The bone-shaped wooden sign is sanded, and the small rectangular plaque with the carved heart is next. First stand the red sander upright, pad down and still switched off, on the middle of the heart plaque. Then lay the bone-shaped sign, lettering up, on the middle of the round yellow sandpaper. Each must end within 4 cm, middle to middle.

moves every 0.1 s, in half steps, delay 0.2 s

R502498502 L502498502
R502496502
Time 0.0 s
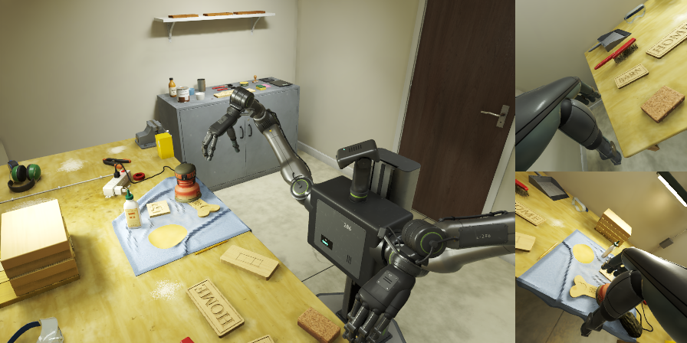C527 R465653595500600500416500446114t518487647i525624648m505625649r485625645l467623622e512647675 L570678401500600500584500554114t518513647i525376648m505376649r485375645l467377622e678624423

R502492502e500492500 L502492500e500492500
R502484502e498488500 L502484500e500486498
R502476500e496480501 L502476500e500478498
R502470500e498472500 L502470502e500470500
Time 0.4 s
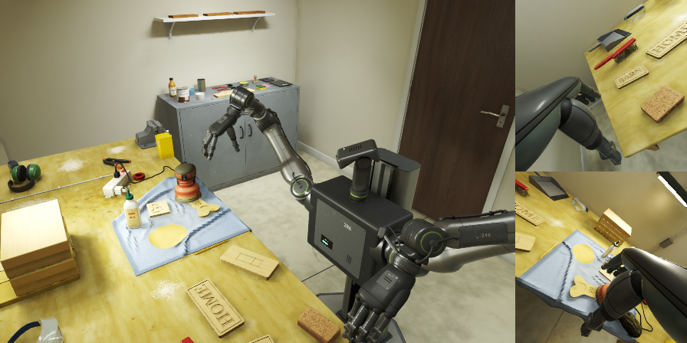C527 R465652595500600500416500446114t518487647i525624648m505625649r485625645l467623622e512646675 L570677401500600500584500554114t518513647i525376648m505376649r485375645l467377622e678623424

R504462499e498464500 L502462502e500462500
R504454501e498456500 L504454499e500454500
R502446502e508444498 L502448500e498448502
R502440502e522430498 L502442500e499444506
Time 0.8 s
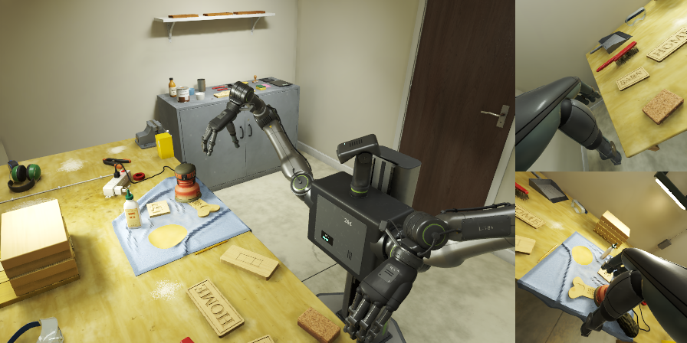C527 R465646595500600500416500446114t518487647i525624648m505625649r485625645l467623622e512640675 L570670401500600500584500554114t518513647i525376648m505376649r485375645l467377622e678616423

R502438500e532422496 L502438502e498442509
R504440499e524430497 L504440501e499444506
R502446500e506444499 L504446501e498448502
R502446500e502448500 L502448500e498448500
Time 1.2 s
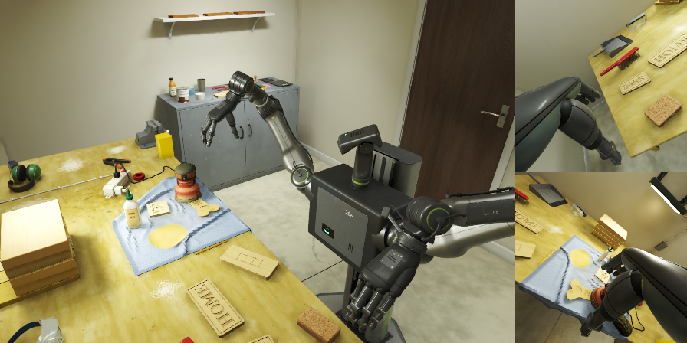C527 R465635595500600501416500446114t518487647i525624648m505625649r485625645l467623622e517627674 L570660401500600500584500554114t518513647i525376648m505376649r485375645l467377622e677606425

R500448500e500450500 L500448500e498448500
R502446502e502448500 L502448500e498448500
R504450501e494454501 L504450501e500450498
R504448501e496452501 L502450502e500450498
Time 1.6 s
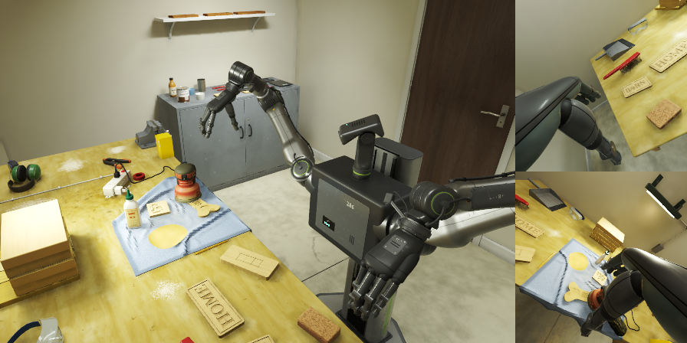C527 R465626595500600500416500446114t518487647i525624648m505625649r485625645l467623622e517617674 L570650401500600500584500554114t518513647i525376648m505376649r485375645l467377622e677597425

R502448500e500448500 L502448502e498448500
R502450500e498450500 L502448502e498448500
R502448502e502448500 L502446502e498448502
R504448501e500450500 L502448500e498450500
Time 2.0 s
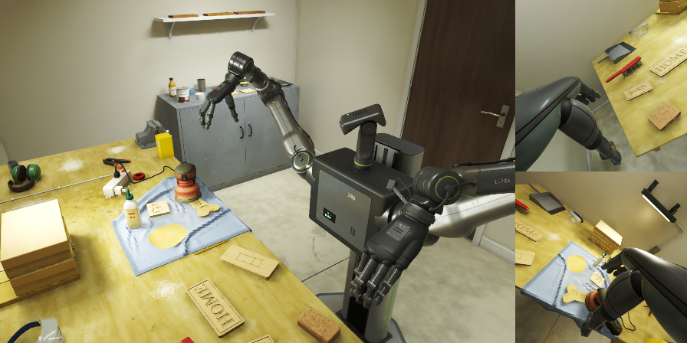C527 R465616595500600500416500446114t518487647i525624648m505625649r485625645l467623622e517608675 L570640401500600500584500554114t518513647i525376648m505376649r485375645l467377622e677588425

R502448502e500450500 L502450500e500450498
R502448500e502446500 L504448499e500448500
R502448500e500448500 L502450502e500448500
R502448502e496452501 L502450502e500448500
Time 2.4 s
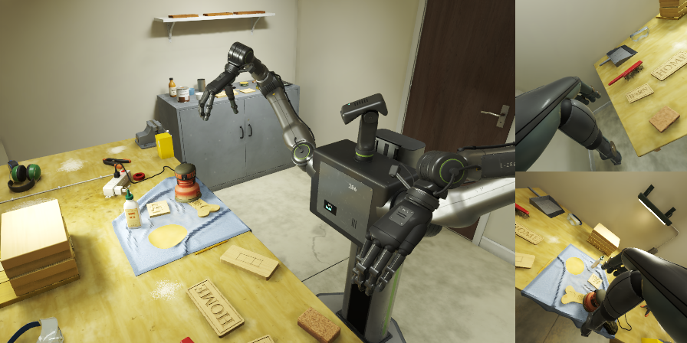C527 R465607595500600500416500446114t518487647i525624648m505625649r485625645l467623622e517599674 L570631401500600500584500554114t518513647i525376648m505376649r485375645l467377622e677579425

R504446501e500448500 L502448502e498448500
R502448502e498450500 L502448502e500448500
R502446502e504444499 L504444499e498448502
R504448501e500450500 L504448499e500450500
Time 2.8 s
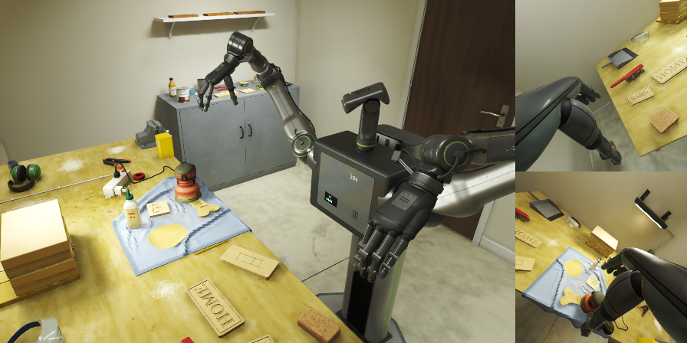C527 R465597595500600500416500446114t518487647i525624648m505625649r485625645l467623622e517590675 L570622401500600500584500554114t518513647i525376648m505376649r485375645l467377622e677569425

R504450499e498452500 L502450500e500450500
R504448499e500450500 L502450502e498448500
R502446502e502446500 L502448502e498446502
R502448502e498450500 L502448502e500448500
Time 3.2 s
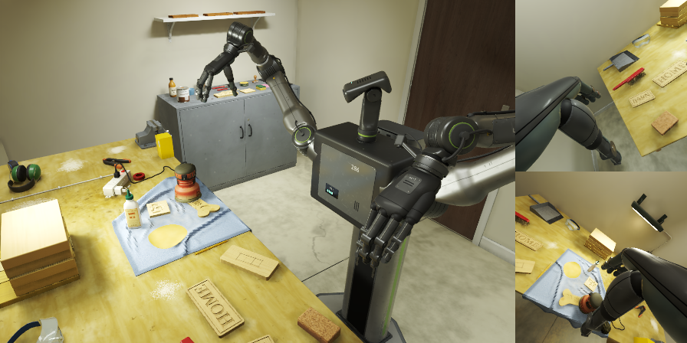C527 R465589595500600500416500446114t518487647i525624648m505625649r485625645l467623622e516581675 L570614401500600500584500554114t518513647i525376648m505376649r485375645l467377622e677560425

R502450502e496452501 L504448501e500450498
R502450502e498452500 L504450501e500450498
R502450502e502450500 L502450500e498450500
R504450501e502450500 L502450500e498450502
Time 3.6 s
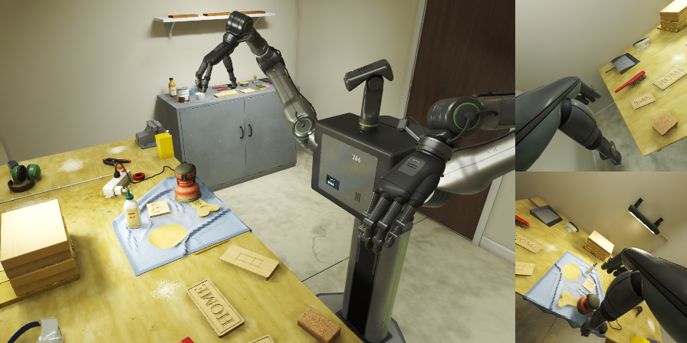C527 R465580595500600500416500446114t518487647i525624648m505625649r485625645l467623622e516572675 L570605401500600500584500554114t518513647i525376648m505376649r485375645l467377622e678551424

R504450499e500452500 L502450500e498450500
R504448501e502446500 L504448501e500448500
R502448502e500448500 L504448501e500448500
R502448502e502448500 L504448501e500448500
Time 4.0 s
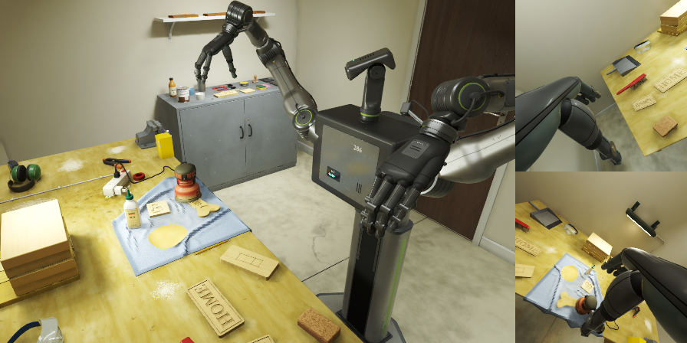C527 R465571595500600500416500446114t518487647i525624648m505625649r485625645l467623622e516563675 L570596401500600500584500554114t518513647i525376648m505376649r485375645l467377622e677542425

R502450502e498452500 L502450502e498450500
R504450499e500452500 L502452502e498450500
R504452499e494454501 L502452502e498450498
R504454501e482464501 L504454499e499452494
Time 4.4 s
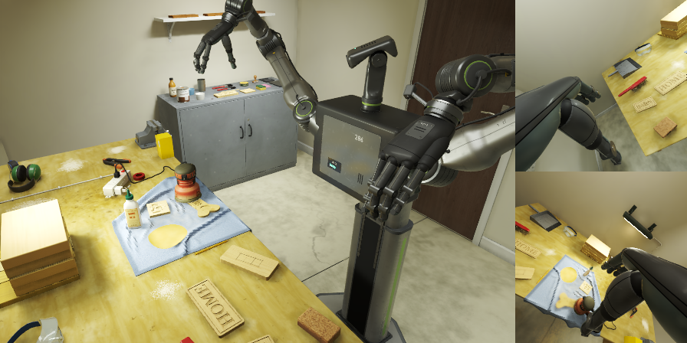C527 R465562595500600500416500446114t518487647i525624648m505625649r485625645l467623622e516554675 L570587401500600500584500554114t518513647i525376648m505376649r485375645l467377622e677533425

R502460502e466478502 L504460499e500458490
R502468502e474482501 L502470500e501466494
R502478500e490482500 L502478502e500474498
R502486502e502484500 L502484502e498484502
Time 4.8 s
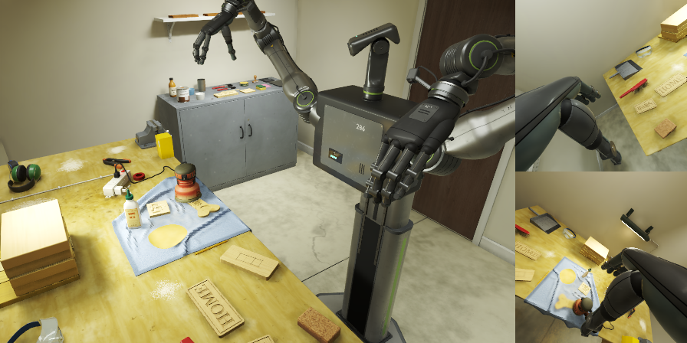C527 R465555595500600500416500446114t518487647i525624648m505625649r485625645l467623622e512549675 L570580401500600500584500554114t518513647i525376648m505376649r485375645l467377622e678526423

hold
hold
R505496503
hold
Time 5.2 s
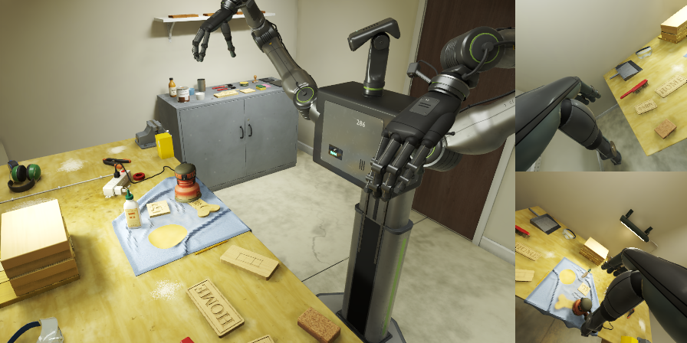C527 R465554595500600500416500446114t518487647i525624648m505625649r485625645l467623622e512548675 L570578401500600500584500554114t518513647i525376648m505376649r485375645l467377622e678524423

hold
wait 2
R502500500
R496504499500502500500
R487510498
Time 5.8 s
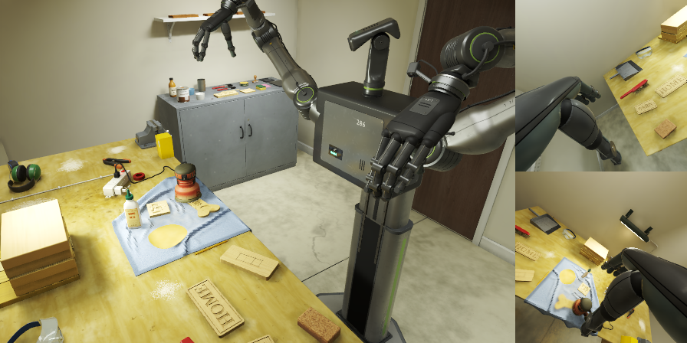C527 R465554595500600500416500446114t518487647i525624648m505625649r485625645l467623622e512548675 L569578401500600500584500554114t518513647i525376648m505376649r485375645l467377622e678524423

R479516496500504500500
R469524496500506500500
R460530493500508500500
R454536493500508500500
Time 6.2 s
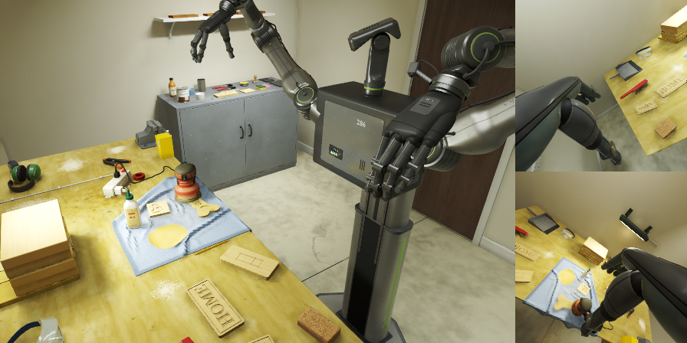C527 R462556594500600500415500447114t518487647i525624648m505625649r485625645l467623622e510548674 L570578401500600500584500554114t518513647i525376648m505376649r485375645l467377622e678524423

R450544493500510500500
R446552494500510500500
R440560493500512500500e466524494
R434568494500512500500e475518495
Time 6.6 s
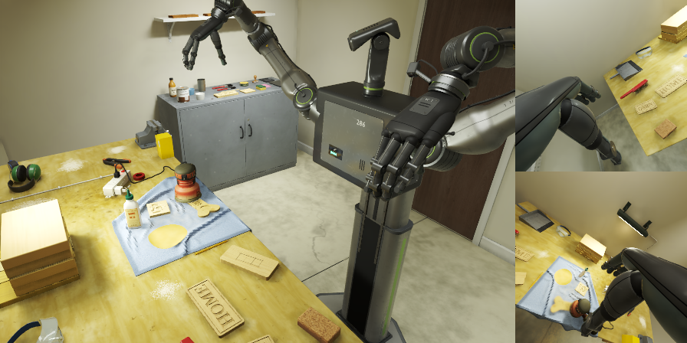C527 R451564592501600500412501453114t518487647i525624648m505625649r485625645l467623622e504552673 L570578401500600500584500554114t518513647i525376648m505376649r485375645l467377622e678524423

R434576496500514500500
R435582498500512502500e465534497
R435590500500512502500e467538496
R438596504500514502500e467540500
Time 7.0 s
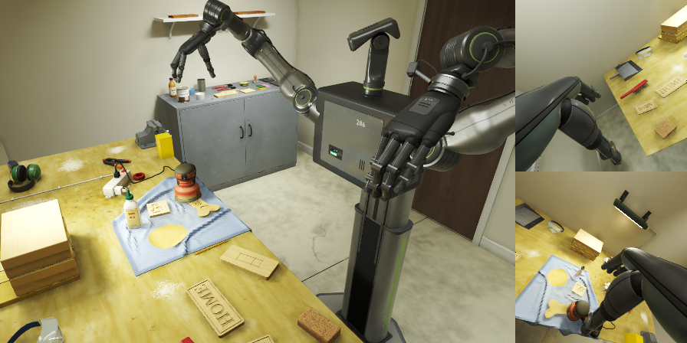C527 R440576591502600500409502459114t518487647i525624648m505625649r485625645l467623622e498557672 L569578401500600500584500554114t518513647i525376648m505376649r485375645l467377622e678524423

R440602505500514502500e469548500
R443606509500514502500
R447610512500512502500
R454612517501512504500
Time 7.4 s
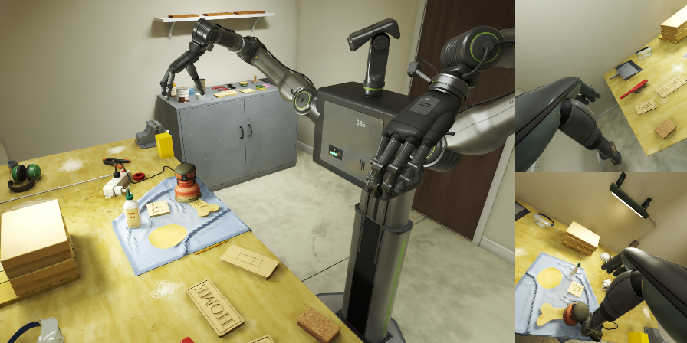C527 R427596592502600500405502468114t518487647i525624648m505625649r485625645l467623622e493565672 L569578401500600500584500554114t518513647i525376648m505376649r485375645l467377622e678524423

R463614519501512504500
R472614522501510504500
R476612523500510502500
R481610526500510502500
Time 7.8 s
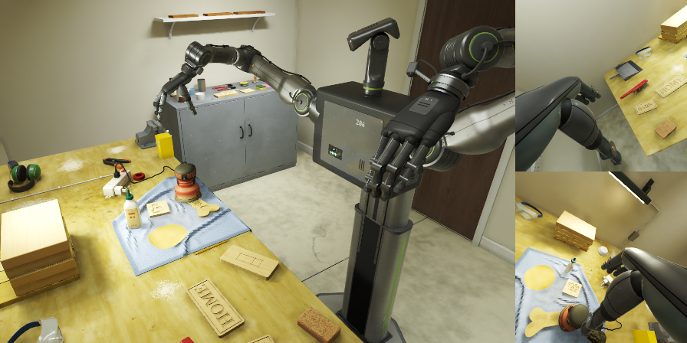C527 R419614594502600500404502474114t518487647i525624648m505625649r485625645l467623622e491574673 L569578401500600500584500554114t518513647i525376648m505376649r485375645l467377622e678524423

R487606527500510502500
R493602528500508502500
R499594527500506502500
R505586527500506502500
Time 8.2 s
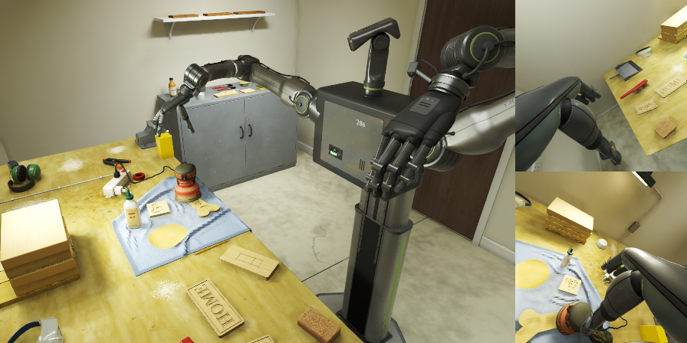C527 R415635599501600500402501479114t518487647i525624648m505625649r485625645l467623622e490585676 L569578401500600500584500554114t518513647i525376648m505376649r485375645l467377622e678524423

R509580527500506502500 L506500499
R511572524
R510564522500504500500
R512554520500504500500
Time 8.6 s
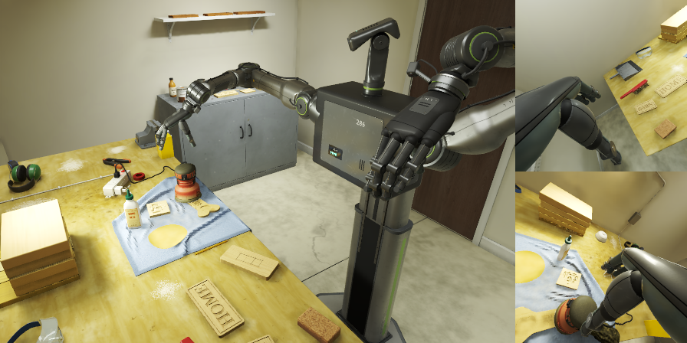C527 R416651604501600500401501483114t518487647i525624648m505625649r485625645l467623622e493593678 L569578401500600500584500554114t518513647i525376648m505376649r485375645l467377622e678524423

R512546518
R511536516500502502500
R510526512
R510516508
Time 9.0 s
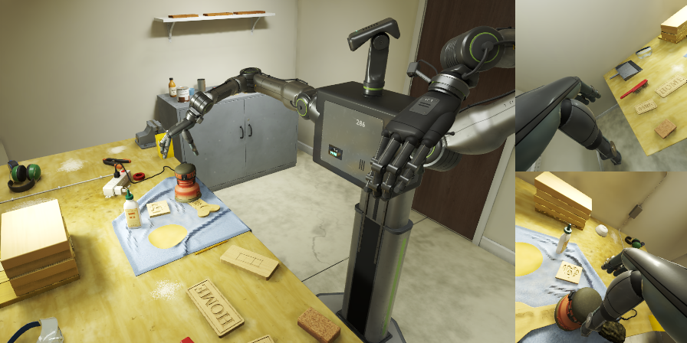C527 R417661607501600500401501485114t518487647i525624648m505625649r485625645l467623622e495598680 L569578401500600500584500554114t518513647i525376648m505376649r485375645l467377622e678524423

R507508505500502500500
hold
hold
R502496500
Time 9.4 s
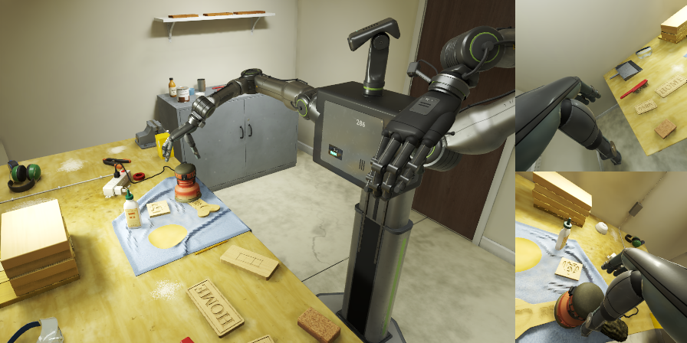C527 R418664608500600500401500486114t518487647i525624648m505625649r485625645l467623622e496599681 L570578401500600500584500554114t518513647i525376648m505376649r485375645l467377622e678524423

hold
hold
R504520501
R504546501
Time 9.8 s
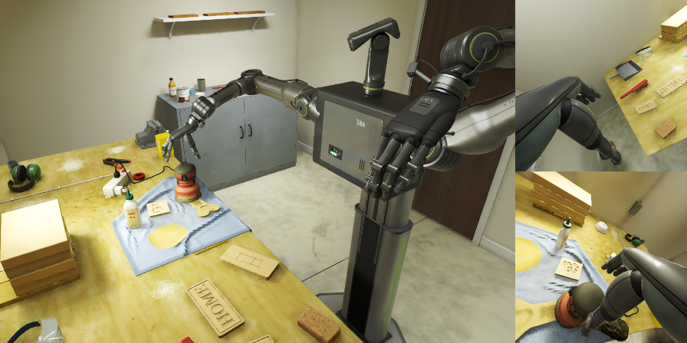C527 R418664608500600500401500486114t518487647i525624648m505625649r485625645l467623622e496599681 L569578401500600500584500554114t518513647i525376648m505376649r485375645l467377622e678524423

R504574501
R502588502
R502590502
R504582501
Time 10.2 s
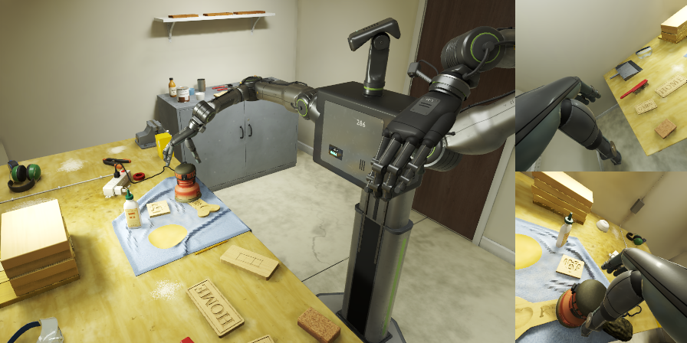C527 R418673609500600500401500486114t518487647i525624648m505625649r485625645l467623622e497616680 L570578401500600500584500554114t518513647i525376648m505376649r485375645l467377622e678524423

R504564499
R504548499
R504528499
R504512499
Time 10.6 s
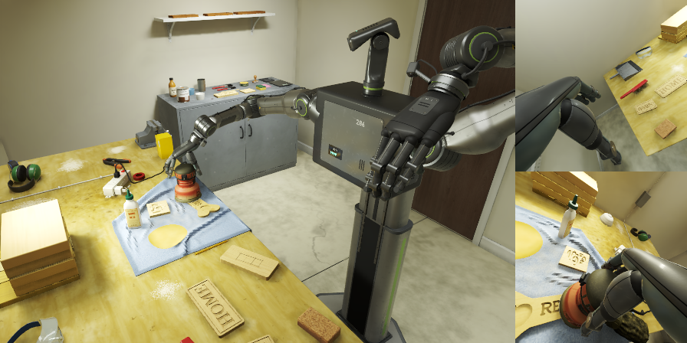C527 R418688609500600500401500486114t518487647i525624648m505625649r485625645l467623622e501633678 L569578401500600500584500554114t518513647i525376648m505376649r485375645l467377622e678524423

hold
hold
hold
Rm500497500r500497500l500498501
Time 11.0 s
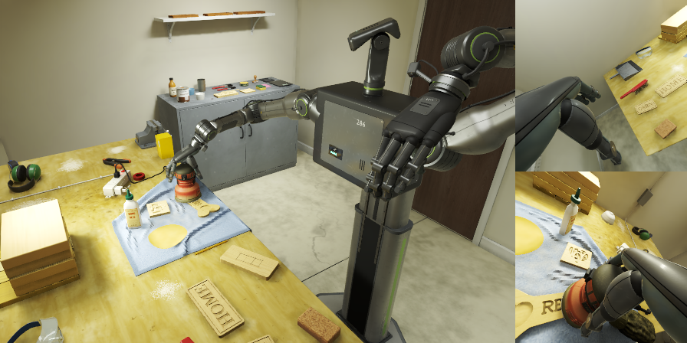C527 R418690609500600500401500486114t518487647i525624648m505625649r485625645l467623622e501635677 L570578401500600500584500554114t518513647i525376648m505376649r485375645l467377622e678524423

Rm500493500r500493500l500495503
Rm500490500r500490500l500493504
Rm500489500r500489500l500493503
Rm500489500r500489500l501493503
Rm500489500r500489500l500493503
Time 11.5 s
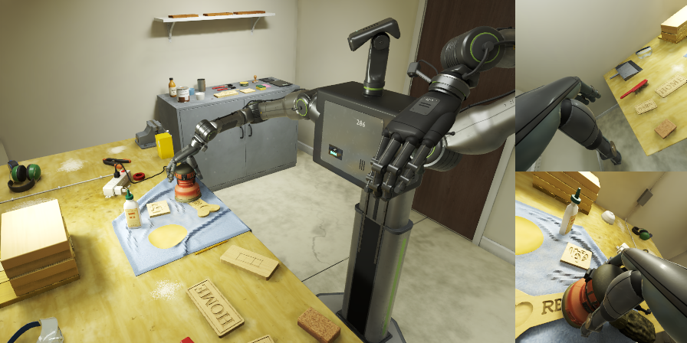C527 R418690609500600500401500486114t518487647i525624648m505613649r485613645l467613627e501635677 L570578401500600500584500554114t518513647i525376648m505376649r485375645l467377622e678524423

Rm500489500r500489500l500494502
Rm500489500r500490500l500493501
Rm500489500r500490500l500491500
Rt500506502i500497501m500501500r500507500l500501500
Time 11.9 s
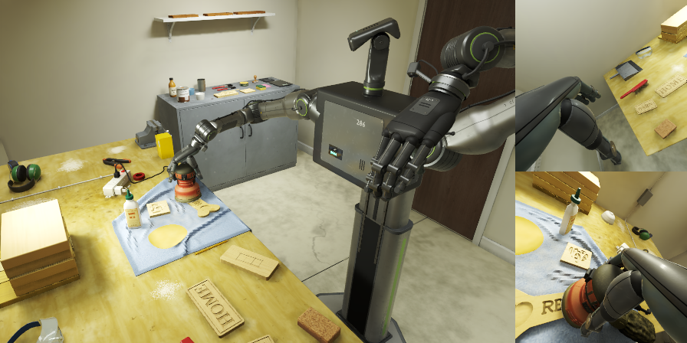C527 R418690609500600500401500486108t518487647i525624648m505601649r485601645l468605630e501635677 L570578401500600500584500554114t518513647i525376648m505376649r485375645l467377622e678524423

Rt500520505i500490503m500499500l499509498
Rt500533505i499485504m500496499
R502488502t500533504i499483504m500491498l500504499
R500472500i499483504m500489498r500498500
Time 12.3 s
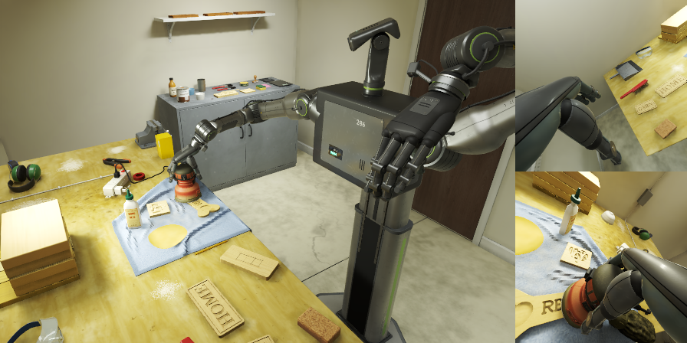C527 R418690609500600500401500486100t518494649i525622649m505601649r485607645l467609629e501635677 L570578401500600500584500554114t518513647i525376648m505376649r485375645l467377622e678524423

R500454500t500522502i499482504m501488498r500497500
R502438498
R506440497r500502500
R507450497
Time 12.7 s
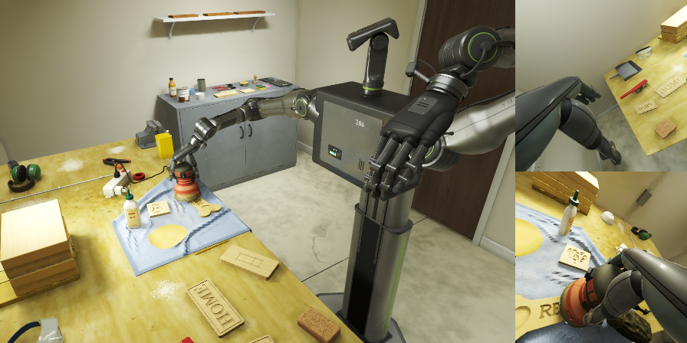C527 R417685609500600499401500486092t518501650i525621650m506600650r485605645l467610629e500629679 L569578402500600500584500554114t518513647i525376648m505376649r485375645l467377622e678524423

hold
Rr500499500
Rt500520502i499484503r500497500
hold
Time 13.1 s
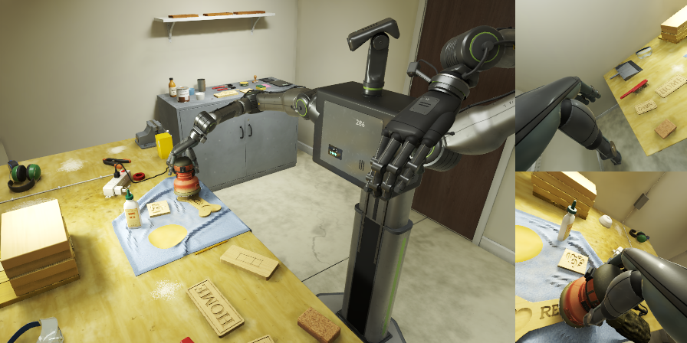C527 R418681609500600499401500486092t518500650i525620650m506600650r485607645l467610629e499623680 L569578401500600500584500554114t518513647i525376648m505376649r485375645l467377622e678524423

Rr500501500
R506486499
R508484498t500520502i499492502m499487497r500503500
R508484498r500501500
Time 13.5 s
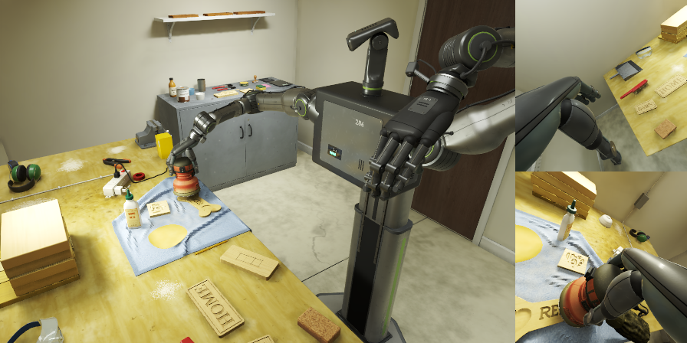C527 R418681609500600499401500486089t518501650i525614651m506600650r485606645l467610629e499623680 L569578402500600500584500554114t518513647i525376648m505376649r485375645l467377622e678524423

Rm500488497r500498500
Ri500485503m500489498r500497500
hold
Rt500520502r500502500
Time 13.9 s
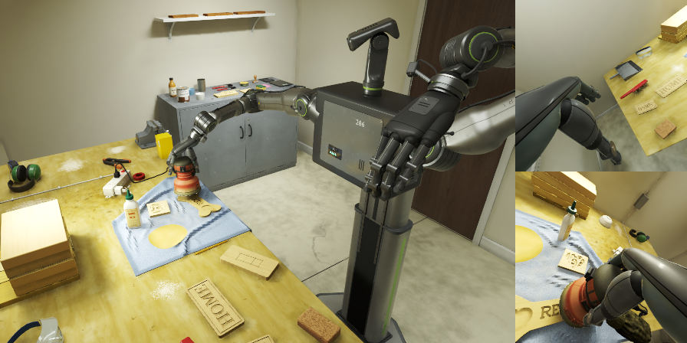C527 R418681609500600499401500486092t518500650i525619650m505600650r485606645l467610629e499622680 L569578402500600500584500554114t518513647i525376648m505376649r485375645l467377622e678524423

R506486499
R504486499502500502500
R491486487504504501500i499490502m500488497r500499500
R474488470504512501500
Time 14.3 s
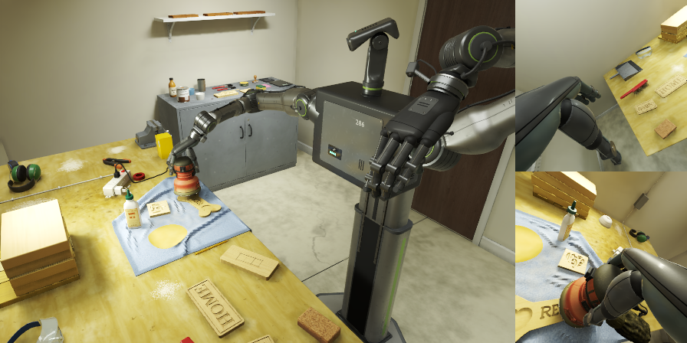C527 R418681609500600499401500486090t518500650i525615651m505600650r485607645l467610629e499622680 L569578402500600500584500554114t518513647i525376648m505376649r485375645l467377622e678524423

R456490451506522501500
R443490438508530500500
R438488430508536500500t499520502r500501500
R439486428510540500500
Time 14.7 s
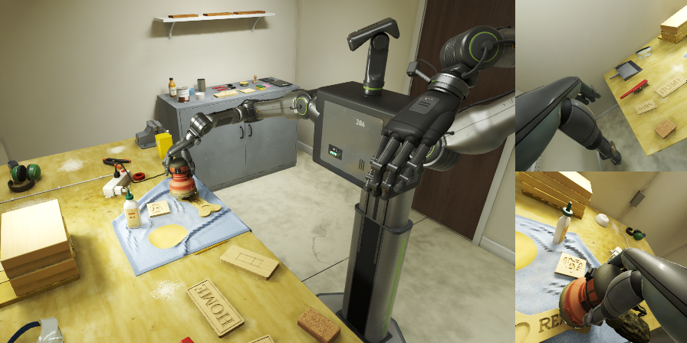C527 R411681603500600502400500498090t518500650i525616651m505600650r485606645l467610629e492640668 L569578402500600500584500554114t518513647i525376648m505376649r485375645l467377622e678524423

R439484426511542502500
R437484425511542502500
R439488426509534502500i500489502m500489498r500499500
R444494433508524500500
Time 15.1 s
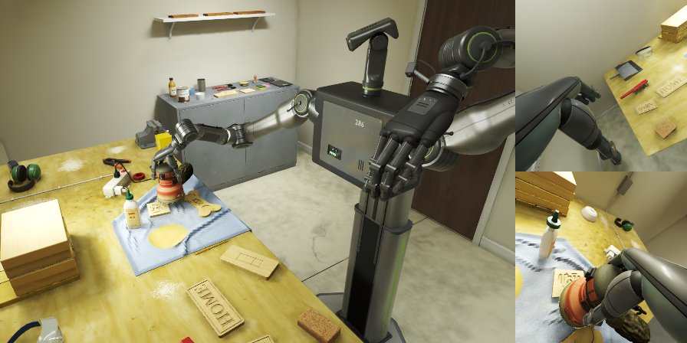C527 R399680590501600506403500523091t518500650i525616651m505600650r485607645l467610629e479659639 L569578401500600500584500554114t518513647i525376648m505376649r485375645l467377622e678525423

R460504451506514501500
R476512468
R491512485i500491502m500487497r500501500
R499504494
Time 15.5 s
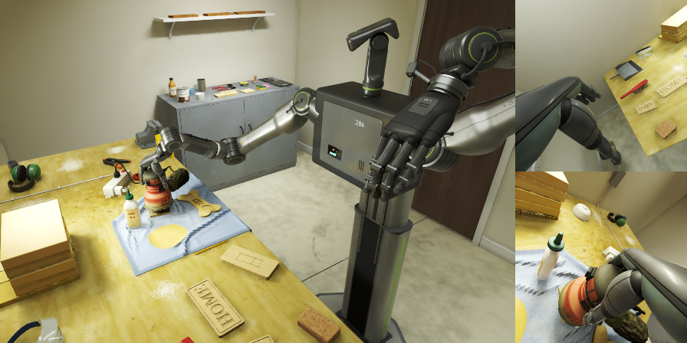C527 R390684580502600509406499534089t518501650i525615651m505601650r485606645l467610629e474664620 L569578401500600500584500554114t518513647i525376648m505376649r485375645l467377622e678524423

hold
hold
Rt498518502m500488498r500499500
hold
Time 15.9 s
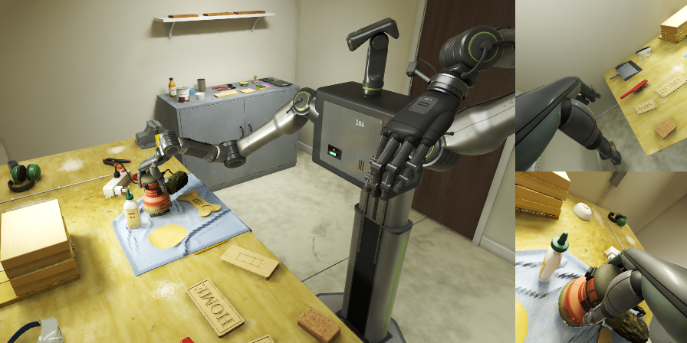C527 R389685580502600509406498534090t518501650i525617650m505601650r485607645l467610629e474665618 L569578402500600500584500554114t518513647i525376648m505376649r485375645l467377622e678525423

hold
hold
R506494501r500501500
R506504499
R506508499
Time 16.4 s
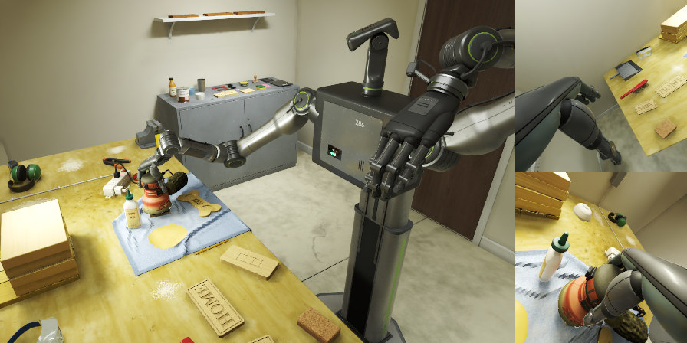C527 R389685580501600509406498534092t518499650i525617650m505601650r485606645l467610629e474665618 L569578401500600500584500554114t518513647i525376648m505376649r485375645l467377622e678524423

R504504499
R502498500t499520502r500499500
R502496500
hold
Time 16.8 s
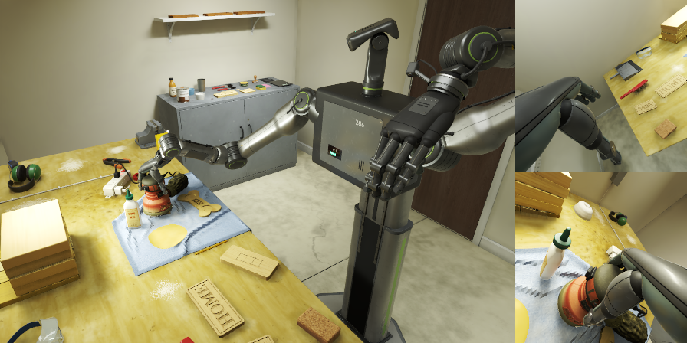C527 R389688580502600509406498534092t518499650i525617650m505601651r485607645l467610629e475667618 L569578401500600500584500554114t518513647i525376648m505376649r485375645l467377622e678524423

hold
Ri500488503r500501500
hold
hold
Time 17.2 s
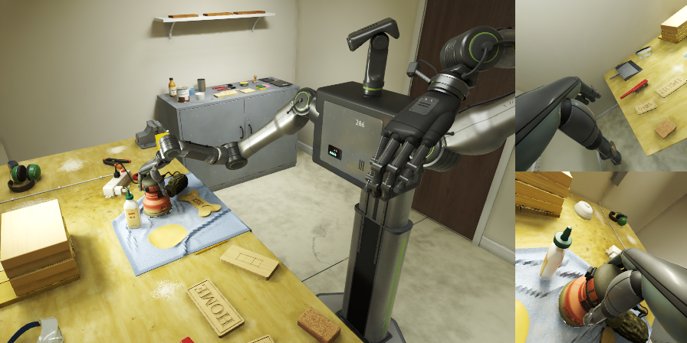C527 R389688580501600509406498534093t518500650i526620650m505600651r485606645l467610629e476667618 L569578401500600500584500554114t518513647i525376648m505376649r485375645l467377622e678524423

Rt500519502m499490498r500499500
hold
Ri498484503
R504498501500500500500t500510502i499493502m500495499
Rt499500500i500501500m500501500r500501500
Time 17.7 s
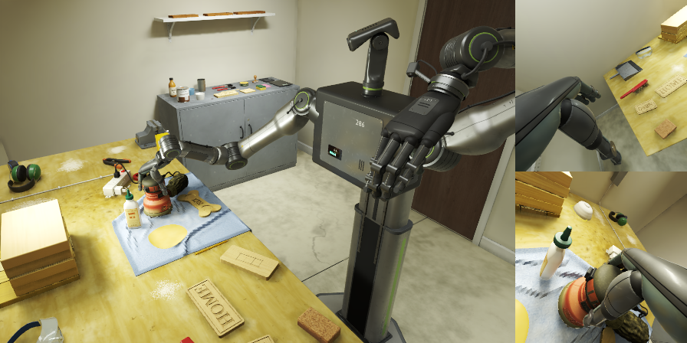C527 R389688580501600509406498534093t518499650i526619650m505599651r485606645l467610629e476667618 L569578401500600500584500554114t518513647i525376648m505376649r485375645l467377622e678524423

Rt500501500l500501500
Rt500503501i501501500m500501500r500502500
Rt500502501i500501500m500501500r500502500l500501499
Rt500501501m500501500r500503500l500503499
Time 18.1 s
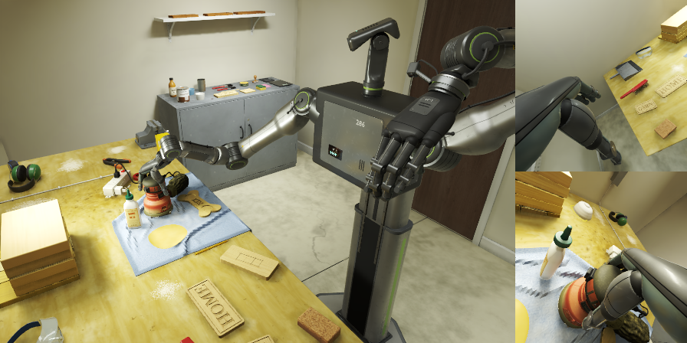C527 R390689580501600509406498534099t518494649i526621650m505601651r485607645l467609629e476667618 L570578401500600500584500554114t518513647i525376648m505376649r485375645l467377622e678524423

Rt499500500m501505499r500506500l500506497
R502498502t499499499i499500500m500512498r500511500l499511495
Rt499496499i499501500m500516498r500514500l499511495
Rt500496499i499502499m500513499r500511500l499510495
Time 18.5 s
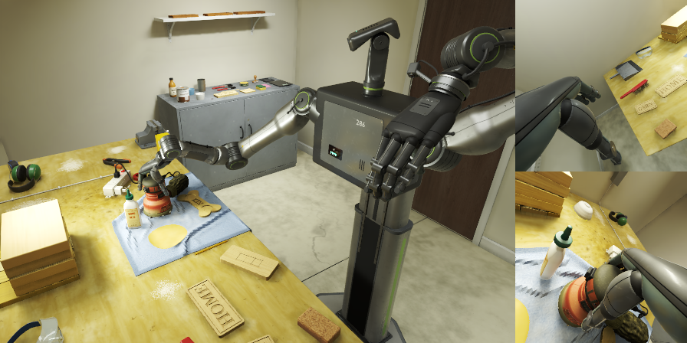C527 R390688580501600509406498534104t518492648i526622649m505605650r485612645l468611628e476667618 L569578401500600500584500554114t518513647i525376648m505376649r485375645l467377622e678524423

Rt500496499m500509500l499507496
Rt500498499i499503499m500507500
Ri500504499
Ri500505499
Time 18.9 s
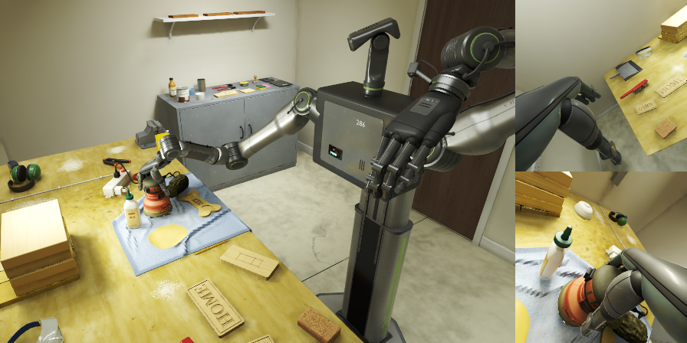C527 R390688580501600509406498534114t518486647i525621649m505621649r485625645l467619624e476667618 L570578401500600500584500554114t518513647i525376648m505376649r485375645l467377622e678524423

Rt500501500i500502499
hold
Ri500500501
hold
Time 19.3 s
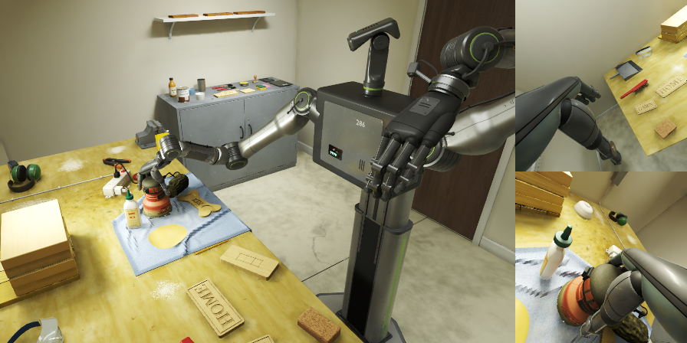C527 R390689580501600509406498534114t518487646i525625648m505625649r485625645l467619625e476667618 L569578401500600500584500554114t518513647i525376648m505376649r485375645l467377622e678524423

hold
hold
hold
hold
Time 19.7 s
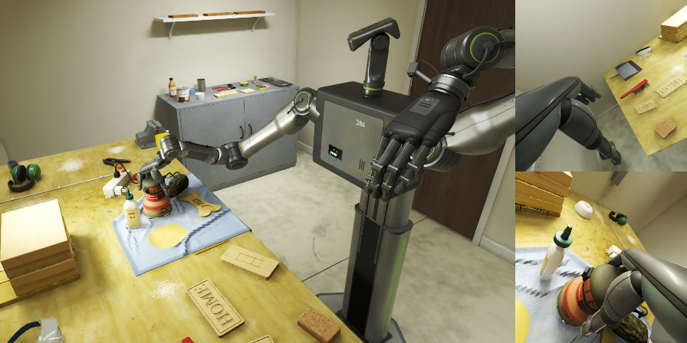C527 R390689580501600509406498534114t518487646i525624649m505625649r485625645l467619625e476667618 L569578401500600500584500554114t518513647i525376648m505376649r485375645l467377622e678524423

hold
hold
hold
hold
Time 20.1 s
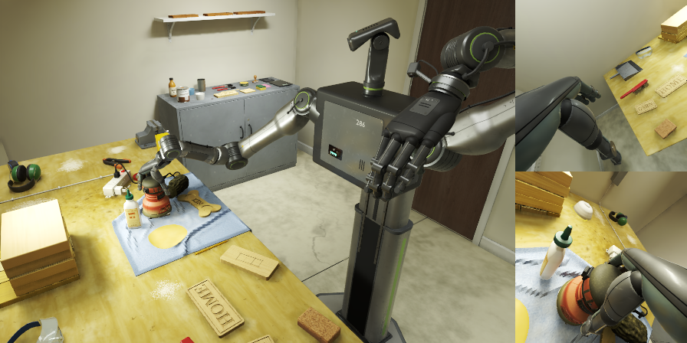C527 R390688580501600509406498534114t518487646i525624649m505625649r485625645l467619625e476667618 L569578401500600500584500554114t518513647i525376648m505376649r485375645l467377622e678524423

hold
hold
Ri500502499
hold
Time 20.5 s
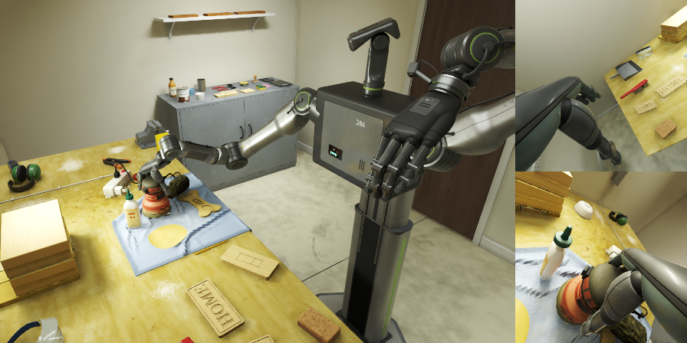C527 R390688580501600509406498534114t518487646i525624649m505625649r485625645l467619625e476667618 L569578401500600500584500554114t518513647i525376648m505376649r485375645l467377622e678524423

hold
hold
Ri501504499
hold
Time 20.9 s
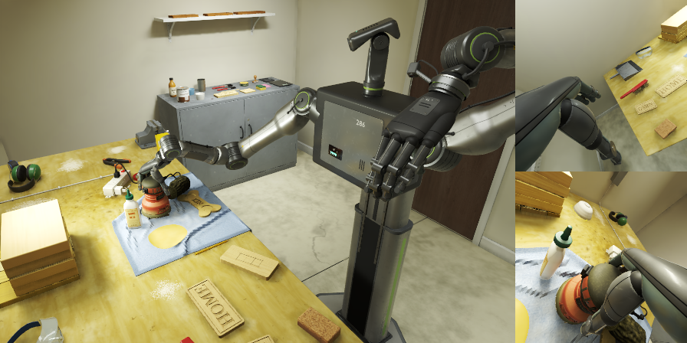C527 R390688580501600509406498534114t518487646i525622649m505625649r485625645l467619625e476667618 L569578401500600500584500554114t518513647i525376648m505376649r485375645l467377622e678524423

hold
hold
hold
hold
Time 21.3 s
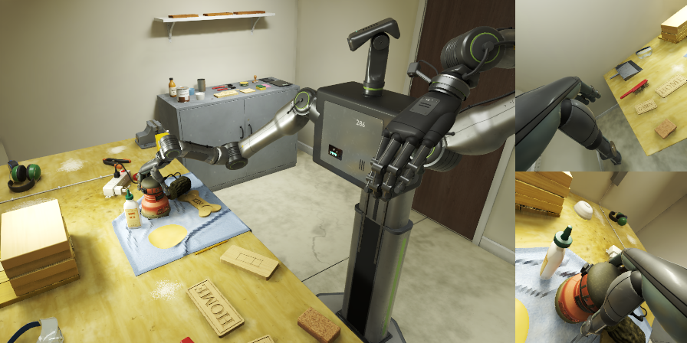C527 R390688580501600509406498534114t518487646i526625648m505625649r485625645l467619625e476667618 L569578401500600500584500554114t518513647i525376648m505376649r485375645l467377622e678524423

Ri499501500
hold
Ri499500500
hold
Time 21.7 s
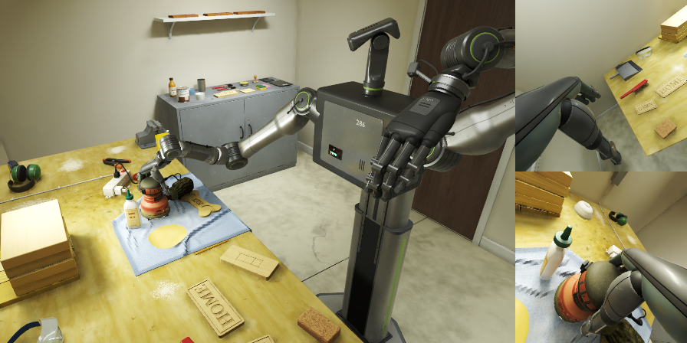C527 R390688580501600509406498534114t518487646i525626648m505625649r485625645l467619625e476667618 L569578401500600500584500554114t518513647i525376648m505376649r485375645l467377622e678524423

Ri500499501
Ri500498501
hold
hold
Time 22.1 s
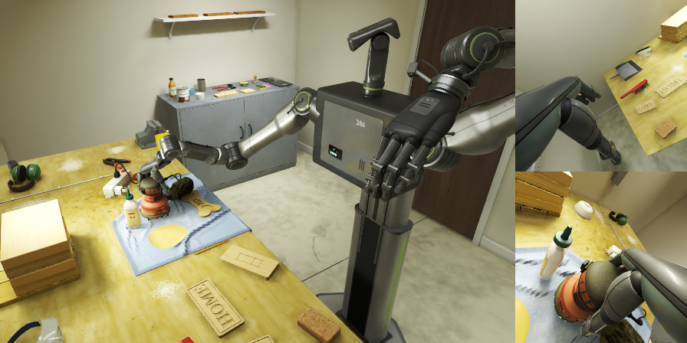C527 R390689580501600509406498534114t518487646i525625648m505625649r485625645l467619625e476667618 L569578401500600500584500554114t518513647i525376648m505376649r485375645l467377622e678524423

Ri500499501
hold
hold
hold
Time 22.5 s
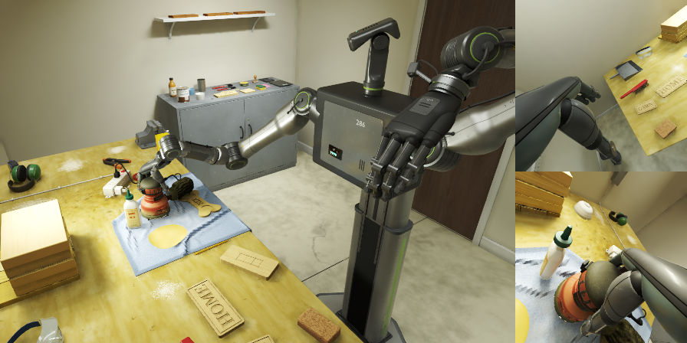C527 R390688580501600509406498534114t518487646i525624648m505625649r485625645l467619624e476667618 L569578401500600500584500554114t518513647i525376648m505376649r485375645l467377622e678524423

R502486502i500499500
R502462502
R502432502
R502408500i500504499
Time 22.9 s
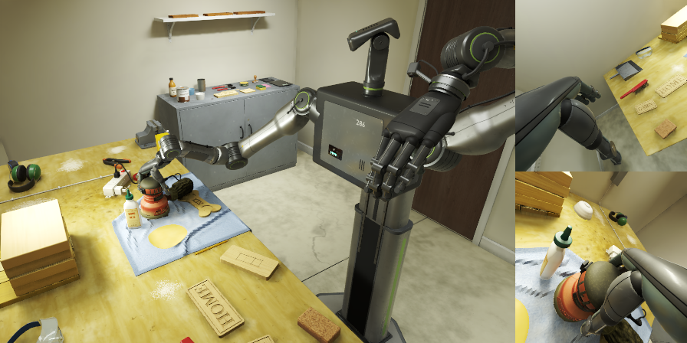C527 R390687580502600509406498534114t518487646i525622649m505625649r485625645l467619624e475666618 L569578401500600500584500554114t518513647i525376648m505376649r485375645l467377622e678524423

R502400500i500506498
R502404500
R502428500i500503499
R502460502
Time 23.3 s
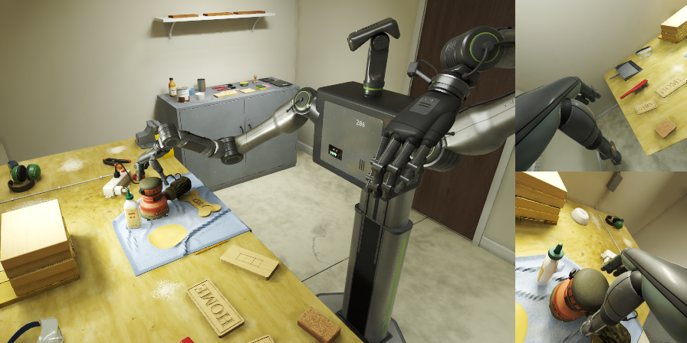C527 R390672580501600509406498534114t518487646i525622649m505625649r485625645l467619624e469657619 L570578401500600500584500554114t518513647i525376648m505376649r485375645l467377622e678524423

hold
hold
hold
hold
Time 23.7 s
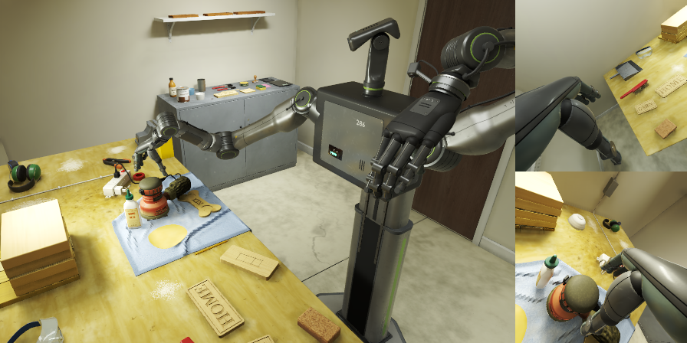C527 R390665580501600509406498534114t518487646i525623649m505625649r485625645l467619624e467655619 L569578401500600500584500554114t518513647i525376648m505376649r485375645l467377622e678524423

hold
R500500502
hold
hold
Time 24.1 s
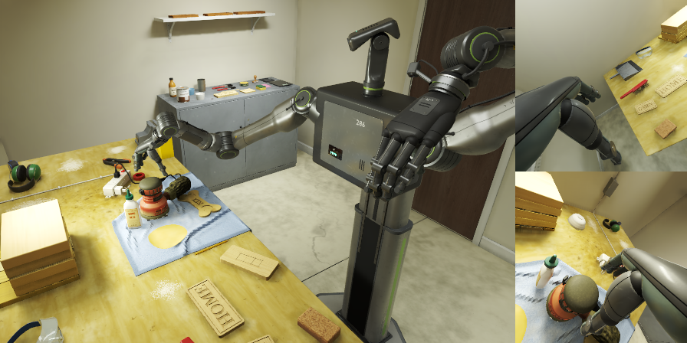C527 R390665580501600509406498534114t518487646i525623649m505625649r485625645l467619624e467655619 L570578401500600500584500554114t518513647i525376648m505376649r485375645l467377622e678524423

hold
hold
hold
hold
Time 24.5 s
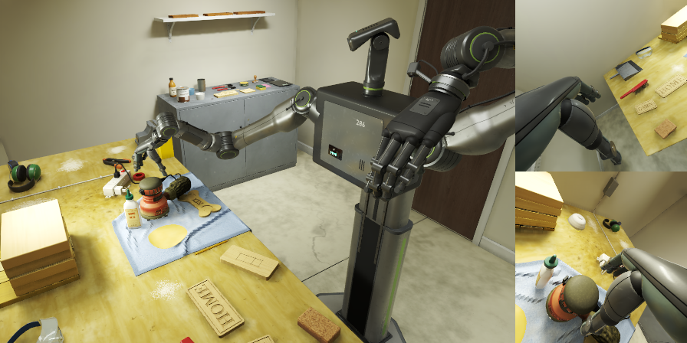C527 R389666580501600509406498534114t518487646i525623649m505625649r485625645l467619624e467655619 L569578401500600500584500554114t518513647i525376648m505376649r485375645l467377622e678524423

hold
hold
hold
hold
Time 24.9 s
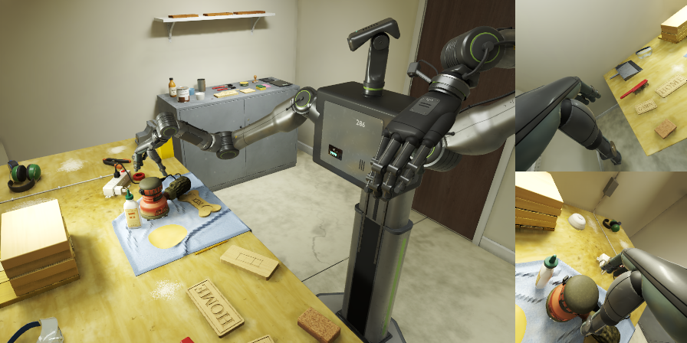C527 R389666580501600509406498534114t518487646i525623649m505625649r485625645l467619624e467655619 L569578401500600500584500554114t518513647i525376648m505376649r485375645l467377622e678524423

hold
hold
hold
hold
hold
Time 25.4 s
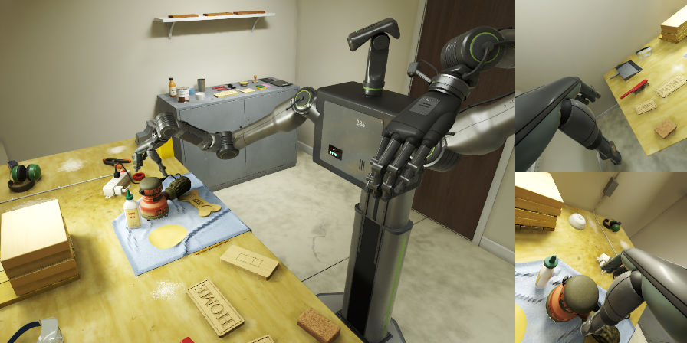C527 R389666580501600509406498534114t518487646i525623649m505625649r485625645l467619624e467655619 L569578401500600500584500554114t518513647i525376648m505376649r485375645l467377622e678524423

hold
hold
hold
hold
hold
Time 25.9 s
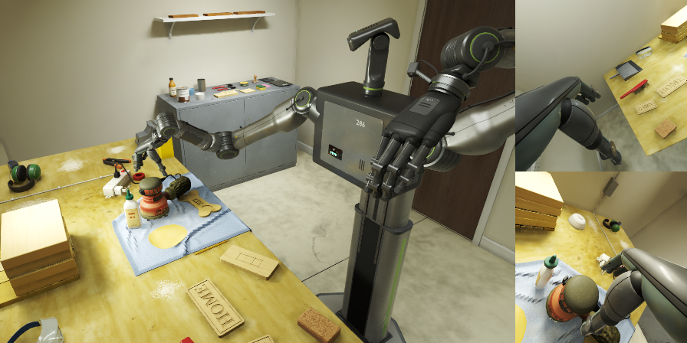C527 R389666580501600509406498534114t518487646i525623649m505625649r485625645l467619624e467655619 L569578401500600500584500554114t518513647i525376648m505376649r485375645l467377622e678524423

hold
hold
hold
hold
hold
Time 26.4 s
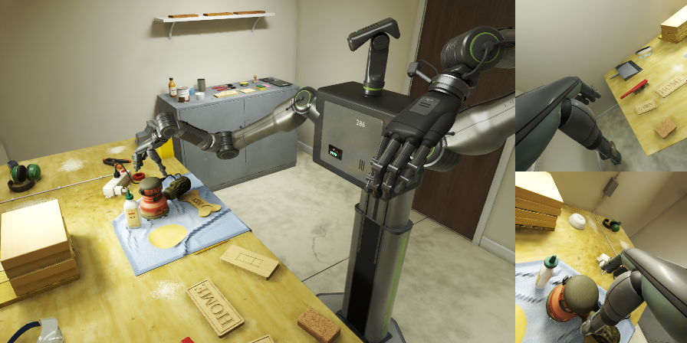C527 R389666580501600509406498534114t518487646i525623649m505625649r485625645l467619624e467655619 L569578401500600500584500554114t518513647i525376648m505376649r485375645l467377622e678524423

hold
hold
hold
hold
hold
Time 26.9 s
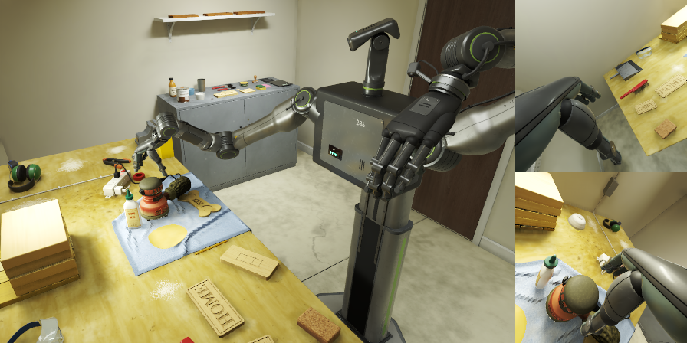C527 R389666580501600509406498534114t518487646i525623649m505625649r485625645l467620624e467655619 L569578401500600500584500554114t518513647i525376648m505376649r485375645l467377622e678524423

hold
hold
hold
hold
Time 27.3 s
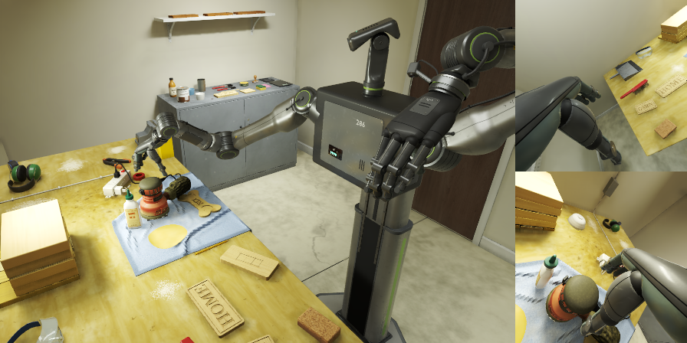C527 R389666580501600509406498534114t518487646i525623649m505625649r485625645l467620624e467655619 L569578401500600500584500554114t518513647i525376648m505376649r485375645l467377622e678524423

hold
hold
hold
hold
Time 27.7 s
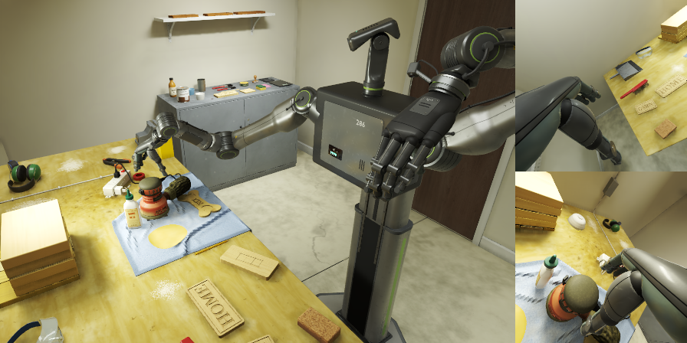C527 R389666580501600509406498534114t518487646i525623649m505625649r485625645l467620624e467655619 L569578401500600500584500554114t518513647i525376648m505376649r485375645l467377622e678524423

hold
hold
hold
hold
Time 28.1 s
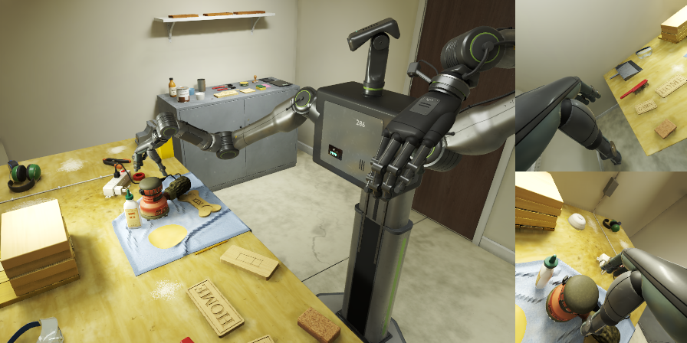C527 R389666580501600509406498534114t518487646i525623649m505625649r485625645l467620624e467655619 L569578401500600500584500554114t518513647i525376648m505376649r485375645l467377622e678524423

hold
hold
hold
hold
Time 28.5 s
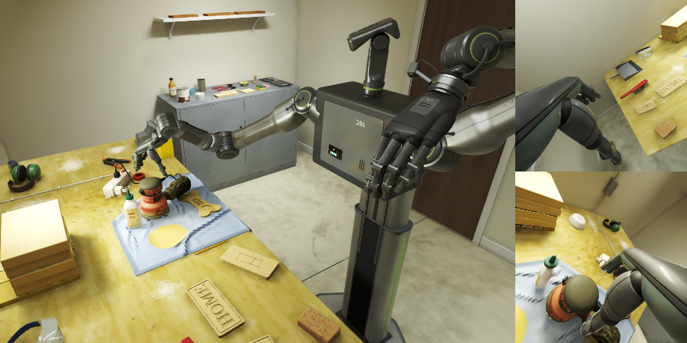C527 R389666580501600509406498534114t518487646i525623649m505625649r485625645l467620624e467655619 L569578401500600500584500554114t518513647i525376648m505376649r485375645l467377622e678524423

hold
hold
R530498508500490500500t500504501i500499500m500499500l500498501
R559498519498478500500t500510502i500496501m500496500r500496500l500495502
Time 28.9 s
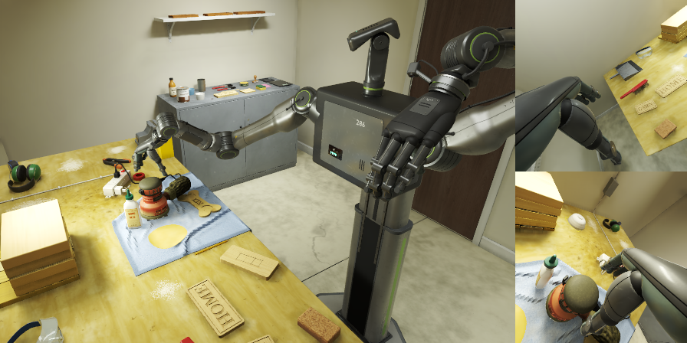C527 R389666580501600509406498534114t518487646i525623649m505625649r485625645l467620624e467655619 L569578401500600500584500554114t518513647i525376648m505376649r485375645l467377622e678524423

R581496527496466499500t500513501i500493500m500492500r500493500l500493503
R585496530496460499500t500513501i500493499m500490500r500490500l500493503
R585496529495456497500t500512500i500494499m500489500r500490500l499494502
R580498525495456497500t500511500i500493499m500489500r500489500l499495501
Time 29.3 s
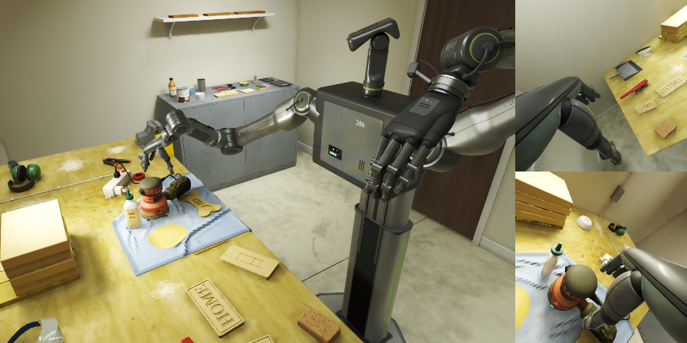C527 R403665584499600508401498514095t518502648i525613650m505615649r485616645l468608629e473653635 L570578401500600500584500554114t518513647i525376648m505376649r485375645l467377622e678524423

R574500523495454497500t500506500i500492500m500489500r500489500
R571504521495454497500t500501500i500496500m499500500r500494500
R569510521495454497500t500509500i500497500m500499500r500496500l499505498
R567516522495456497500t500501500m500498500r500499500l499506498
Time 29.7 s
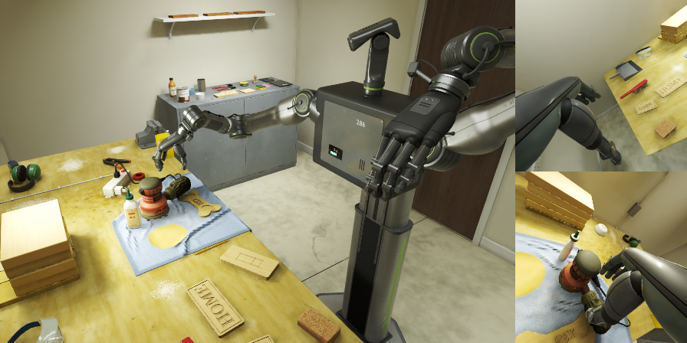C527 R414666588499600506401499489079t518509648i525605649m505605649r485605645l468600632e482642657 L569578401500600500584500554114t518513647i525376648m505376649r485375645l467377622e678524423

R565526520493456497500t500501500i500496500m500495500r500497500l499504498
R558536517493454497500t500497500i500496500m500495500
R552550516493454497500t500508500i500496500m500499500
R543562514495456497500t501519498i500492500m500497499
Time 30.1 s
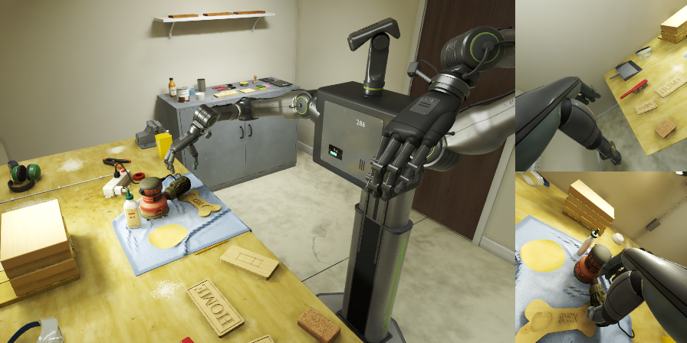C527 R425671592499600504408500462073t518511648i525602649m505603649r485602645l468600632e492627674 L570578401500600500584500554114t518513647i525376648m505376649r485375645l467377622e678524423

R535578512495456497500t500501500i500499500m500499500
R528590509495458497500t500492500
R522592508496470499500
R518586507498484500500
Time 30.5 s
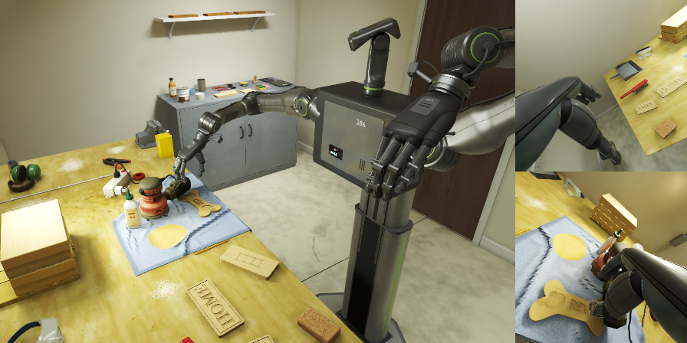C527 R432686594500600501424501436068t518515648i525599649m505601649r485602645l468600632e500628680 L570578401500600500584500554114t518513647i525376648m505376649r485375645l467377622e678524423

R513572504498494500500
R511556502t500499500
R506532501
hold
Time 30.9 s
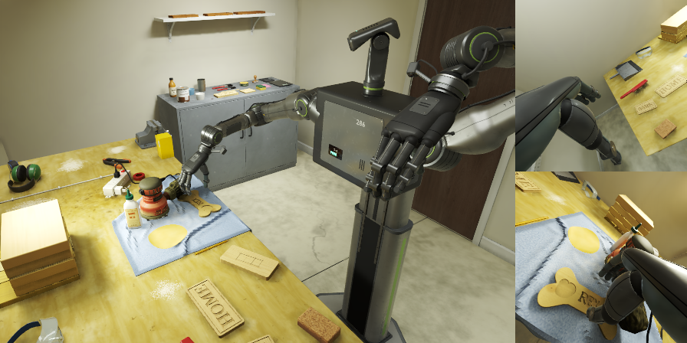C527 R434698594500600500427500432071t518512648i525600649m505601649r485602645l468600632e507641678 L569578401500600500584500554114t518513647i525376648m505376649r485375645l467377622e678524423

R504502499
hold
hold
hold
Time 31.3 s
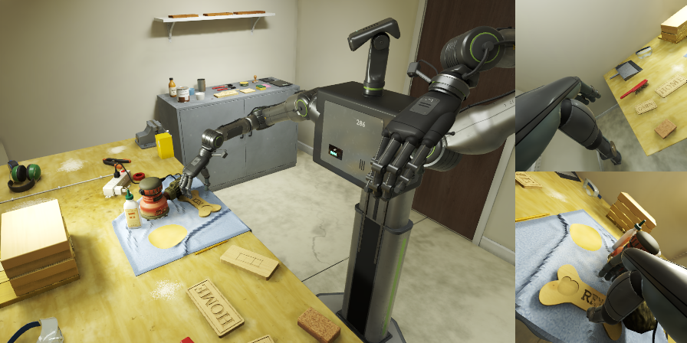C527 R434700594500600500427500432072t518511648i525600649m505601649r485602645l468600632e508644677 L570578401500600500584500554114t518513647i525376648m505376649r485375645l467377622e678524423

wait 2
R504518499
R506540499
R508560498
R506562499
R506554499
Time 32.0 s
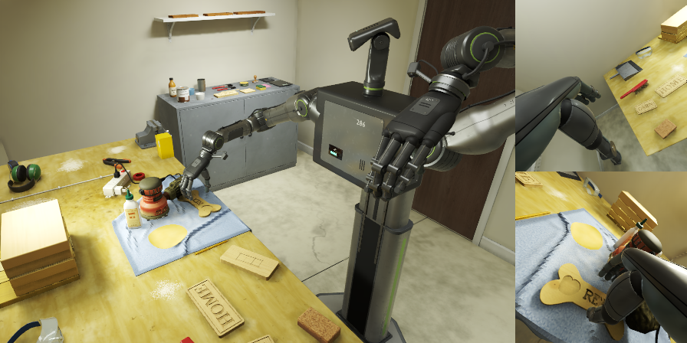C527 R434705594500600500427500432072t518511648i525600649m505601649r485602645l468600632e510650675 L570578401500600500584500554114t518513647i525376648m505376649r485375645l467377622e678524423

R504540499
R504522499
hold
Ri501501500
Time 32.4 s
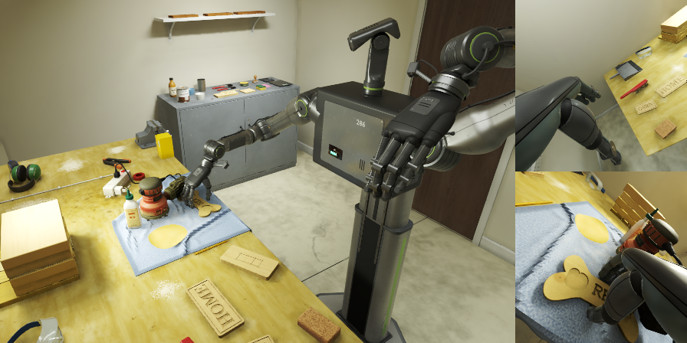C527 R435715594500600500427500432072t518511648i524600649m505601649r485602645l468600632e514658672 L570578401500600500584500554114t518513647i525376648m505376649r485375645l467377622e678524423

R502502500
hold
hold
R502498502t500503500i500497500m500497500r500497500l499505498
R502496502t500507500i500494500m500494500r500494500l499502498
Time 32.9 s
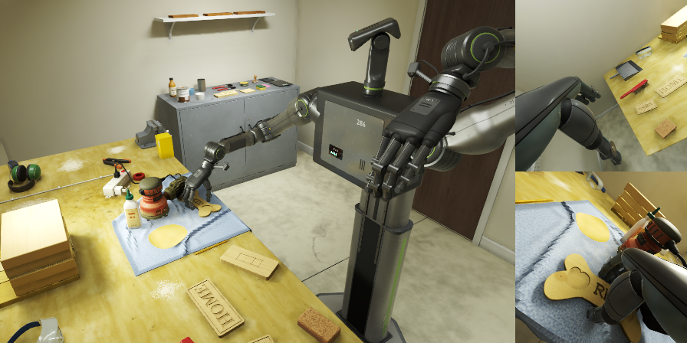C527 R435715594500600500427500432072t518511648i525600649m505601649r485602645l468600632e514658672 L570578401500600500584500554114t518513647i525376648m505376649r485375645l467377622e678524423

Rt500510500i500491500m500491500r500491500l499498498
Rt500512500i500489500m500489500r500490500l499494499
Rt500511500i500489500m500488500r500489500l500492499
Rt500503500i500498500m500499500r500495500l500492500
Rt501514498i500493499m500497499l500493500
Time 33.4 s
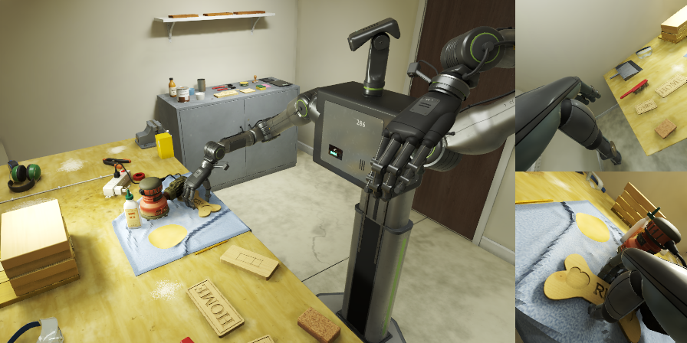C527 R435714594500600500427500432055t518519648i525591650m505591649r485590645l467595630e514658672 L570578401500600500584500554114t518513647i525376648m505376649r485375645l467377622e678524423

Rt502525495i500488497m500495498r500496499l500495500
Rt502527494i499486497m500493498
R502498500
R504492497
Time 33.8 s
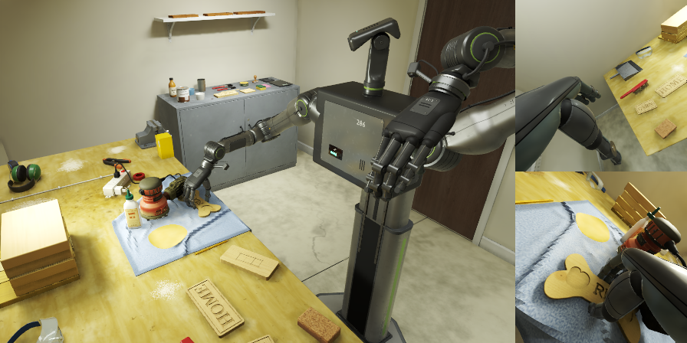C527 R435714594500600500427500432053t519520648i525591649m505591649r485590645l467588630e514658672 L570578401500600500584500554114t518513647i525376648m505376649r485375645l467377622e678524423

R507486493
R515484481
R522484467
R532480453
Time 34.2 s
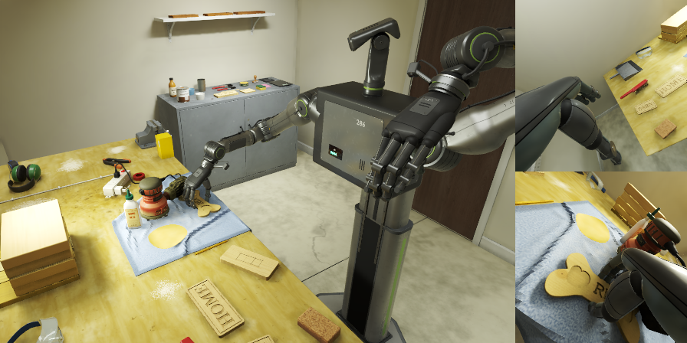C527 R435713593500600500427500432053t519521648i524591649m504591649r485589645l467587630e513658672 L569578401500600500584500554114t518513647i525376648m505376649r485375645l467377622e678524423

R535474448
R531468451
R525468463
R516476479
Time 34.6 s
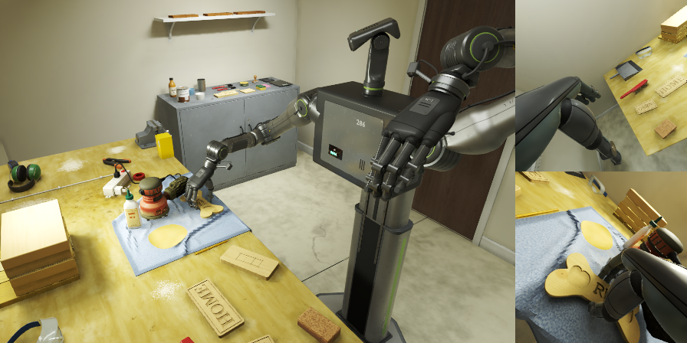C527 R441710585500600500426500432053t519521648i524591649m504591649r485589645l467587630e513662668 L570578401500600500584500554114t518513647i525376648m505376649r485375645l467377622e678524423

hold
hold
R502498500
hold
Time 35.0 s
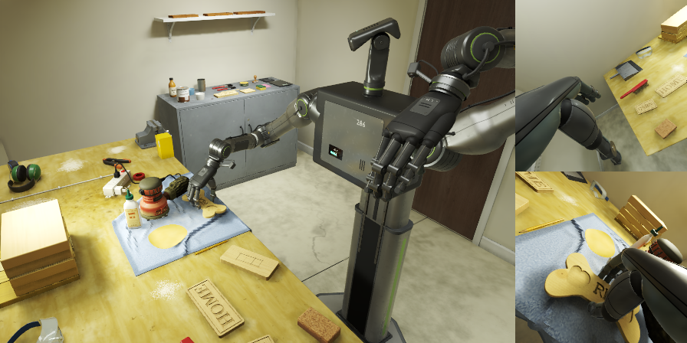C527 R443706581500600500426500432053t519521648i524591649m504591649r485589645l467587630e513663667 L570578401500600500584500554114t518513647i525376648m505376649r485375645l467377622e678524423

R499498496
R488494482500510500500
R477492466500522500500
R469490453500532500500
R466490450502538500500
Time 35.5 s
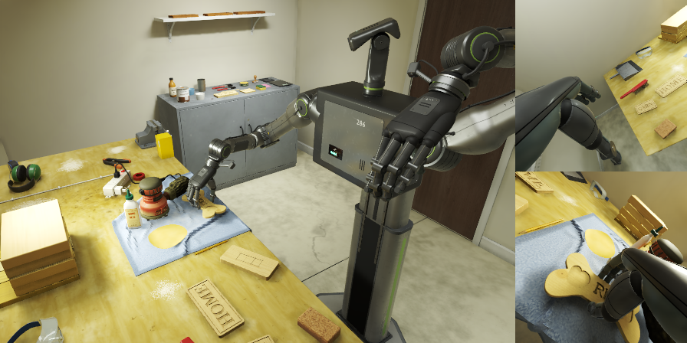C527 R442706580500600500424500435053t519521648i524591649m504591649r485589645l467587630e511667663 L570578401500600500584500554114t518513647i525376648m505376649r485375645l467377622e678524423

R466490451502542500500
R469490455502544502500
R472492459500544502500
R472492459500544502500
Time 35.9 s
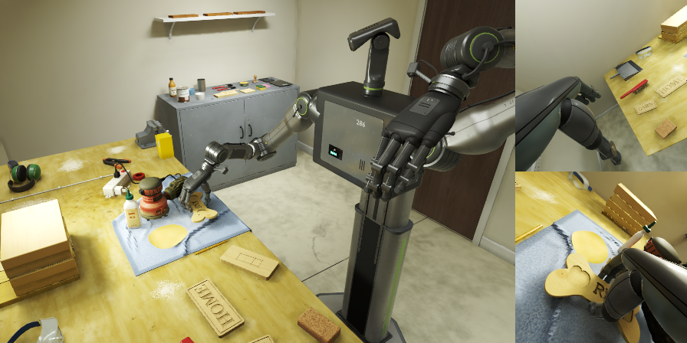C527 R435705570501600500409501458053t519521648i524591649m504591649r485589645l467587630e507678646 L569578401500600500584500554114t518513647i525376648m505376649r485375645l467377622e678524423

R472492461500544500500
R474492460502544500500
R474494462502542500500
R474494462502542502500
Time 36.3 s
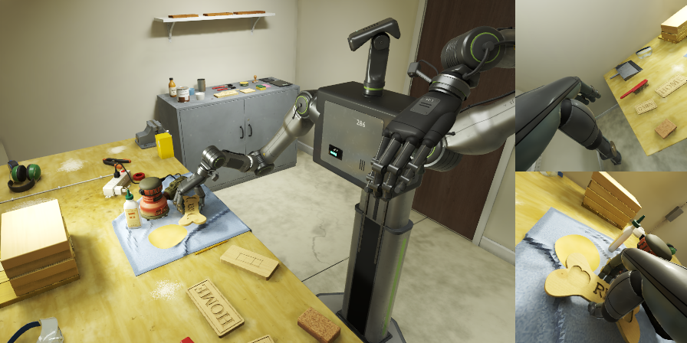C527 R430704563501600499402500481053t519521648i524591649m504591649r485589645l467587630e504687627 L570578401500600500584500554114t518513647i525376648m505376649r485375645l467377622e678524423

R472496463502542502500
R472494461500544502500
R469496457500544500500
R469496455502544500500
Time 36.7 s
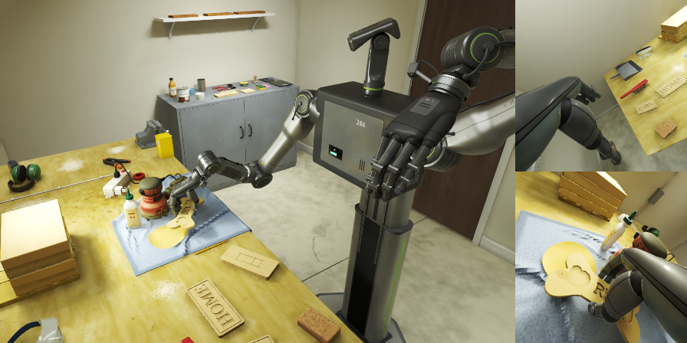C527 R425703556501600500400501507053t519521648i524591649m504591649r485589645l467587630e501691608 L570578401500600500584500554114t518513647i525376648m505376649r485375645l467377622e678524423

R466498450502542502500
R461500444502540502500
R455506435502532502500
R450516432500520500500
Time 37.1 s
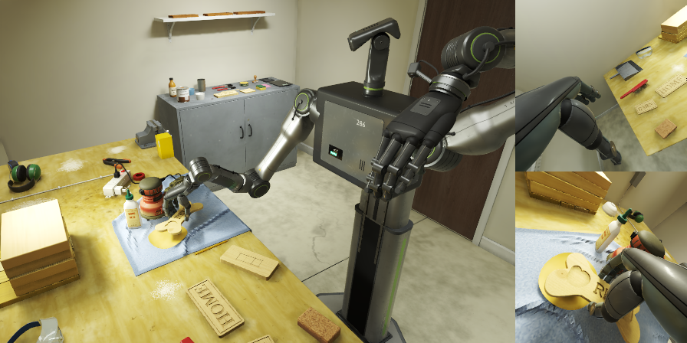C527 R419703548501600500406501534053t519521648i524591649m504591649r485589645l467587630e497690589 L570578401500600500584500554114t518513647i525376648m505376649r485375645l467377622e678524423

R459532445500510502500
R470544463
R486548482
R495540497
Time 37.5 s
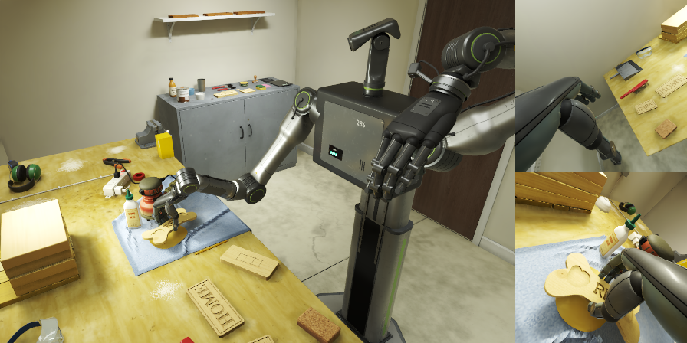C527 R410708535501600500411500546053t519521648i524591649m504591649r485589645l467587630e494687576 L570578401500600500584500554114t518513647i525376648m505376649r485375645l467377622e678524423

R501524504
hold
hold
R500500502
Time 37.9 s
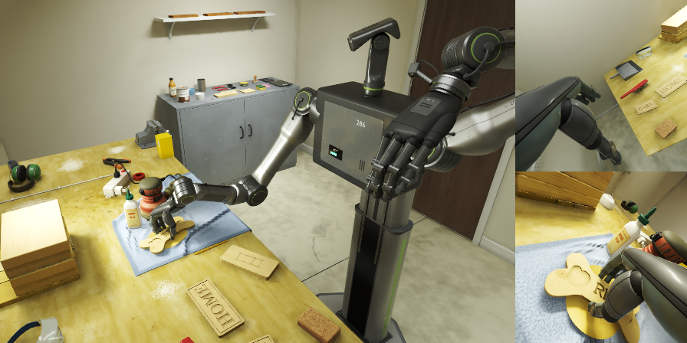C527 R410713535500600500411500546053t519521648i524591649m504591649r485589645l467587630e496688575 L570578401500600500584500554114t518513647i525376648m505376649r485375645l467377622e678524423

hold
hold
hold
hold
hold
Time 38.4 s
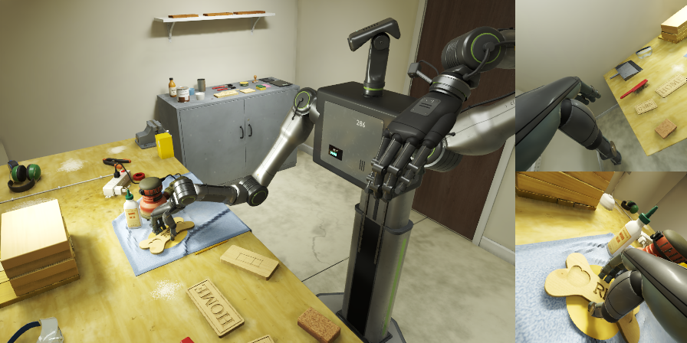C527 R409713535500600500411500546053t519521648i524591649m504591649r485589645l467587630e496688576 L570578401500600500584500554114t518513647i525376648m505376649r485375645l467377622e678524423

hold
Rt500522496i500487498m501495499r501497499l500501500
Rt499509499i500497500m500501500r500504500l500507501
R501498504t499494500i501507500m500509500r501507500l500512501
Rt499489500i500510500m500511500r500508500l501513500
Rt499487500i500510500m500510500r500510500
Rt499492500i500506500m500504500l500505499
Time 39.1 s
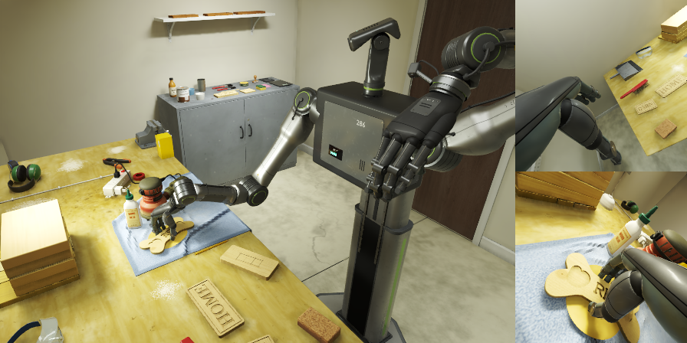C527 R409713535500600500411500546063t518517648i525597649m504598649r485596645l467599631e496688576 L570578401500600500584500554114t518513647i525376648m505376649r485375645l467377622e678524423

Rt500498500i500502500r500504500l499503500
Ri500499500
R500488502i500499500l500501500
R500470502
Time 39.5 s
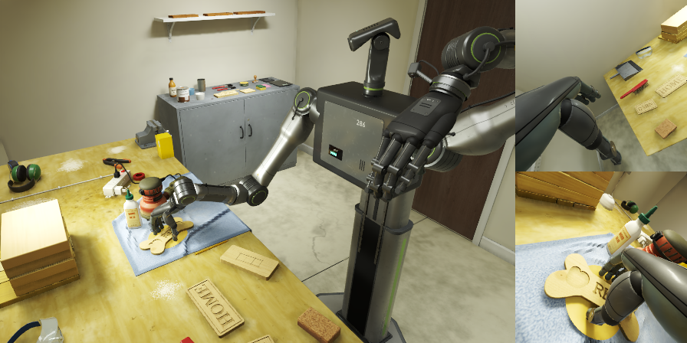C527 R409713535500600500411500546076t518509648i525602649m505602649r485602645l467605630e496688576 L570578401500600500584500554114t518513647i525376648m505376649r485375645l467377622e678524423

R498442498
R494416491
R488402480
R481400465
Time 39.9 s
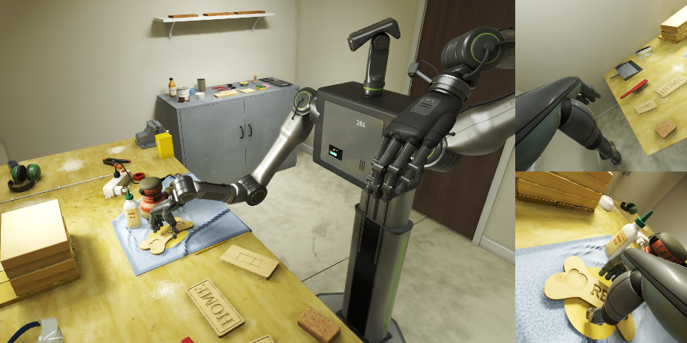C527 R409707535500600500411500546075t518509648i525602649m504602649r485602645l467605630e493685575 L570578401500600500584500554114t518513647i525376648m505376649r485375645l467377622e678524423

R478412457
R477426454
R480440457
R483452465
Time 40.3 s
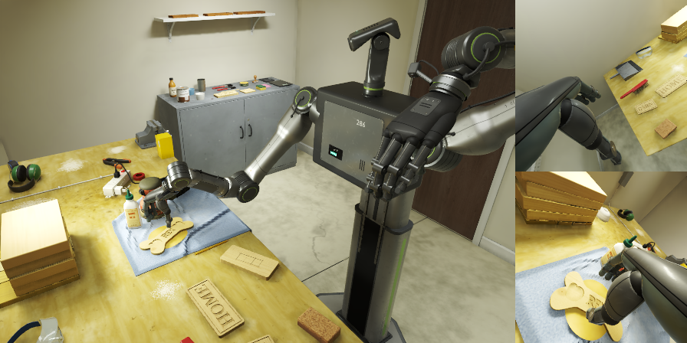C527 R405689527500600500411500546075t518509648i525602649m504602649r485602645l467605630e484676567 L570578401500600500584500554114t518513647i525376648m505376649r485375645l467377622e678524423

R488466478
R494482491
R498492498
hold
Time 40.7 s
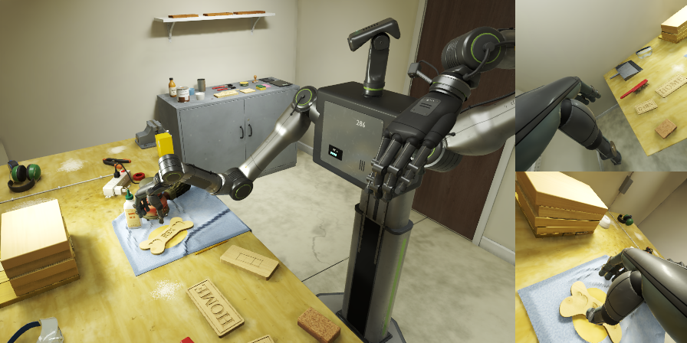C527 R403682522500600500411500546075t518509648i525602649m504602649r485602645l467605630e480671562 L570578401500600500584500554114t518513647i525376648m505376649r485375645l467377622e678524423

hold
hold
hold
hold
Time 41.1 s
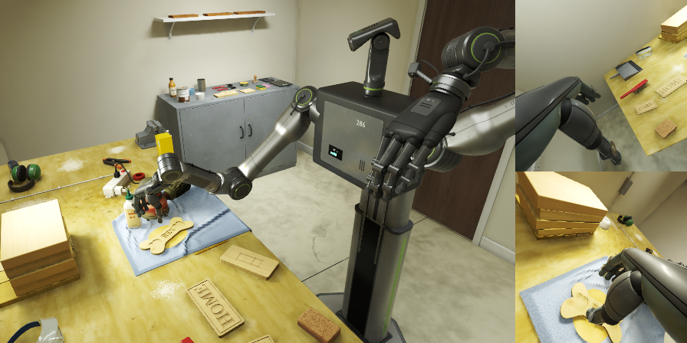C527 R402682521500600500411500546075t518509648i525602649m504602649r485602645l467605630e480671562 L570578401500600500584500554114t518513647i525376648m505376649r485375645l467377622e678524423

hold
hold
hold
hold
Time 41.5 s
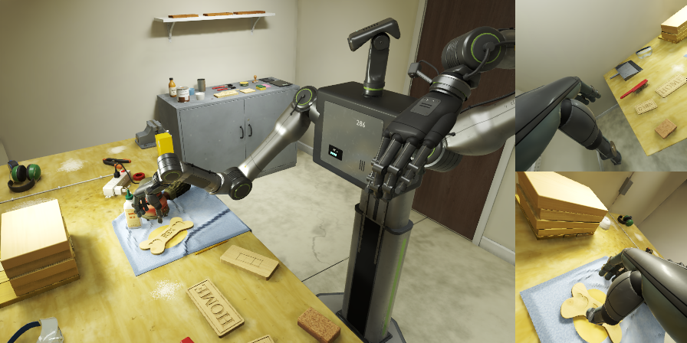C527 R402682521500600500411500546075t518509648i525602649m504602649r485602645l467605630e480671562 L570578401500600500584500554114t518513647i525376648m505376649r485375645l467377622e678524423

done
